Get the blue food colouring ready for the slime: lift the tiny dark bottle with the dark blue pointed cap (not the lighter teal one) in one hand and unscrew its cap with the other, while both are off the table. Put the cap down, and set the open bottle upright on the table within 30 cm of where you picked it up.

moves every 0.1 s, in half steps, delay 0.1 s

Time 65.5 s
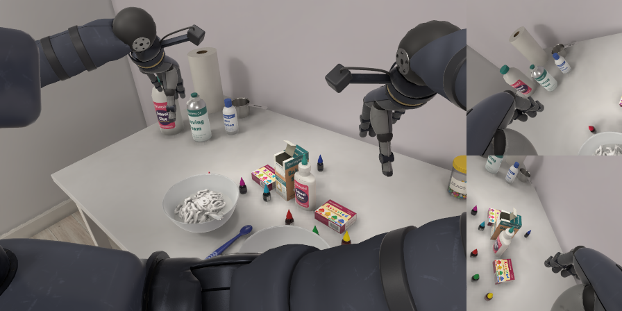C533 R548592383500600500502500600096t515488623i521606624m504606625r487607622l472604602e556538279 L456588439500600500498500400096t515512623i521394624m504394625r487393622l472396602e381552383

hold
Rm500498500
Ri498500500m500481499r500489501l500498501
Ri496500500m500456485r500458494l502476507
Ri495500500m502446462r502437467l506446496
Rm502460457r503451448l507440468
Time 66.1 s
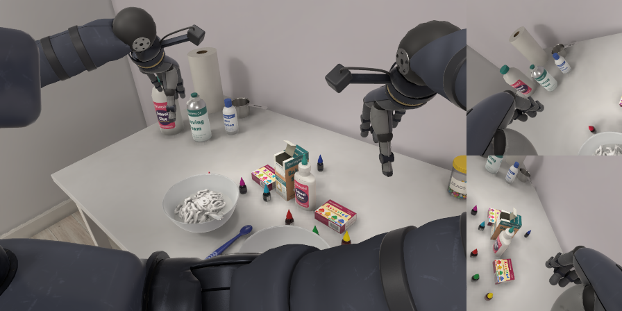C533 R548592383500600500502500600085t515488623i518605624m504571616r487575619l473588608e556538279 L456588439500600500498500400096t515512623i521394624m504394625r487393622l472396602e381552383

Ri498500500m502484470l505463455
Rl501490466
Rm500499494l500500486
Rm500500496r500500498l500502495
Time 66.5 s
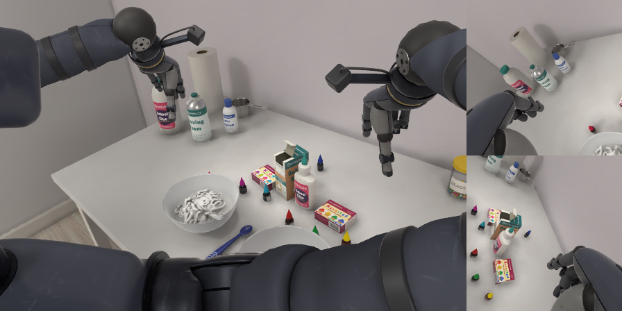C533 R548592383500600500502500600072t515488623i515605624m506544578r490540571l479538564e556538279 L456588439500600500498500400096t515512623i521394624m504394625r487393622l472396602e381552383

Rm500500497r500501496l500501497 Lm500502500
Li498500500m500519499r500511501l500502501
Rr500500498 Li496500500m500544485r500542494l502524507
Rr500500499 Li495500500m502554462r502563467l506554496
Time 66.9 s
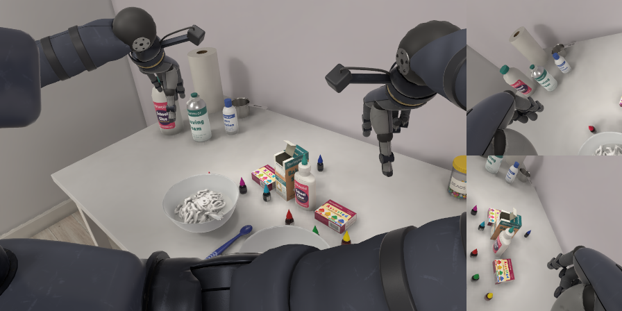C533 R549592383500600500502500600072t515488623i515606624m506544575r490540567l478539560e556538279 L456588439500600500498500400096t515512623i520394624m504407625r487401622l472398604e381552383

Lm502539457r503549448l507560468
Li498500500m502516470l505537455
Lr501503481l501510466
Lm500501494l500500486
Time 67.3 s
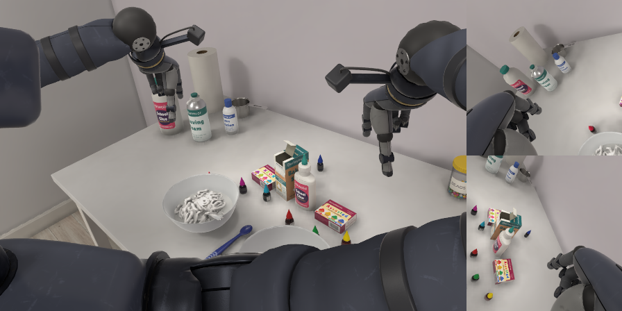C533 R548592383500600500502500600072t515488623i515606624m506544575r490540566l478539560e556538279 L456588439500600500498500400072t515512623i516395624m506456579r490460572l479463569e381552383

Lm500500496r500500498l500498495
Re510516501 Lm500500497r500499496l500499497
Re526540502
Re534556502 Lr500500498
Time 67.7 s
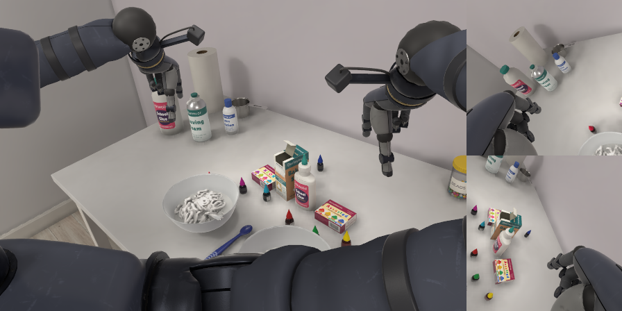C533 R548592383500600500502500600072t515488623i515606624m506544575r490540566l478539560e557539279 L456588439500600500498500400072t515512623i515394624m506456575r490460568l478461560e381552383

Re536560506 Lr500500499
Re533562509
Re530562514
R500504508499502501500t500508502i500492502e525548520 L501500499t500492502i500508502
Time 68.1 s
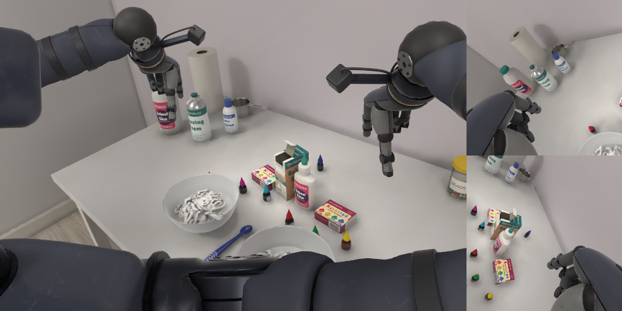C533 R549592383500600500502500600072t515488623i515606624m506544575r490540566l478539560e564552280 L456588439500600500498500400072t515512623i515394624m506456574r490460566l478461560e381552383

R502512524500504506500t500512501i500489501e519532529 L507500496t500488502i500511502
R505526548501508514500t500512501i500488501 L515502490t500488501i500512501
R507538572501512520500t500511500i500489500 L523504484t500490500i500511500
R512546587502514524500t500511500i500488500 L529504481t500491499i500510499
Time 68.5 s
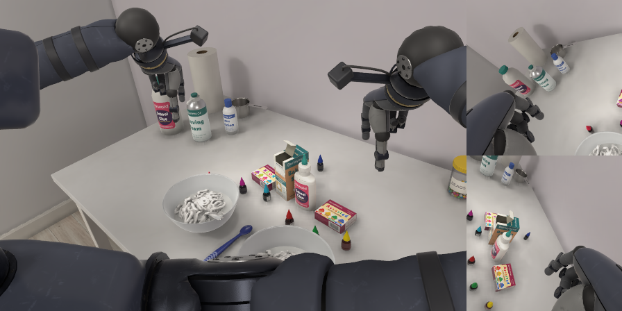C533 R549595390493600500506500600053t515500625i515593625m506544575r490540566l478539560e569561287 L458588438500600500498500400053t515500625i515408626m506456574r490460566l478461560e383552383

R513552592504514525500t500511500i500488500 L532504478t500490500i500511500
R513550592504514525500t500511500i500488500 L530502476t500489500i500512500
R515550590505514524500t500510500i500488500 L530500473t500489500i500512500
R515550590507516525500t500509500i500490500 L532500475t500491500i500512500
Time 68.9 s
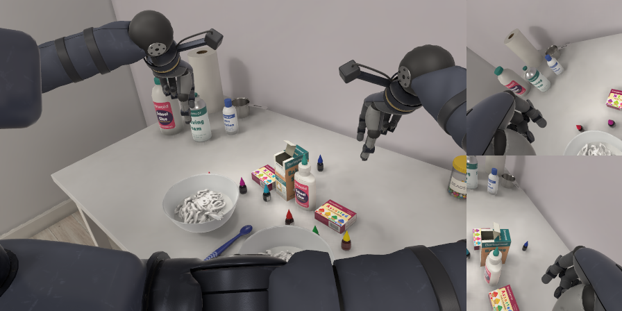C533 R551606409474596504516501599031t515514625i515577626m506544574r490540566l478539560e574578305 L465589433500600500498500400033t515487625i515422626m506456574r490460566l478461560e387551383

R513550592507516525500t500509500i500495500 L532502475t500491500i500505500
R513552589508516524500t500501499i500496499l501500499 L532502475t500491500i500505500
R513552589509516525500t500505498i500491498m500500498r500500498l501500498 L533502473t500498499i500505499l501500499
R513554586509516525500t500501500i500499500m501500500r500500499l501500500 L533502473t500498500i500503500l501500500
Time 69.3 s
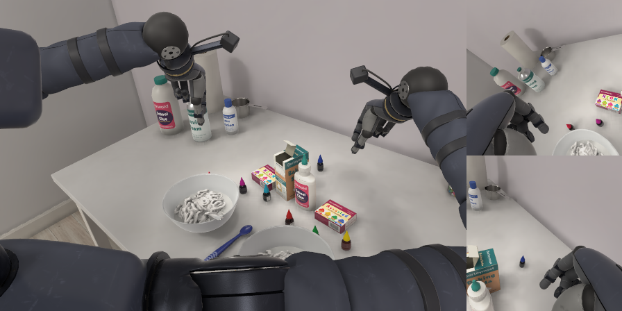C533 R553617429457590511527501596019t515522624i516569625m506544574r490540566l479539559e571598322 L472589428500600500498500400017t515476625i516431626m506456574r490460566l478461560e392550381

R513558586511516524500t500505500i500498500m500500499l500500499 L536504473t500497499i500502499
R510558583512518525500t500500501i500504501m500500501r500500501l500500501 L536504473t500492499i500505499m500500498r500500498l500500498
R507560580514520526500t500501500i500499500 L536506476t500499500i500501500m500501500r499500500l500500499
R505562573515520528500i499502500 L535508478t500497500i500504500m500500499r500500499
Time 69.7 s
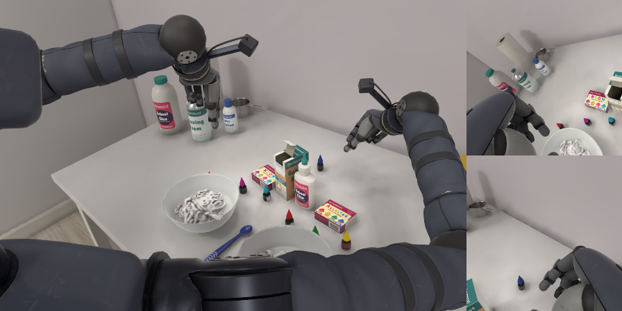C533 R555629447442578523538501592015t515525624i516567625m506544574r490540566l479539559e564610335 L480590422500600500498500400010t515471624i516436624m506456573r490460565l479461559e399550380

R502562565518520528500 L533510479t499503501i499497501m500500501r500500501l500500501
R498560555516518523500 L532512483t500502500
R493556543512512517500 L528516488t500502500
R491546530507508510500 L522516494
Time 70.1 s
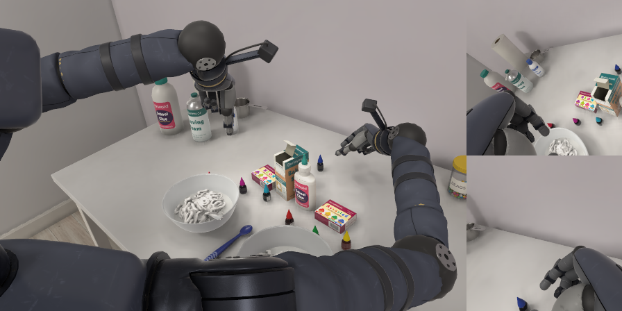C533 R554641459433564537548500587015t515525624i515568625m506544574r490540566l479539560e555620343 L486592418500600500498500400013t515473624i515434625m506457574r490460566l479461559e406551378

R491532519 L514512497
R493518510 L508506497
L504502498
hold
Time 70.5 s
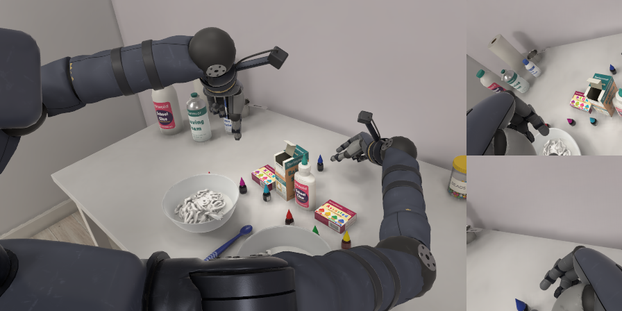C533 R553649464431560541551500586016t515525624i515568625m506544574r490540566l479539560e550624347 L490595417500600500498500400014t515474624i515433626m506457574r490460566l479461559e409552377

hold
hold
R494512503
R485524508
R475538515
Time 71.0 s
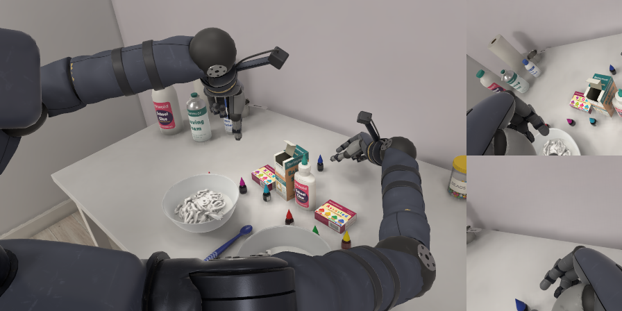C533 R552649465432560541552500586016t515525624i515568625m506544574r490540566l479539560e549624347 L490595417500600500498500400014t515474624i515433626m506457574r490460566l479461559e410552377

R471546519
R467542521
R470532518
R478520512
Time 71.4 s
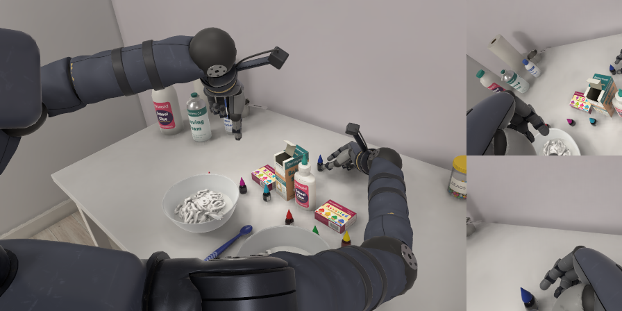C533 R546658468431560541551500586016t515525624i515568625m506544574r490540566l479539560e544627351 L490595418500600500498500400014t515474624i515433626m506457574r490460566l479461559e410552377

R485510508
R493504504
hold
hold
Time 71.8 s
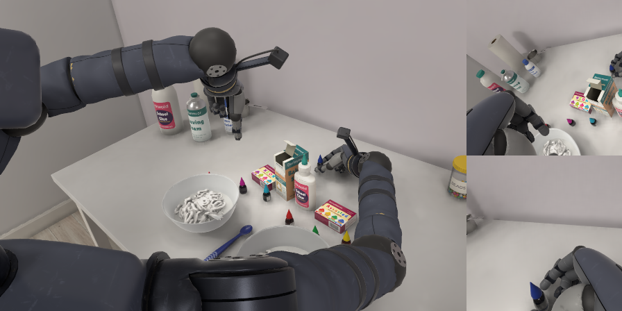C533 R543661470432560541551500586016t515525624i515568625m506544574r490540566l479539560e541628353 L490595417500600500498500400014t515474624i515433626m506457574r490460566l479461559e410552377

hold
Rt500504500i500496500
hold
Rt500504500i500496500
Rt499503500i500496500
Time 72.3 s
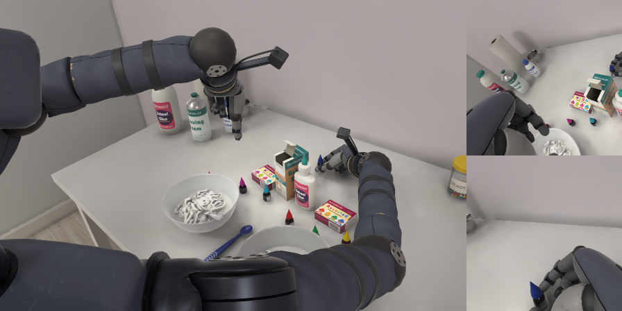C533 R543661470432560541551500586011t515528624i515566625m506544574r490540566l479539560e541628353 L490595417500600500498500400014t515474624i515433626m506457574r490460566l479461559e410552377

Rt499503500i500496500
Rt500501500i500498500
Rt501506498i501494498m500500498r500500498l500500499
Rt501512496i502489496m500500497r500500497l500500497
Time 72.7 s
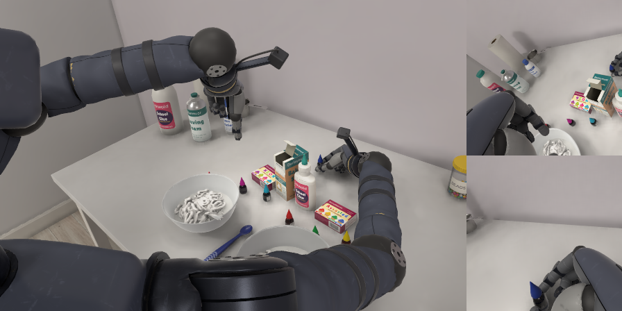C533 R543661470432560541551500586009t515529624i515564626m506544574r490540566l479539560e541628353 L490595417500600500498500400014t515474624i515433626m506457574r490460566l479461559e410552377

Rt501513496i502488496m500500497l501500497
Rt501513496i502487496m500500497r500500497
Rm500500497r500500497l501501498
Rm500500497l500500498
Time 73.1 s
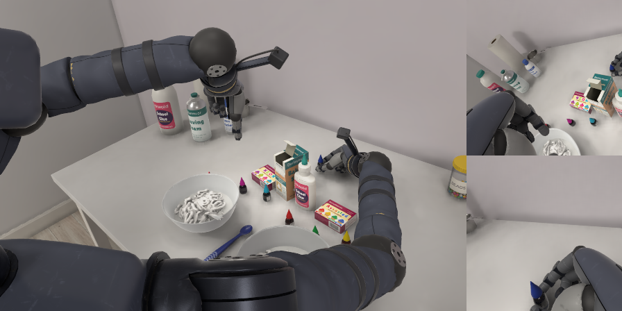C533 R543661470432560541551500586007t515531624i516563625m507544571r490540563l479539557e541628353 L490595417500600500498500400014t515474624i515433626m506457574r490460566l479461559e410552377

Rm500500497r500500497l500500498
R499492499m500500497l500500498 L497500497500502500500t500498500i500503499
R499478499m500500497r500501497l500501498 L496498496500504500500t501494499i501507498m500500499r500500499l500500499
R500452497 L491496492500508500500t500499500i500502500m500499500r499500500l501500500
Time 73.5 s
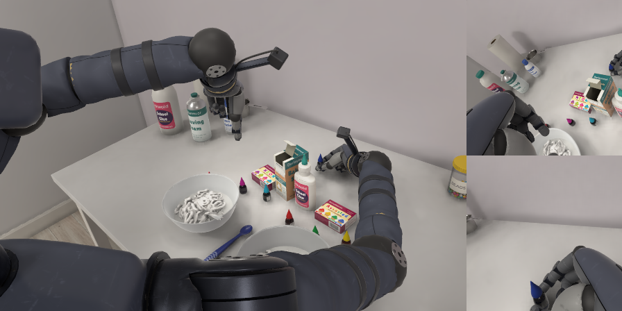C533 R543660470432560541552500586007t515531624i515563625m507544566r491540559l479540554e542628353 L490595417500600500497500400012t515473624i515435625m506457574r490460566l479461559e409552377

R500420494t502512497m500500497r499501498l500501498e535474483 L487494485500514500500t500496499i500504499m500500499r500500499l500500499
R499402486500498500500 L484494482500518500500t500493498i501507498m500500497r500500497l500500497
R495400479500492500500 L484494482500520500500t500501500i500499500m500500501r501500500l500500501
R492408476500482500500m500501499r500501499l500501499 L487494485500522500500t500499500i500501500m500500501r500499500l501500501
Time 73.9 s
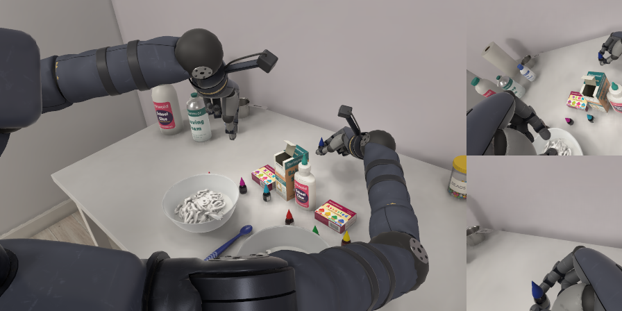C533 R543643468431560541551500586006t516531624i516562625m507544563r490541557l478541552e548624350 L487594414500600500487500401002t516466623i516442623m506456572r490460564l478461557e404551379

R492416473500472500500 L488494489500522500500t500503501i499496501m500500502r500500502
R490428469499464501500 L490496490500520500500t500497500i500502500m500500499r500500499l500500499
R486436465500462503500 L490496490499520499500t499502501i499496501m500500501r500500501l500500501
R480444462501460501500 L493496490499522499500
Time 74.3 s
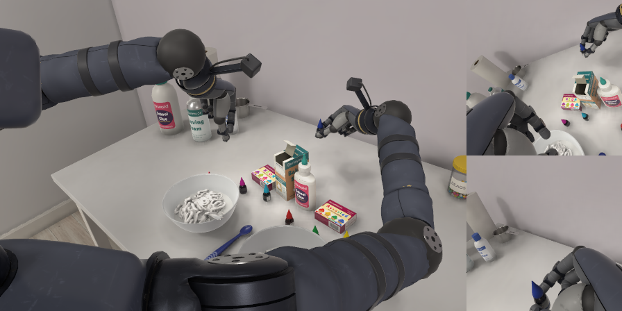C533 R540627462424560525532500595007t516531624i516562625m507545562r490542556l478542551e552617350 L485593412500600501471500404004t515467623i516440624m506456573r490460565l479461559e397551381

R476450461500460500500 L493496493500522500500t500503501
R472456460500462500500 L494498495500520500500
R469464457500462500500 L496498496500520500500
R464470456500462500500 L496498496500520500500e482490499
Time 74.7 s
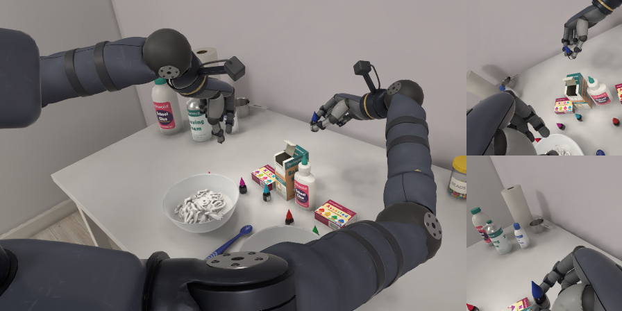C533 R536617453420560506507500600007t516531624i516562625m507545562r490542556l478542551e552612353 L484592411500600500458500409009t515470624i515436625m506456575r490459566l479461560e392552382

R460476455500462500500 L497498497500520500500
R456482453500462500500 L497498497500520500500
R455484455499462501500 L497500497499522499500
R450488456499462501500 L499500499500522500500
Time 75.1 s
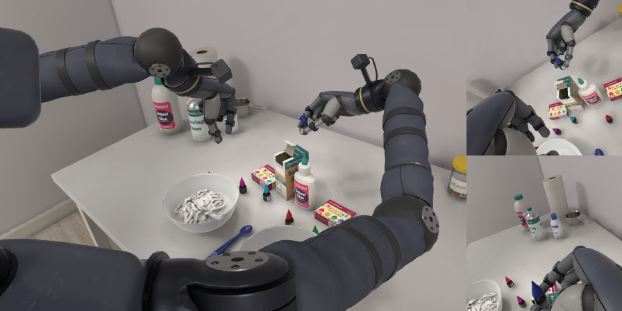C533 R528612443422560484480499598007t516531624i516562625m507545562r490542556l478542551e552610355 L483592410500600501445500416009t515470624i515436625m506456575r490459566l479461560e389551383

R449494458500462500500 L499502499500520500500
R448496459500460500500 L499500499500520500500
R445498460500460500500 L499500499500522500500
R443500461500462500500 L497502500500520500500
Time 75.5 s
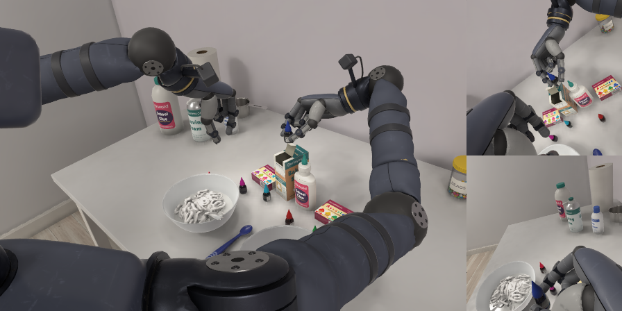C533 R517610433429560463453500588007t516531624i516562625m507545562r490542556l478542551e549610358 L483592410500600500433500426009t515470624i515436625m506456575r490459566l479461560e386554384

R445502462499462499500t501511497i501489497r500501500e484500515 L497504500500520500500
R448504465499462499500t501509497i501491497 L500504500499520499500
R448504468500462500500t502511497i502489497e482494519 L500504500499522499500
R447506469499462501500t501509498i501490497e486490515 L500506500500522500500
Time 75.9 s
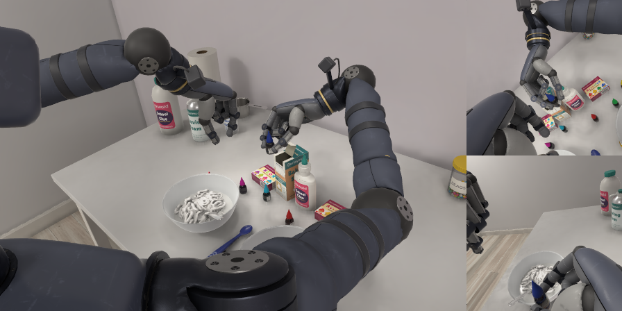C533 R505611423445561442428500569007t516531624i515562625m507545562r490543556l478542551e545611361 L483593409500600500421500439009t515470624i515436625m506456575r490459566l479461560e384557385

R449504472499464501500t501508498i501492498e489482517 L499506499500520500500
R452506475500464500500t501504499i501495499m500500501e485480522 L499508499500516500500
R455506478500462500500t501506498i501494498l500500501e481476523 L500508500500510500500
R457506479500462500500t501504499i501495499m500500502r500500501e478474526 L500510500
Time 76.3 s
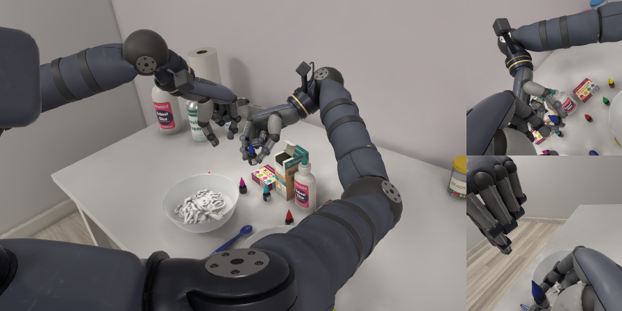C533 R496612417460560431413500550008t516531624i515563625m507545562r490543556l478542551e542608365 L482594409500600500414500449009t515470624i515436625m506456575r490459566l479461560e383560386

R460504482500462500500t500505499l501499501e474472528 L500512500
R465502484500464500500e471472528 L499514499
R468502487500464500500i500494498e469464531 L499514499
R471500487500470500500r500500501e477464525 L500524500
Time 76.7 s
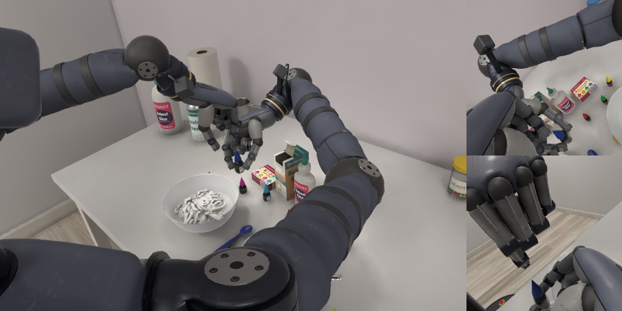C533 R488613412484560422402500520008t516531624i516563625m507545564r490543557l479541552e537602371 L482597409500600500413500451009t515470624i515436625m506456575r490459566l479461560e383562387

R474496487500480500500m500500501l500500501e485480513 L501538499
R481492491 L501542499
R490492496500498500500 L500532500
R497494497 L500520500
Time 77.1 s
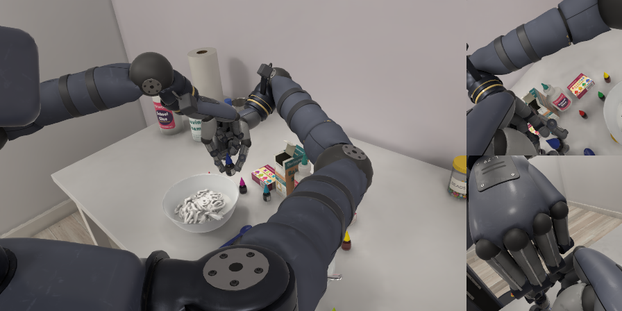C533 R484613410494560420400500508008t516531624i515563625m507545565r490543558l478541553e533597375 L483603409500600500413500451009t515470624i515436625m506456575r490459566l479461560e382565387

L499508499
hold
R500500500
hold
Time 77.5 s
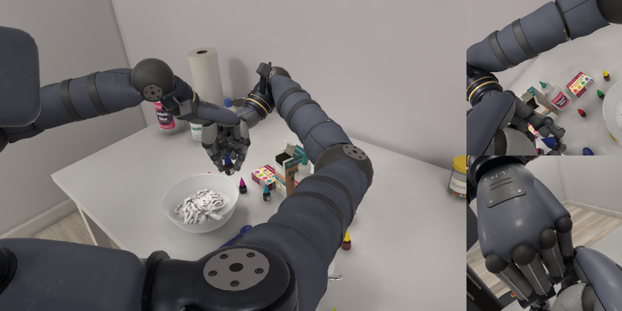C533 R483612410494560420400500508008t516531624i515563625m507545565r490543558l478541553e533597375 L482606409500600500413500451009t515470624i515436625m506456575r490459566l479461560e382566388

L501500501
L506500503
hold
L503500500
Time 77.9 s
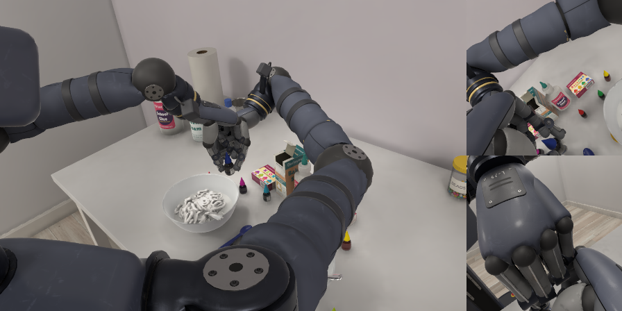C533 R483612410494560420400500508008t516531624i515563625m507545565r490543558l478541553e533597375 L483606410500600500413500451009t515470624i515437625m506456575r490459566l479461560e382566388

hold
Li500498501
hold
Lt500494500i500503501
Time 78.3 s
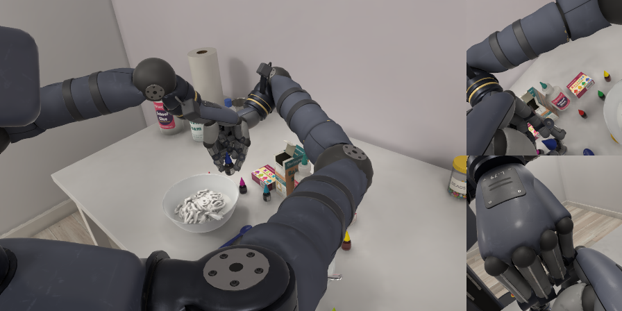C533 R483612410494560420400500508008t515530624i515562625m507545565r490543558l478541553e533597375 L483606410500600500413500451009t515470624i515437625m506456575r490459566l479461560e382566388

Rt501507499i501494499 Li500504500
Rt501506499i501495499r500500499 Lt500495500i501506500
Lt500499500i501506500
Lt500499500i500503500
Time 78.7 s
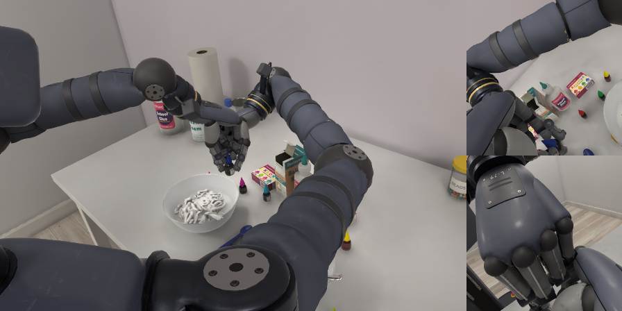C533 R483612410494560420400500508008t515531624i516563625m507545565r490543558l478541553e533597375 L483606410500600500413500451003t515466625i516441626m506456575r490459566l479461560e382566388

Lt500494498i500504498m500500499l500500499
L500500500t501489496i501508496m500500497r500500497l500500497
Lt502486496i502511496l501500497
R500498500500508500500 L500500500500488500500m500500497r500500497
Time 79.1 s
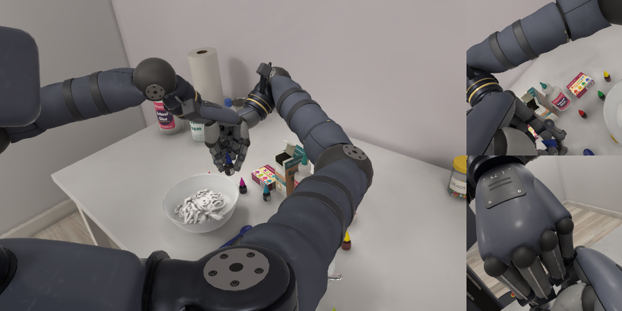C533 R483612410494560420400500508008t515531624i516563625m507545565r490543558l478541553e533597375 L483606410500600500413500451001t515465624i516442625m506456573r490459564l479461558e382566388

R503500500500524500500 L500498500500464500500t501492498i501507498m500500497r500500497l501499498
R507500498500534500500 L501498499500448500500t501495499i501504499m500500497l500500498
R508500497500538500500 L503498497500444500500t501495498i501505498m500500497r500500497l500500498
R506498497500540500500t501506498i500493498 L500500497500442500500m500500497r500499498l500499498
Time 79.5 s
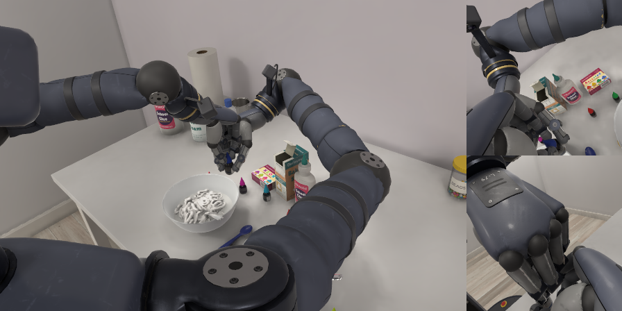C533 R483612410483560422402500522006t516532624i516562625m507545565r490543558l478541553e539599371 L483606410500600500426500433001t515465624i516442626m506456569r490460561l479460555e384563387

R504498498501540501500t501504499i500494499 L499500499500442500500i500505498
R504500498501540501500t501505499i501493498l500500499e553502449 L499500499500442500500t502494498i501506498
R506500500500538500500t501506499i501492498m500500499 L499500499500442503500t503493498i501507498m500500499r499499499l500500499
R506500497499538501500t501508498i501491497m500500498r499500499l500501499 L500500497500442503500t502492498i501509498m500499498r499499498
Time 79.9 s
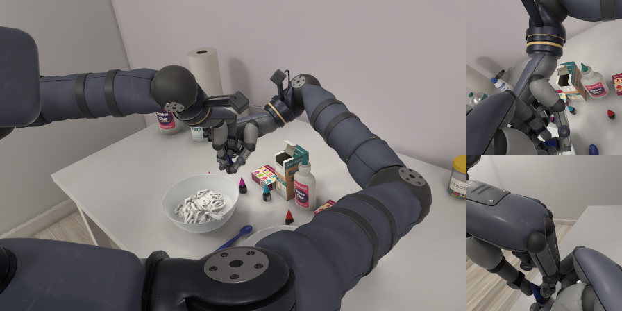C533 R483612410459561432415500552004t516533624i516561625m507545565r490542557l478541552e550600360 L483606410501600500465500406001t515465624i516442625m507456567r490459559l479459554e391557384

R506498497500540500500t501509497i502490497 L500500500500442500500t501491497i501510497m500500497l500499498
R504498498500532500500t500508497i501492497r500501499 L500500500500456500500t500490497i501511496m500499497r500499498
Rt500509497i501490497l500500499 L499500499500478500500t500491498i502509497r500499498
Rt500510497i501489496 L499500499t500490497i502510496
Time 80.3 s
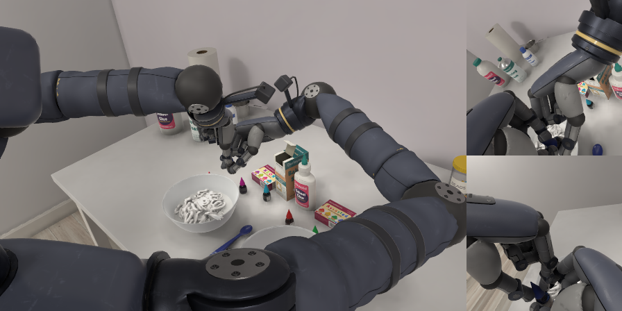C533 R484612410444560443429500570004t517534624i516560625m507545563r490543557l478542552e559600350 L483606410500600500499500400000t516464624i516443625m507455564r490458557l478458552e401554381

Rt500509497i501491497 Lt500491497i502509497
Rt501511497i502489497 Lt500490497i501510497
Rt500505499i501495499 Lt499495499i500505499
Rt499500500i500500499 Lt499496499m500501502r500500501l500501501
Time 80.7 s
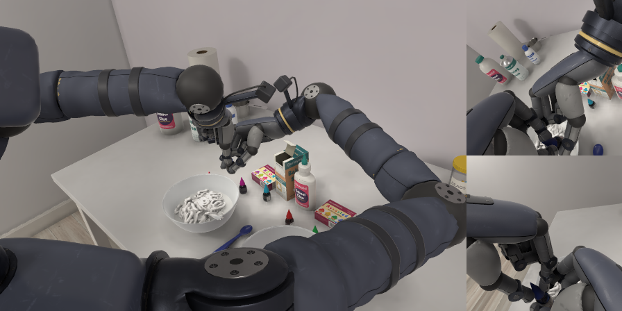C533 R484612410443560444430500571003t516534624i516560625m507545563r490543556l478542551e559600349 L483606410500600500501500400001t516464624i516442625m507455563r490457556l478458551e402554381

Rt500498500i500501500 Lr500501502l500501502
Rt500497500i500503500 Lm500501503r500501502
Rt500497500i499504500
hold
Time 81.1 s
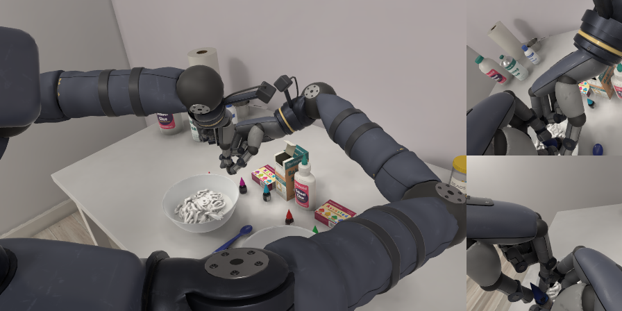C533 R484612410443560444430500571008t516530624i516563625m507545563r490543556l478542551e559600349 L483606409500600500501500400001t515465624i516442626m507456566r490458558l478459553e402554381

Ri500502500m500500501r500499501l500500501
Rt499498500i500502500m500500504r500498503l501499504
Rt499498500m500499504r500497504l500499503 L499500501497500503500
R501500501t499498500m499499507r500498506l501498505 L500500503492500509500
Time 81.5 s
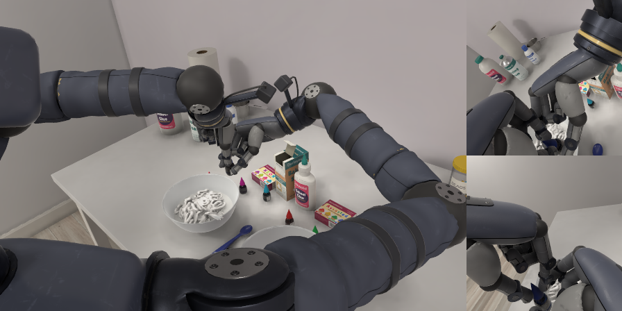C533 R484612410443560444430500571012t516528624i515566625m507544566r490542558l478541553e559600349 L483606410500600500501500400001t515465624i516442626m507456566r490458559l478459553e402554381

Rl500500503 L503500503488500510500
R503500503i500501500m500501504r500500504l500500503 L504500501486500512500
Rm500500502l500500502 L501500501489500509500
Rm500500502r500500502
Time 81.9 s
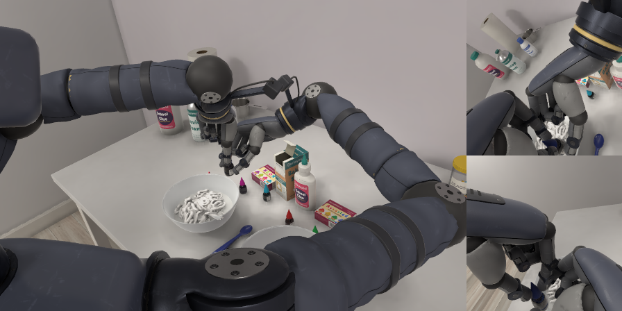C533 R484612411443560444430500571013t515527624i515568625m506544571r490540564l478540557e559600350 L483606410492599491502491400001t515465624i516442626m507456566r490458559l478459553e406555380

Rm500500502l501499502
Rm500500502r500500501l501500501
R500500500l501499501
R500502500t500504500i500497500 L500498497507500498500
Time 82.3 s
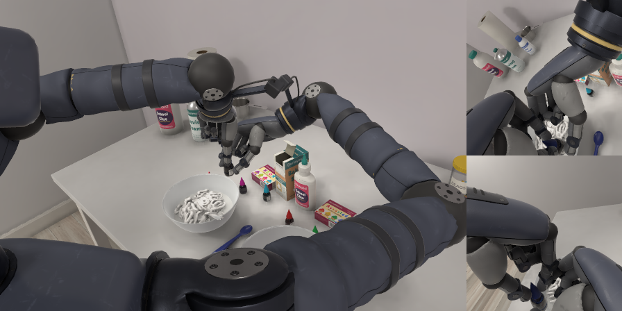C533 R484612411443560444430500571014t515527624i515568625m506543574r490540566l479540559e559600350 L483606410492599490501490401001t515465624i516442626m507456566r490458559l478459553e407555380

R499504501 L498498496515500495500
Ri500497500 L498500496517500494500
Rt500503500i500496500
R500500500t500503500 L499500499503500500500
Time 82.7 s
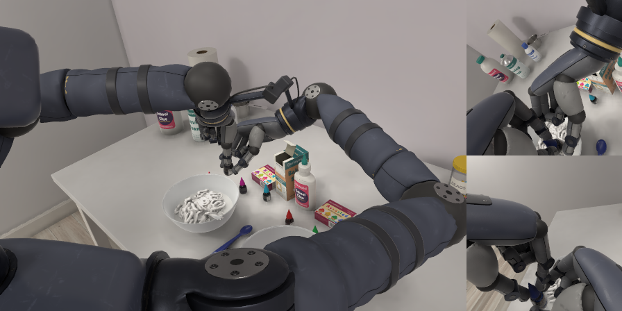C533 R484612411443560444430500571009t515530624i515565625m506543574r490540566l479539560e559600350 L483606409495600499501499400001t515465624i516442626m507456566r490458559l478459553e405554380

Rt500503500i500496500 L500500500
Rt500500499i500499500
Rt500505498i501495498m500500499r500500499l500500499
Rt501511497i502490497m500500497r500500497l500500497
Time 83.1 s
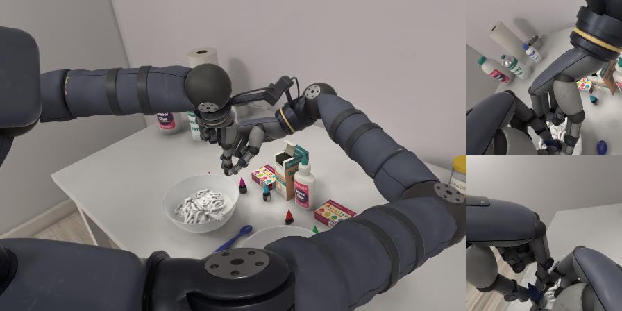C533 R484612411443560444430500571007t515531624i515563625m506543574r490540566l479539560e559600350 L483606410494600499501500400001t515465624i516442626m507456566r490458559l478459553e405553380

Rt501514496i502488496l501500497
Rm500500497r500500497
Ri501488496m500500497r500500497l501501497 Lt500498499i500503499
Rm500500497 Lt500501500i500501500
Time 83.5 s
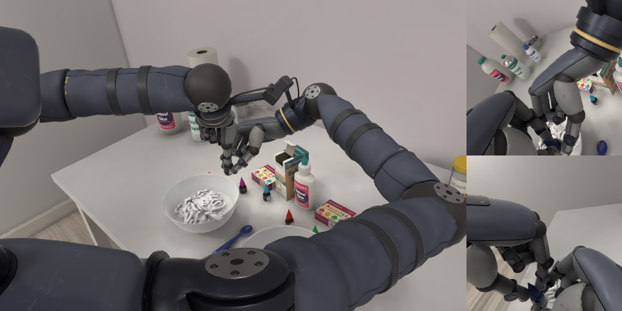C533 R484613411443560444430500571004t515533624i516562625m507544571r490540563l479539557e559600350 L483606410494600499501499400001t515465624i516442626m507456566r490458559l478459553e405553380

Rm500500497r500500497l500500498 Lt500501500i500498500
Rm500500497r500500497l500500498 Lt500503500i500497500
Lt500504500i499496500
Rm500500497r499501498l500501498 Lt500505500i499495500m500500502r500500502l500500501
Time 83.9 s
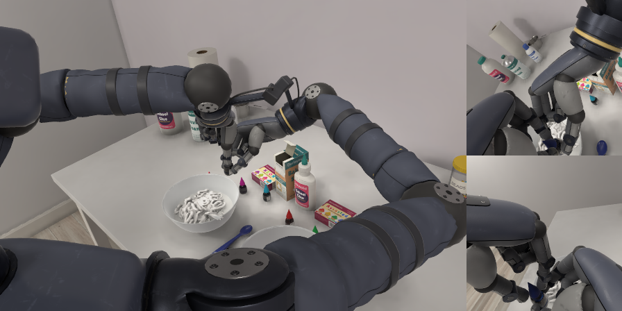C533 R484613411443560444430500571004t515533623i515562625m507544567r491540559l479540553e559600350 L483606409494600499501499400004t515467624i516439626m507456566r490458559l478459553e405553380

Lm500499503r500500503l501502503
Lm500499504r500500504
Rt502512497m500501498r500501499l500501499 Lm500500502l500500502
Lm499500502r500500502l500500502
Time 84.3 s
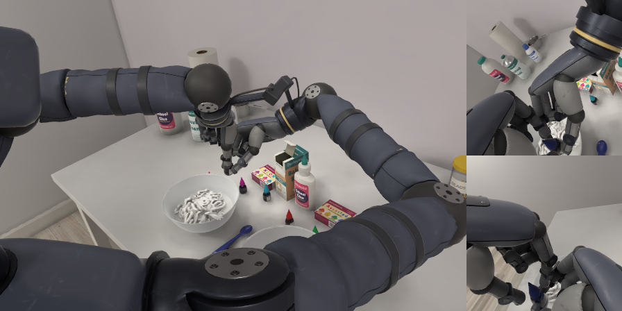C533 R484612411443560444430500571004t515533623i515562625m507544564r490541557l479540552e559600350 L483606409494600499501499400011t515471624i515435626m507455569r490458562l479461556e405553380

L499500501501500496500m499500502r500500502
Rr500502499 L499502504501500490500l500500502
R499500501500492500500 L499504504501514490500m500500502
R497504503500476500500 L499502501500536494500r500501501l501500502
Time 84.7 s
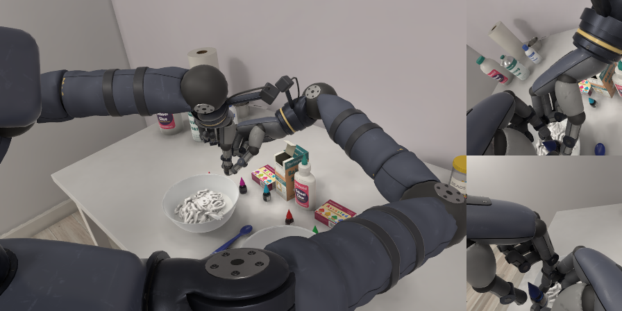C533 R484612411443560444430500571005t515533624i515562625m507545563r490542556l478541551e559600350 L483606410498600500501500400011t515471624i515435626m506456572r490458564l478461558e403554380

R494504503500466500500 L499500501499552499500
R493504504500462500500 L499500501499556499500m500501501r500501501
R494500503500462500500 L500500500500558500500
R493500502500460500500e451488553 L500500497500558500500m500501501
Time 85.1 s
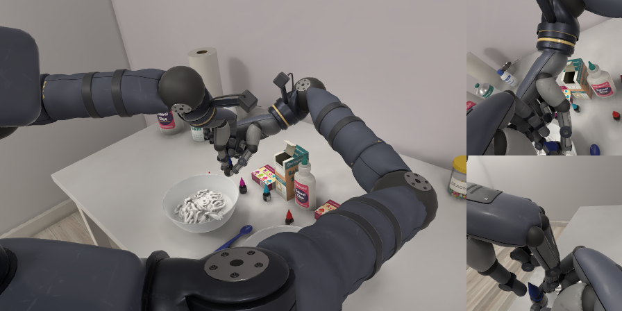C533 R484613411456560433416500554005t515533624i515562625m507545563r490543556l478541551e552601359 L483606410500600500469500405011t515471624i515435626m506456573r490459565l479461560e394556383

R493498502500460500500 L500500497500558500500m500500501
R493498502500462500500 L500500500499558499500
R493498502501462499500 L499500501499558499500
R494496500501462499500 L499500501501556499500
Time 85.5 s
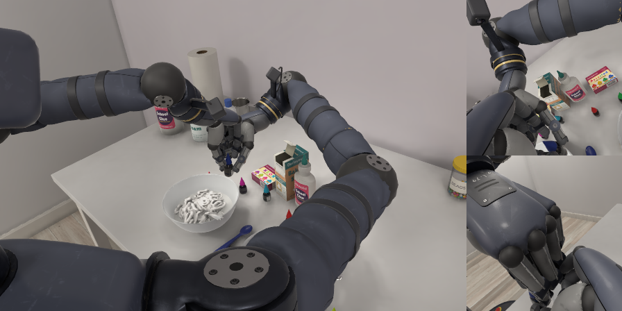C533 R484613411477560423404499528005t515533624i515562625m507545563r490543556l478541551e541599369 L484606410499600500432499427011t515471624i515435626m506457574r490460566l479461560e386561386

R496494502500470500500 L500498500501544499500
R497496500500484500500 L500500497500522500500i500500499
hold
hold
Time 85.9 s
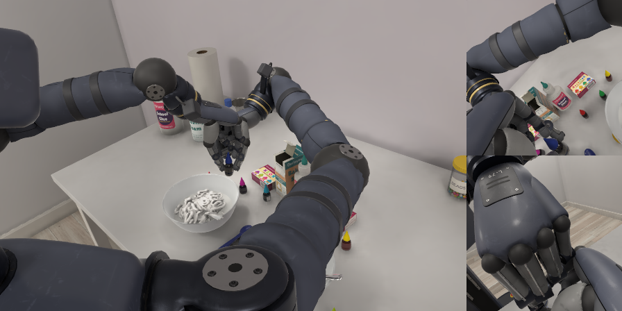C533 R483613411494560420400499508005t515533624i515562625m507545563r490543556l478541551e532597375 L483606410500600500413500451010t515471624i515437625m506456574r490460566l479461560e383566387

hold
L501500499t500495500i500502501
L503500497
L504500496t500495500i500503501
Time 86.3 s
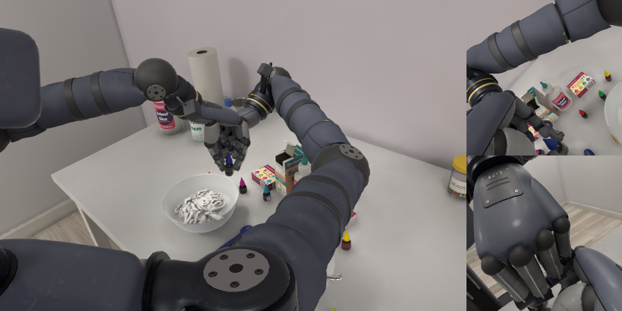C533 R483612411494560420400500508005t515533624i515562625m507545563r490543556l478541551e532597375 L483606410500600500413500450009t515470624i515437625m506456575r490460566l479461560e383566387

R500500500 Lt500495500i501505500
Lt501500500i501506500
Lt501501500i501506500
Lt501495499i500504499m500500499
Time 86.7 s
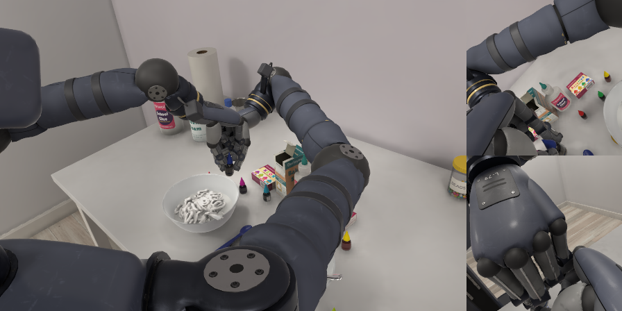C533 R483613411494560421400500508005t515533624i515562625m507545563r490543556l478541551e532597375 L484606410500600500413500450003t515467625i516442626m506456574r490460566l479461560e383566387

R500500500500504500500e507494498 L500500500500498500500t501488497i501506497m500500497r500500498l500500498
R503500500500516500500 L500500500500478500500t501484495i501509496r500500497l500500497
R506498500500530500500 L500500500500454500500i502510496m500500497r500500497
R507498498500538500500t503513496l500501500 L501500499500444500500t502487496m500500497r500500497l501500497
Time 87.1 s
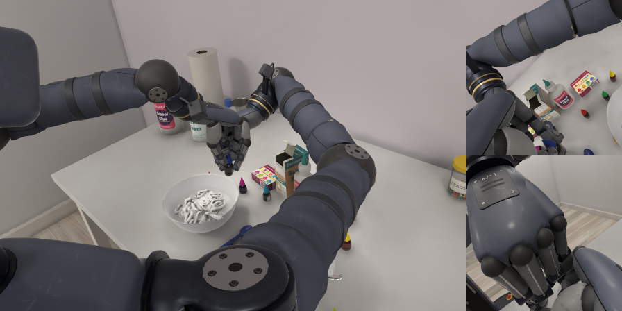C533 R483613411488560421401500515005t515533624i515562625m507545563r490543556l478541551e534597374 L484606410500600500419500441000t514465624i516443625m506456572r490460563l479461558e384565387

R508498497500538500500 L501498499500442500500t503488496m500500497r500500497
R506500497500538500500 L500500500500442500500m500500497l501499498
R504500498500540500500 L499500501500442500500m500500497r500500497l500500498
R506500497500540500500 L500500500500442500500
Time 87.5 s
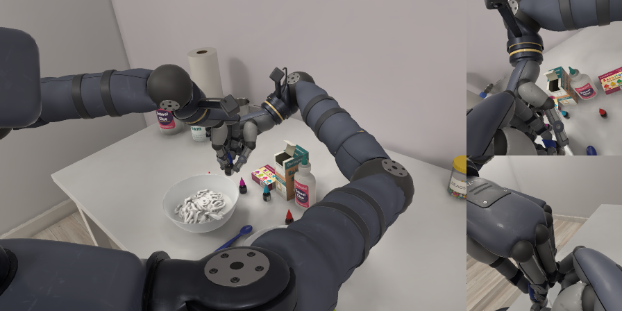C533 R484613411466560428409500542005t515533624i515562625m507545563r490543556l478542551e545599365 L484606410500600500451500413000t514465624i516443625m506456568r490460560l479460555e389558385

R507500496500538500500e550498446 L501500499501442501500m500500497r500499497l500500498
R506500497500538500500e546492447 L501500499501442501500
R506500497500536500500 L499500499500446500500m500500497l500499498e548506490
R503498497500524500500 L499500499500466500500
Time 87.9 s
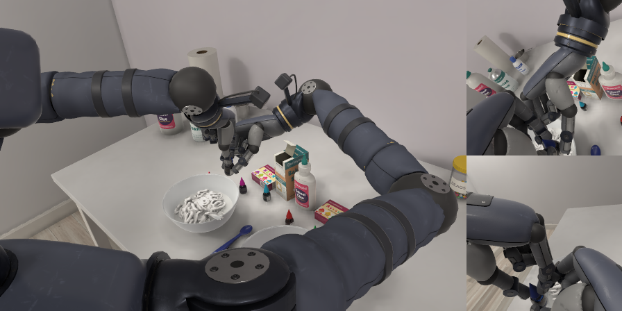C533 R485613411447560440425500566005t515533624i515562625m507545563r490543556l478542551e556599354 L484606410500600500491501400000t514464624i516443625m506456565r490459557l479460552e399554382

L499500499499488501500t504489497m500499498r499499499l500499499e513514501
hold
hold
Lt503491497i501508497r500499500l500499500
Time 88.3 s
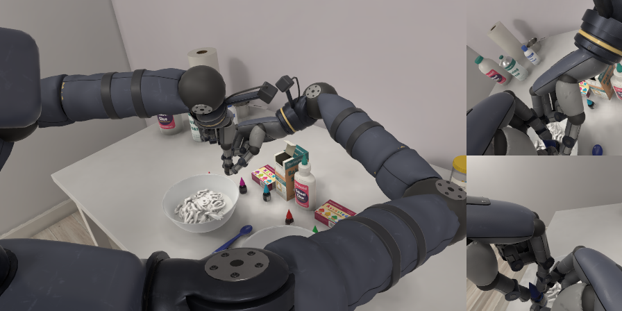C533 R485613411443560444430500571005t516533624i515562625m507545563r490543556l478542551e559599350 L484606410500600500501500400001t514465624i516443625m506455563r490458556l478459551e403556381

R500500500 Lt500497499i500503499l500499500
Lt500501500i500499500r500501500l500501500
Lt500502500i500498500r500501500l500501500
Lt500503500i500497500
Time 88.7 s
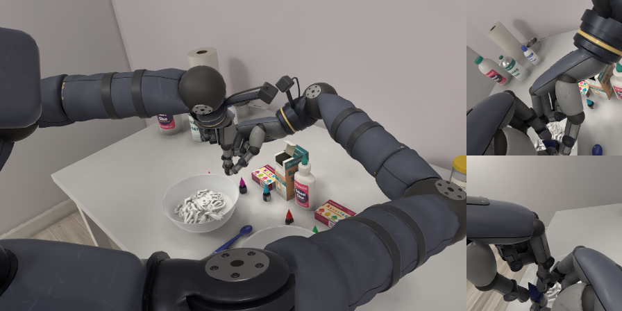C533 R485613411443560444430500571005t516533624i515562625m507545563r490543556l478542551e559599350 L484606410500600500501500400002t514465624i516442626m506455563r490458556l478459551e403556381

Lt500504500i499496500
L500500500t500504500i499495500m500499503r500501502l501500501
Lt501503500m500501506r500501506l501501505
Lm500503506r500501505
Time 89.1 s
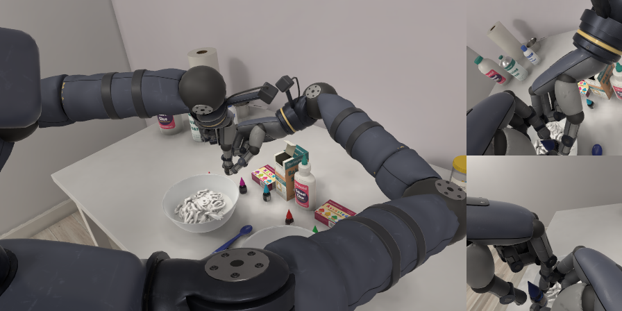C533 R485613411443560444430500571005t516533624i515562625m507545563r490543556l478542551e559599350 L484606410500600500501500400010t514470624i515436626m506455564r490459558l478459552e403556381

Lm500501506l500501503
R500500500500498500500 L500500500500504500500m500499504r500500502l500500502
R497502500500484500500t500513496i502487496 L500500500500524500500m500499504r500500502
R494504503500470500500 L500500500500544500500r500500502l501500502
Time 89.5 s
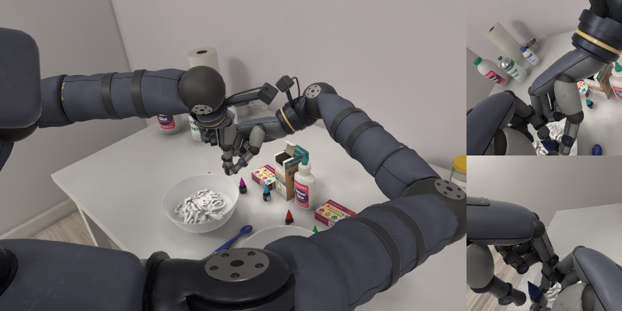C533 R485613411444560444429500571005t516533624i515562625m507545563r490543556l478542551e559599350 L484606410500600500500500400011t515471624i515435626m507456571r490460562l478461556e403557382

R492504506500462500500 L497500500500554500500r500500502
R493502504500462500500 L497500500499558499500m500500501r500500502l500500502
R493500502500462500500 L500500500499558499500r500500502
R494500500500460500500 L500500500500558500500l500500501
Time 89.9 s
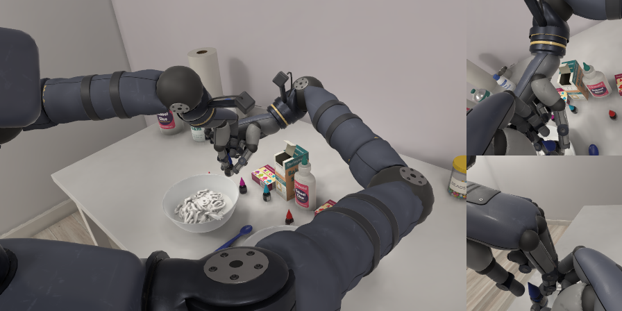C533 R484613411461560430413500548005t515533624i515562625m507545563r490543556l478542551e551600360 L484606410500600500459500409011t515471624i515435626m507456573r490460565l478461559e394559384

R493498502500460500500 L499500499501558499500
R493498502500462500500 L499500499500558497500
R492496500500462500500 L499500499499558499500
R493496499500464500500 L500498500500554500500
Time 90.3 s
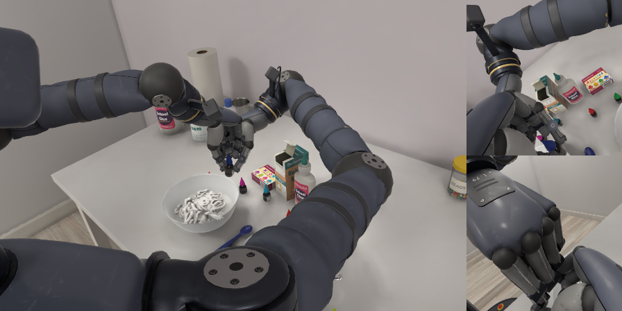C533 R484613411482560422402499522005t515533624i515562625m507545563r490543556l478542551e539599370 L484606410500600500425500434011t515471624i515435626m507456574r490460566l478461560e385564387

R494496500501476499500 L500500500500534500500
hold
hold
R501498499
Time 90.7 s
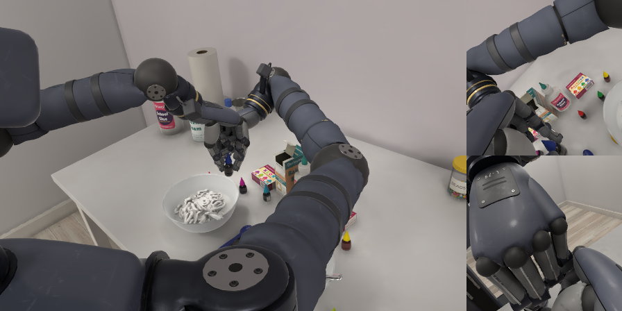C533 R483613411494560421400500508005t514533624i515562625m507545563r490543556l478542551e532597376 L484606410500600500413500451010t515471624i515436625m507456574r490460566l478461560e383568388

hold
Rt503513496 Li499499500
Lt500495500i500504500
hold
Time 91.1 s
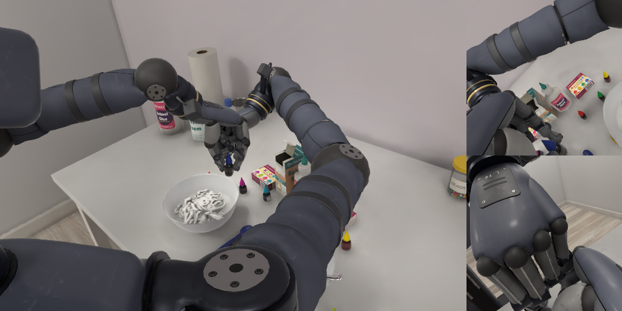C533 R483613411494560421400500508005t514533624i515562625m507545563r490543556l478542551e532597375 L484606410500600500413500451010t515471624i515436625m507456574r490460566l478461560e383568388

L501500501i500505500
Li500505500
L500500500t500501500i500505500
Li500505500
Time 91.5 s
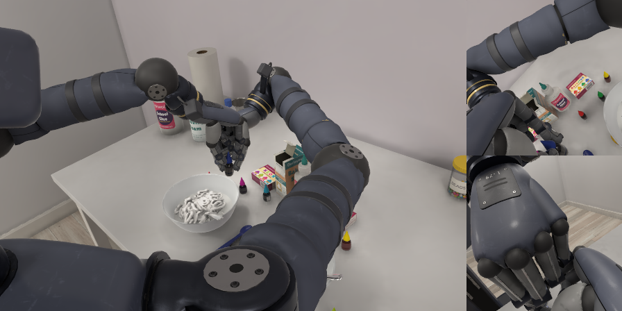C533 R483613411494561421400500508005t515533624i515562625m507545563r490543556l478542551e532597375 L484606410500600500413500451004t515468625i516442626m507456574r490460566l478461560e383568388

Lt500496499i500503499
Lt501491498i501505498m500500499r500500498l501500499
Lt502486496i502509496m500500497r500500497l501500497
Li502510496r500500497
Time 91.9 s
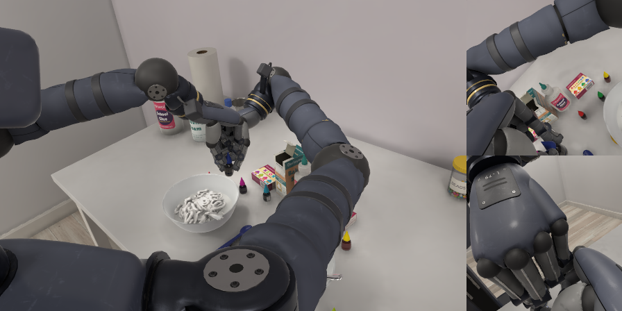C533 R483613411494561421400500508005t515533624i515562625m507545563r490543556l478542551e532597375 L484606410500600500413500451002t515467624i516444625m507456573r490460565l479461559e383568388

Li502511496m500500497r500500497l501500497
Lm500500497r500500497
Lt501488497m500500497r500500497l500500498
Lm500500497r500500497l500500498
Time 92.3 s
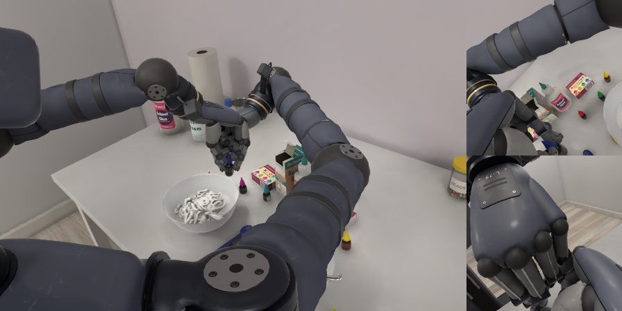C533 R483613411494561421400500508005t515533624i515562625m507545563r490543556l478542551e532597375 L484606410500600500413500451001t515466624i517444625m507456569r490460561l479461555e383568388

hold
Lm500500497r500499497l500499498
R500500500500508500500e514494494 L500500500500488500500
R503500500500524500500 L500500500500464500500t503488496m500500497l500499498
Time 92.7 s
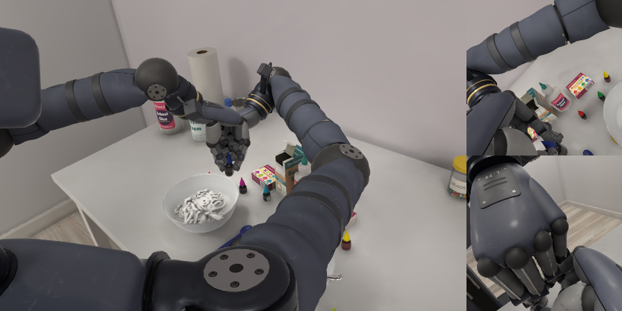C533 R483613411493561421400500508005t515533624i515562625m507545563r490543556l478542551e532597375 L484606410500600500413500450001t514466624i517444625m507456566r490460558l479460553e383568388

R507498498500536500500 L501500499500448500500
R508498497499538501500 L503500497500444500500m500499498r500499499l500499499
R508498497499538501500 L501500499501442501500
R506500500500540500500 L499500499501442501500
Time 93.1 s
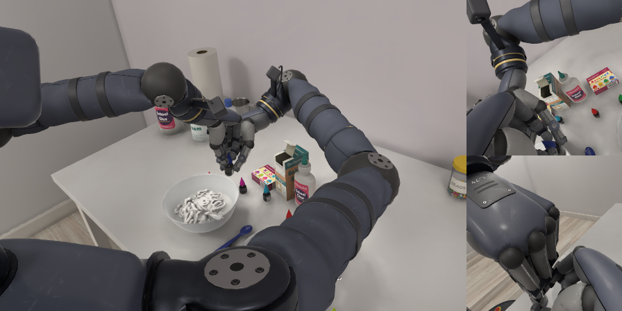C533 R484613411474560424405500532005t515533624i515562625m507545563r490543556l478542551e541598369 L484606410500600500437500422001t514466624i517444625m507455563r490459557l478459551e386562387

R506500500500540500500 L499500499500442500500r499498499
R506500497500538500500 L500500500500442500500
R507500496500538500500 L501500499500442500500
R507498496500540500500 L500500497500442500500
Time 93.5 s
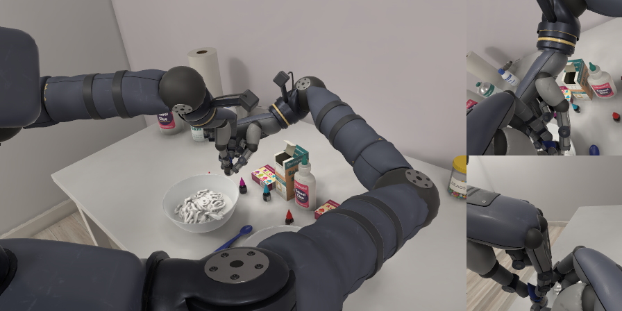C533 R484613411454560435418500558005t515533624i515562625m507545563r490543556l478542551e552600359 L484606410500600500476500403001t514466624i517444625m507455563r490457556l478458551e395557384

R504498498500530500500 L500500497500456500500
R501498499500514500500 L500500497499478501500
R499500501500504500500 L499502499499494501500
hold
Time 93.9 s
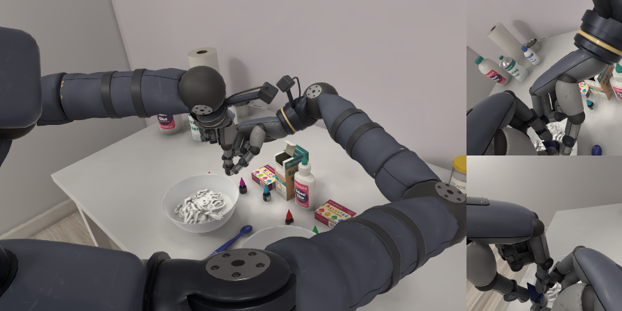C533 R485612411443560444430500571005t515533624i515561625m507545563r490543556l478542551e559600350 L484606410500600500501500400001t514466624i517444625m507455563r490457556l478458551e402555381

Lt504489496i501510496
Lt502494498i500505498
Lt499500500i500501500
Lt499502500i500499500
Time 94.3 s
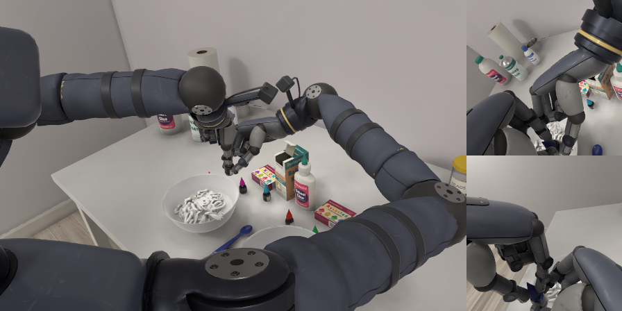C533 R485613411443560444430500571005t515533624i515561625m507545563r490543556l478542551e559600350 L484606410500600500501500400002t515466624i516443625m507455563r490457556l478458551e403555381

Lt500503500i501498500
Lt500504500i500497500
Lt501504500i500494500m500500502r500501502l500501501
Li499494499m500499504r501503503l500501504
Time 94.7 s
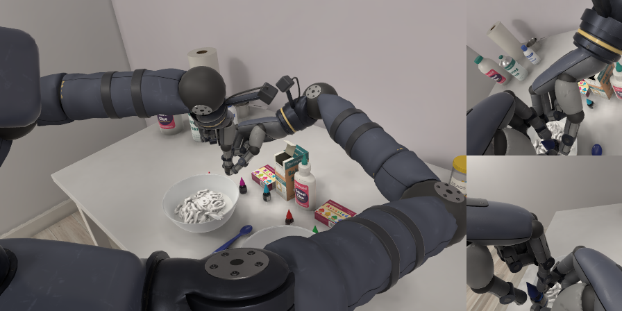C533 R485613411443560444430500571005t515533624i515561625m507545563r490543556l478542551e559600350 L484606410500600500501500400006t514469624i517440626m507455563r490457556l478458551e403555381

Lm500501504r500502506l500501503
Li499499500m500502507r500501504l501501505
Ll501501504
R497502500500492500500e493494513 L499498501500512500500m499499504r500500502l501501504
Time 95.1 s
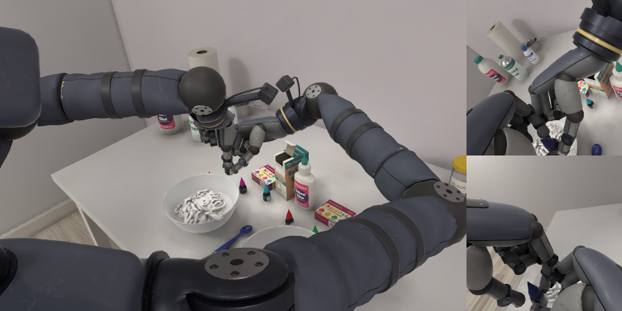C533 R485613411443560444430500571005t515533624i515561625m507545563r490543556l478542551e559600350 L484606410500600500501500400011t515471624i515435625m507456570r490460561l478460556e403555381

R496504502500476500500 L499498501500536500500m499500502r500500502l500500502
R493502504500466500500 L499500501500552500500m500500502r500500502l500500502
R492502506500462500500 L497500503500556500500m500500502r500500502
R493500502500460500500 L499500501500558500500m500500502r500500502
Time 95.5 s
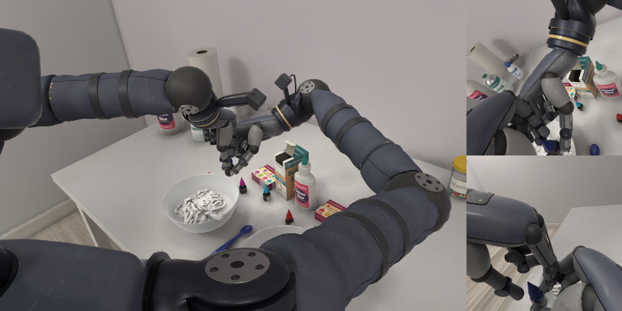C533 R484613411454560435418500557005t515533624i515561625m507545563r490543556l478542551e554600356 L484606410500600500474500403011t515471624i515435625m506457573r490460564l478461559e397556383

R494500500500460500500 L501498499500558500500r500500502
R493500502500462500500 L501498499499558499500
R493500502500462500500 L500500500499558499500
R493496502501462499500 L499500501501558499500
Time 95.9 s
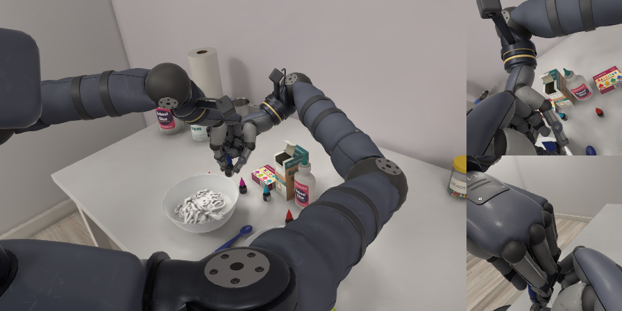C533 R484613411474560424405499532005t515533624i515561625m507545563r490543556l478542551e544599367 L484606410500600500436499423011t515471624i515435625m506457574r490460566l478461560e388560386

R493494499501462499500 L500500500501556499500
R493494499500470500500 L501498499500544500500
R496498499500484500500 L500500500500522500500
R500498500
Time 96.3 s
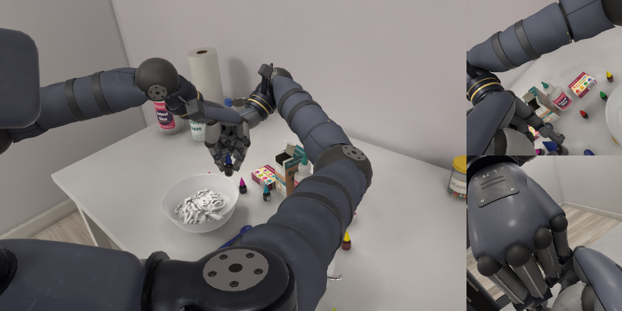C533 R483613411493560420400499509005t515533624i515561625m507545563r490543556l478542551e533597375 L484606410500600500413500450010t515471624i515437625m506457574r490460566l478461560e384566388

L501502499i499498501
hold
Li499498501
hold
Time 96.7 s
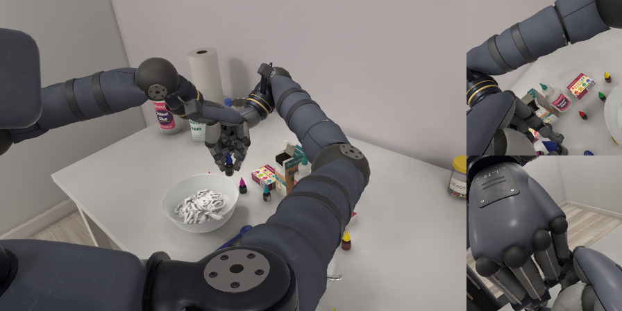C533 R483613411494560421400500508005t515533624i515561625m507545563r490543556l478542551e532597375 L484606410500600500413500451010t515471624i515437625m506457574r490460566l478461560e383567388

Li499497500
R499498499
hold
hold
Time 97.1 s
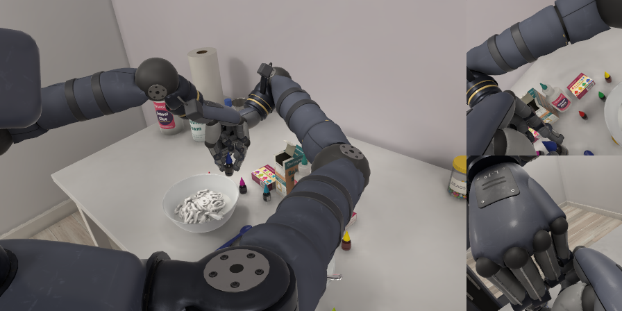C533 R483613411493560420400500508005t515533624i515561625m507545563r490543556l478542551e532597375 L484606410500600500413500451010t515471624i515437625m506456575r490460566l478461560e383567388

Li499496501
Lt500497501i500501501
Lt500496500i500503500
Lt500495500i500505500
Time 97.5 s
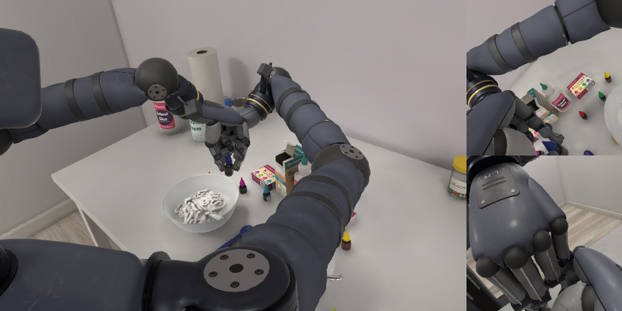C533 R483613411493560420400499508005t514533624i515561625m507545563r490543556l478542551e532597375 L484606410500600500413500451008t515470625i515438626m506456575r490460566l478461560e383567388

Li500505500
Lt501500500i500505500
Li501505500
hold
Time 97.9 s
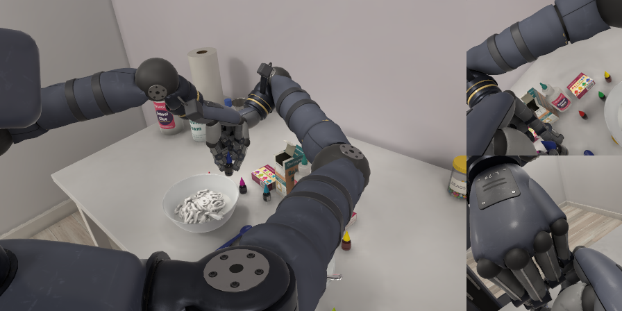C533 R483612411493560421400500508005t515533624i515561625m507545563r490543556l478542551e532597375 L484606410500600500413500451004t515469625i516443626m506456575r490460566l478461560e383567388

Lt500493498i501504498m500500499l501500499
Lt500488497i501507497m500500497r500500497l501500497
Lt501485496i502510496
R500500500500502500500 L499500499500496500500m500500497r500500497l501500497
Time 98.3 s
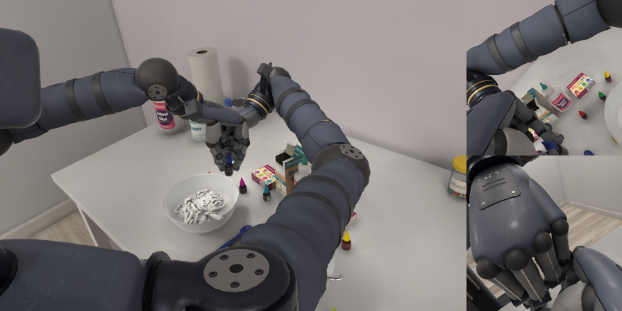C533 R483612411493560421400500508005t515533624i515561625m507545563r490543556l478542551e532597375 L484606410500600500413500451002t514468624i516445625m506456573r490460564l479461558e384567388

R501500501500516500500e525498485 L499500499500478500500t502488496m500500497r500500497l500500498
R504500498500530500500 L500500500500456500500i501510496m500500497r500500497l500500498
R508498497500538500500 L503498497500444500500t503489497m500500497r500500497l500500498
R508498497500540500500 L503498497500442500500
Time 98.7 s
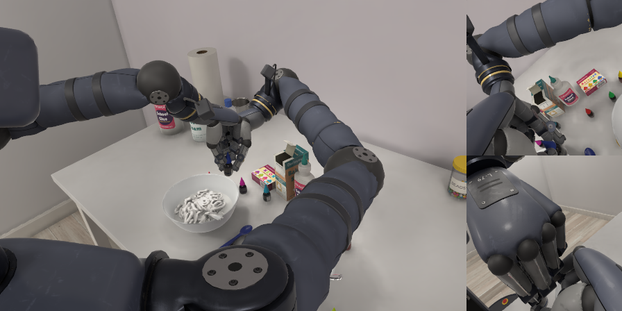C533 R483613411482560422402500522005t515533624i515561625m507545563r490543556l478542551e537597372 L484606410500600500426500433001t514467624i517445625m506456569r490460561l479461555e384564387

R506500500500540500500 L501500499500442500500m500500497r500499497l500499498e534480490
R506500500500538500500 L499500501500442500500
R504500498500538500500 L500500500500442500500t504488497m500500497l500499498
R506500497500538500500 L501500499500442500500m500500497r500499498l500499498
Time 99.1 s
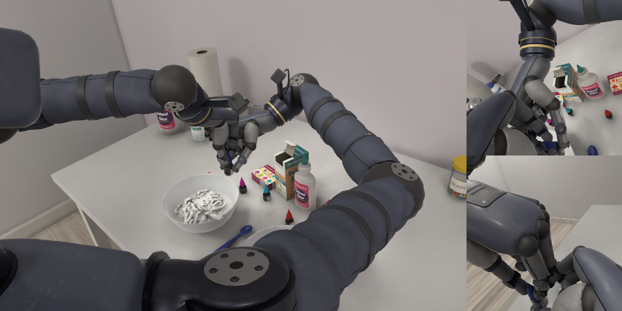C533 R484613411461560430413500549005t515533624i515561625m507545563r490543556l478542551e548599363 L484606410500600500460500408001t514467624i517445625m506456566r490459558l479460553e391559385

R507498496500538500500 L501498496500442500500
R506498497499536501500e543492445 L500498497500446500500
R501500499500524500500 L501492499499466501500t504489497m500499499r499498499
L501486499
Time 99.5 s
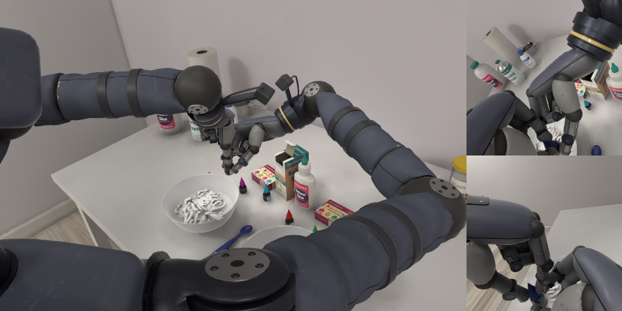C533 R484612411445560442427500568005t515533624i515561625m507545563r490543556l478542551e558599351 L484606410501600500496500400001t514466624i517444625m506456563r490459556l478459551e401556382

R499500501500502500500 L499480499
L497478500
L500482500
hold
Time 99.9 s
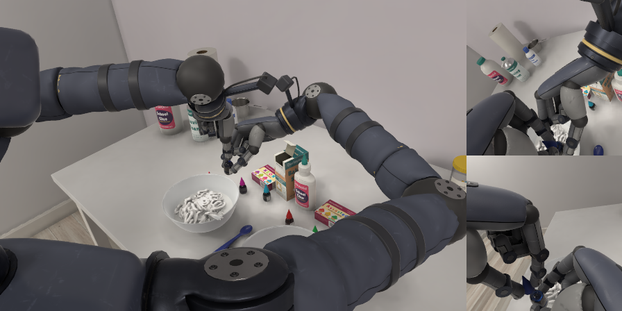C533 R484612411443560444430500571005t515533624i515561625m507545563r490543556l478542551e559599350 L484602410500600500501500400002t516466624i517444625m506455563r490457556l478459551e403554380

hold
hold
R504502498500502500500 L486500512
R511502497500506500500 L470498527
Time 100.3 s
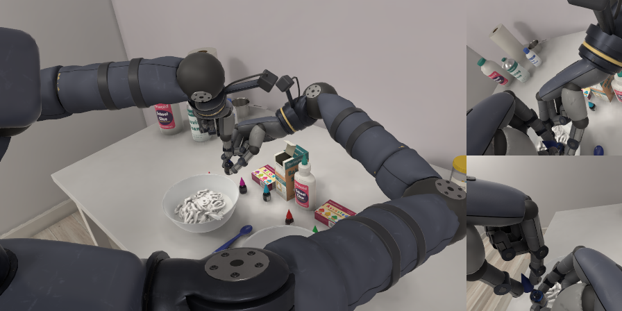C533 R484612411443560444430500571005t515533624i515561625m507545563r490543556l478542551e559599350 L484601410500600499501499400002t516466624i517444625m506455563r490457556l478459551e403553380

R523502496500510500500 L448498547500502500500
R532502497500514500500 L433498563
R541502500500518500500 L425500572500502500500
R547502500500518500500 L425504572500504500500t501489496
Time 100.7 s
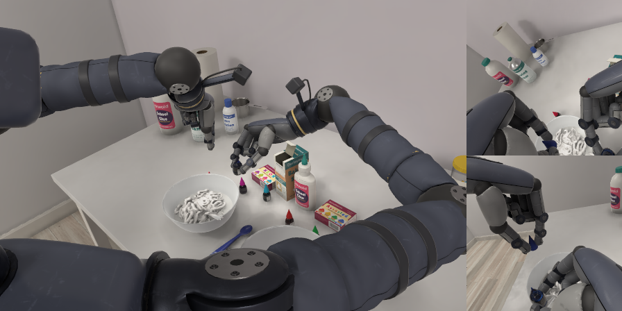C533 R489613411439560448435500576005t515533624i515561625m507545563r490543556l478542551e562598345 L474601419500600500500500400002t516466624i517444625m506455563r490457556l478459551e394554383

R554502504500520500500 L425510569
R561502508500520500500 L425514569501504499500
R567502513500522500500 L426518571503504500500
R574502517500526500500 L427526569501504501500
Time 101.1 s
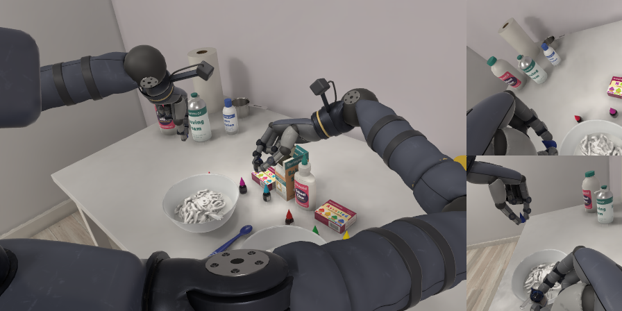C533 R502613412431560459449500586005t515533624i515561625m507545563r490543556l478542551e567597337 L456603436500600500497500400002t516466624i517444625m506455563r490457556l478459551e380557385

R583504523500528500500 L430534566500504500500
R590506529500530500500 L433540563500504500500
R592512534500532500500 L438548557500506500500
R592516536500534500500e507492484 L447554551500506500500
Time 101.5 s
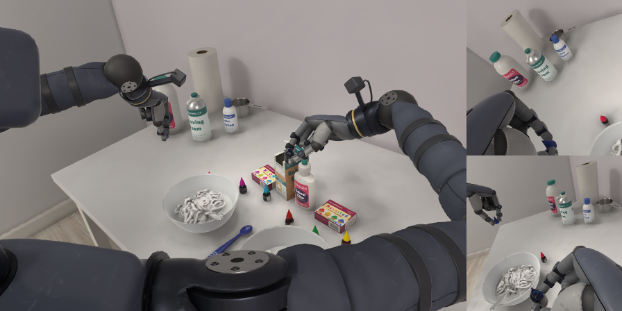C533 R520615419424560474468500595005t515533624i515561625m507545563r490543556l478542551e569595330 L442611450500600500494500400002t516466624i517444625m506455563r490457556l478459551e369563386

R590522538500534500500e504494490 L455560543501506499500
R586528539500536500500e503498494 L460564537501506499500
R578536540500536500500 L467568529
R571540539499536499500 L473568524500504500500
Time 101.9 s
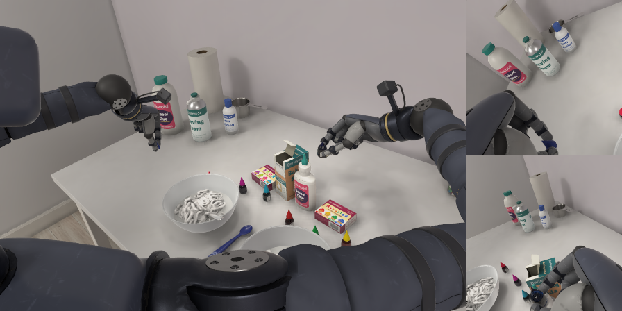C533 R539620428420560495493500600005t515533624i515561625m507545563r490543556l478542551e570594328 L432624459500600500489500401002t516466624i517444625m506455563r490457556l478459551e364571387

R562546536500536497500 L481568518501506501500
R554554533501534499500 L485568513501506501500
R546566532500526500500 L490574507500508500500
R541576530500516500500 L492578509501508499500
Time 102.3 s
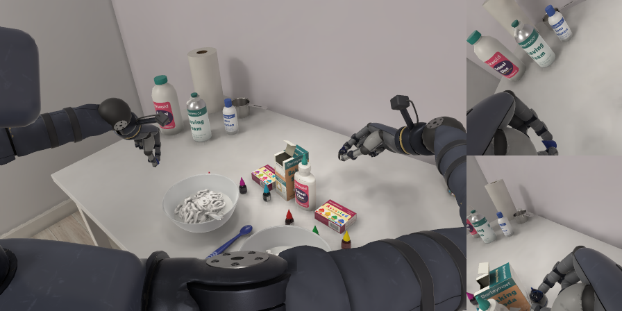C533 R552630436421560514518500598005t515533624i515561625m507545563r490543556l478542551e570596327 L428639462499600500485500401002t516466624i517444625m506455563r490457556l478459551e362579387

R532588527 L495582506501506499500
R523594522 L497580503500504500500
R513584512e474536536 L500566500
R507566504 L500550500
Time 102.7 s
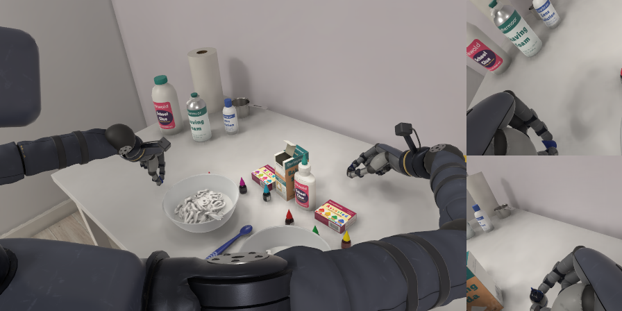C533 R558649442422560518522500597005t515533624i515561625m507545563r490543556l478542551e565606335 L427656464500600500481500402002t516466624i517444625m506455563r490457556l478459551e363588387

R501542501 L499534499
R499526499 L499522499
R499512499 L499510501
hold
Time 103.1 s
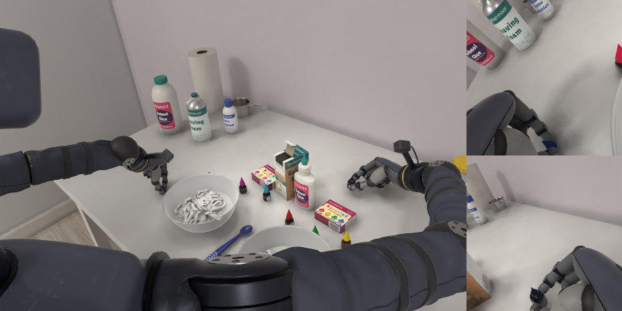C533 R558658442422560518522500597005t515533624i515561625m507545563r490543556l478542551e562610339 L427662464500600500481500402002t515467624i517445625m506455563r490457556l478459551e364593387

L499504499
hold
hold
hold
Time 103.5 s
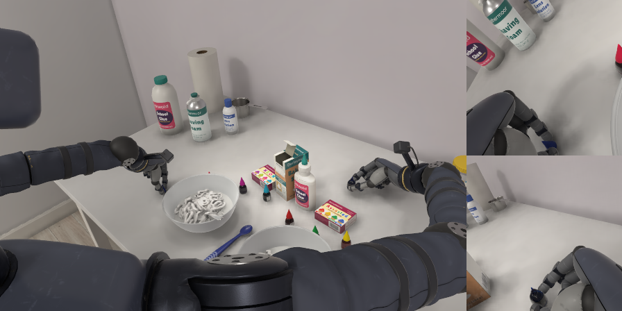C533 R558658442422560518522500597005t515533624i515561625m507545563r490543556l478542551e562610339 L427662464500600500481500402002t515467624i517445625m506455563r490457556l478459551e364593387

R501500501
hold
hold
hold
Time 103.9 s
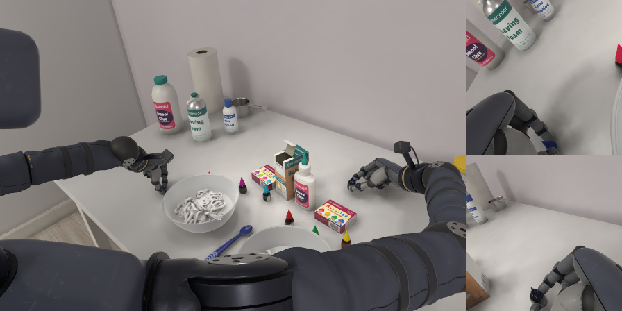C533 R559658442422560518522500597005t515533624i515561625m507545563r490543556l478542551e562610339 L427662464500600500481500402002t515467624i517445625m506455563r490457556l478459551e364593387

L500500500500500500500
hold
hold
hold
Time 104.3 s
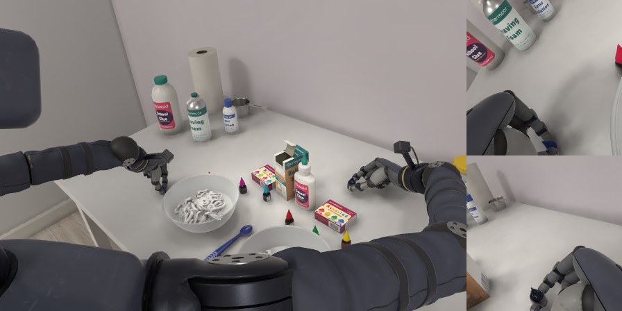C533 R559658442422560518522500597005t515533624i515561625m507545563r490543556l478542551e562610339 L427662464500600500481500402002t515467624i517445625m506455563r490457556l478459551e364593387

Lt501493498i501506498
Lt500499500i500501500
Lt500501500i500499500
Lt500502500i500497500
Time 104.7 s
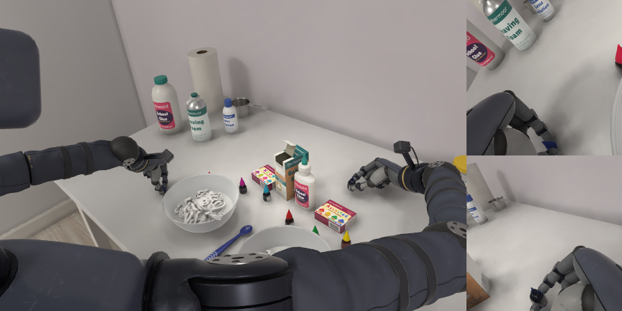C533 R559658442422560518522500597005t515533624i515561625m507545563r490543556l478542551e562610339 L427662464500600500481500402003t515468624i517444625m506455563r490457556l478459551e364593387

Lt500503500i499496500
Lt500505500i499492500m500500502r500501501l500501501
Lt500506500i499491500r500501502l501502503
Lt500505500i499492500m500501507r500502506l501502505
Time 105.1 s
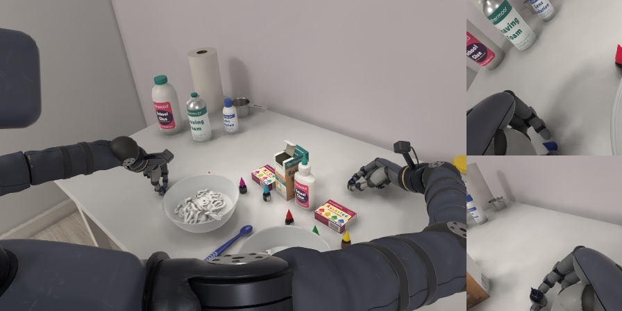C533 R559658442422560518522500597005t515533624i515561625m507545563r490543556l478542551e562610339 L427662464500600500481500402010t515472624i516438625m506455564r490458556l478459552e364593387

Lt500504500i499494500m500501504r500501504
Lt500500501i499497500m500501509r500501507l500500506
Lt500495500i500503500m500500506l500500504
Lt501490498i501509498m500500502r500500502l500500501
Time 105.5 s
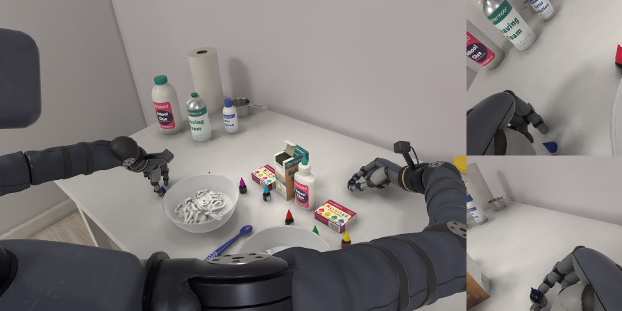C533 R559658442422560518522500597005t515533624i515561625m507545563r490543556l478542551e562610339 L427662464500600500481500402016t515475625i515431625m507457572r490460564l478461558e364593387

Lt501487496i502512497m500500497r500500497l501499497
Lt501490498i501509498r500500497
R500500500 L500496500t500495499i500504499m500500497r500500497l501499497
R500504500 L499488499t500499500i500501500m500500497r500500497l501500498
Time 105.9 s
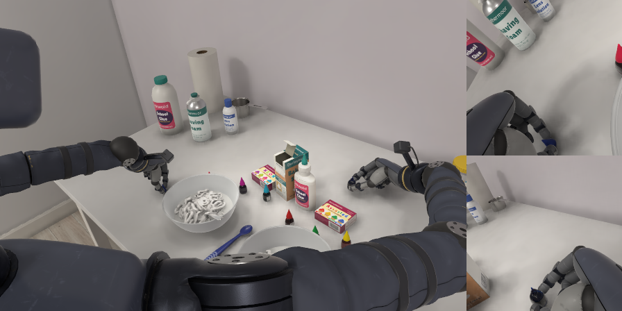C533 R559658442422560518522500597005t515533624i515561625m507545563r490543556l478542551e562610339 L427662464500600500481500402000t516464622i516441623m507457570r490460562l479460556e364593387

R500508500 L497474500t500501500i500500501m500500497l500500498
R500510500 L497454500t500502501i500499501m500500497r500499497l500500498
R500510500e493514502 L497432500i500498501m500499498r500499499l500499499
R499508499 L493416499t499504501i499497501m500499500r500499501
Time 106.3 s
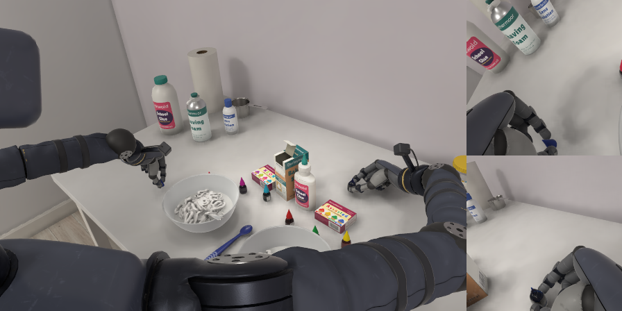C533 R559660442422560518522500597005t515533624i515561625m507545563r490543556l478542551e561611340 L427657464500600500481500402002t516465623i516441624m507457567r490459559l479460554e363590387

R500506497 L490416499t500506501i499495501m499500508r500501507l500501506
R500502500 L489432500t500506501i499495501r500501507
R500502500 L492456500
L496478502m500500502
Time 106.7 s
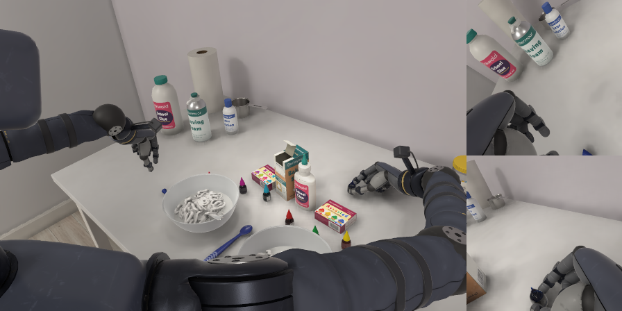C533 R559661442422560518522500597005t515533624i515561625m507545563r490543556l478542551e560613340 L425641463500600501481501402010t515471624i515435625m506457572r490460564l478461558e359582387

hold
R500500500
hold
Rt501508498i501493498 L499498499
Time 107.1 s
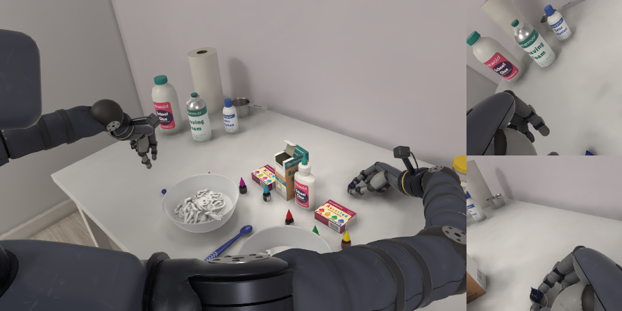C533 R559661442422560518523500597005t516533624i515561625m507545563r490543556l478542551e560613340 L425638464500600500481500402012t515472624i515434626m506457574r490460566l478461559e359580387

R500502500t500501500i500499500 L497496497
Rt500499500i500501500 L493490496
Rt500497500i500502500 L486484492
Rt499496500i500503500 L483478489
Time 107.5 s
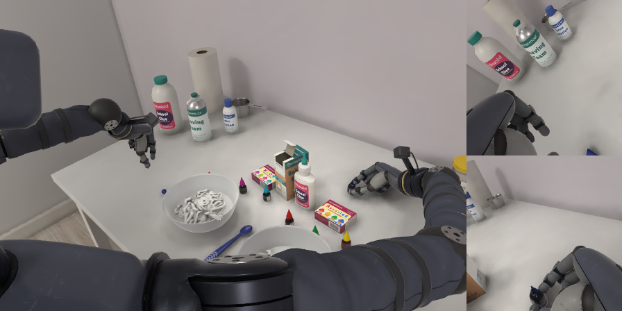C533 R559661442422560518522500597007t516532624i515563625m507545563r490543556l478542551e560613340 L424636463500600500481500402012t515472624i515434626m506457574r490460566l478461559e358580386

Rt500493500i500506500m500500502r500499501l500499501 L481474488
R501498499t500493500i500506500r500499502l500500503 L480472487
R510494498i500505500m500498507r500498506l500499504 L480474487
R524484495m500498508r500499504l501498506 L483476489
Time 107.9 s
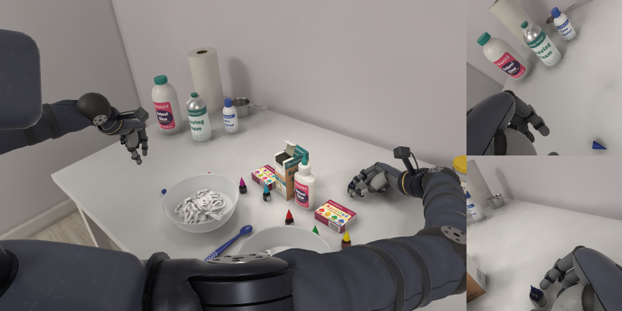C533 R559661442422560518522500597017t516524624i515569625m507544565r490542558l478542553e560613340 L419631460500600501481501402012t515472624i515434626m506457574r490460566l478461559e353577385

R538468492t500498500m499499507 L488484492
R548450487m499501504r500498503l500500502 L491490495
R550434487r500498503l500500502
R546422488m500501502r500499503
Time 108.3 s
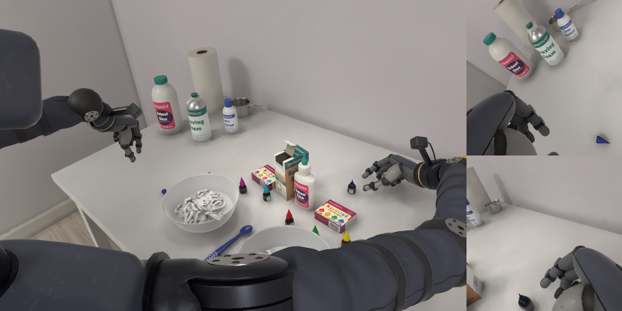C533 R567653440422560518522500597020t515522624i515572625m506543573r490540563l478540558e561610341 L417628459500600500481500402012t515472624i515434626m506457574r490460566l478461559e349575383

R538414492l501499502
R528418493r500501501
R518436495r500501501
R508460497
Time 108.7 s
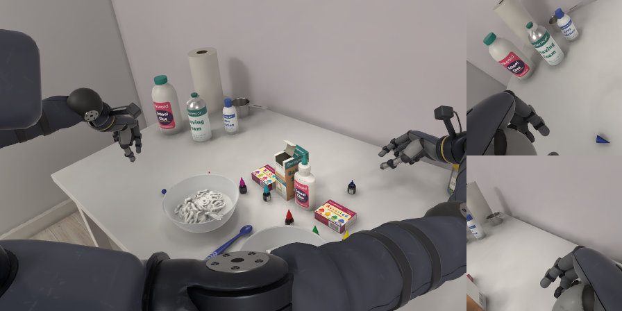C533 R575636438422560518523500597020t515522624i515572625m506544574r490540565l479539560e563603341 L417628459500600500481500402012t515472624i515434626m506457574r490460566l478461559e349575383

R504482498
hold
hold
hold
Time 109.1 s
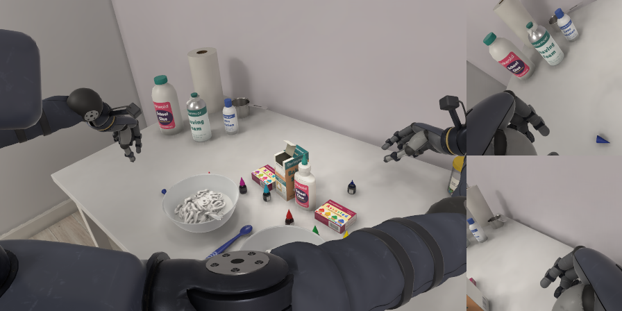C533 R576633438422560518523500597020t515522624i515572625m506544574r490540566l479539560e564600341 L417628459500600500481500402012t515472624i515434626m506457574r490460566l478461559e349575383

hold
hold
hold
hold
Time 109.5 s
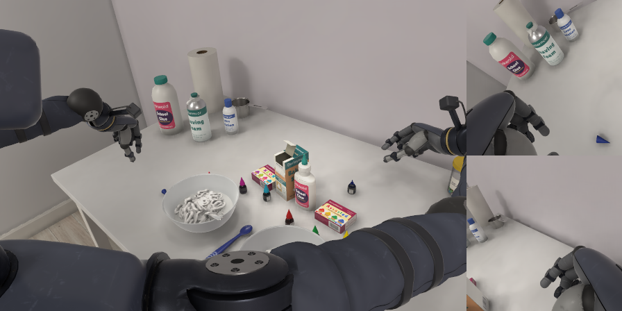C533 R576633438422560518522500597020t515522624i515572625m506544574r490540566l479539560e564600341 L417628459500600500481500402012t515472624i515434626m506457574r490460566l478461559e349575383

hold
hold
hold
hold
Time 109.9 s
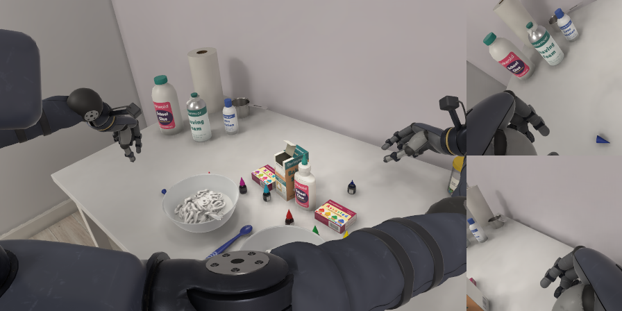C533 R576633438422560518522500597020t515522624i515572625m506544574r490540566l479539560e564600341 L417628459500600500481500402012t515472624i515434626m506457574r490460566l478461559e349575383

done
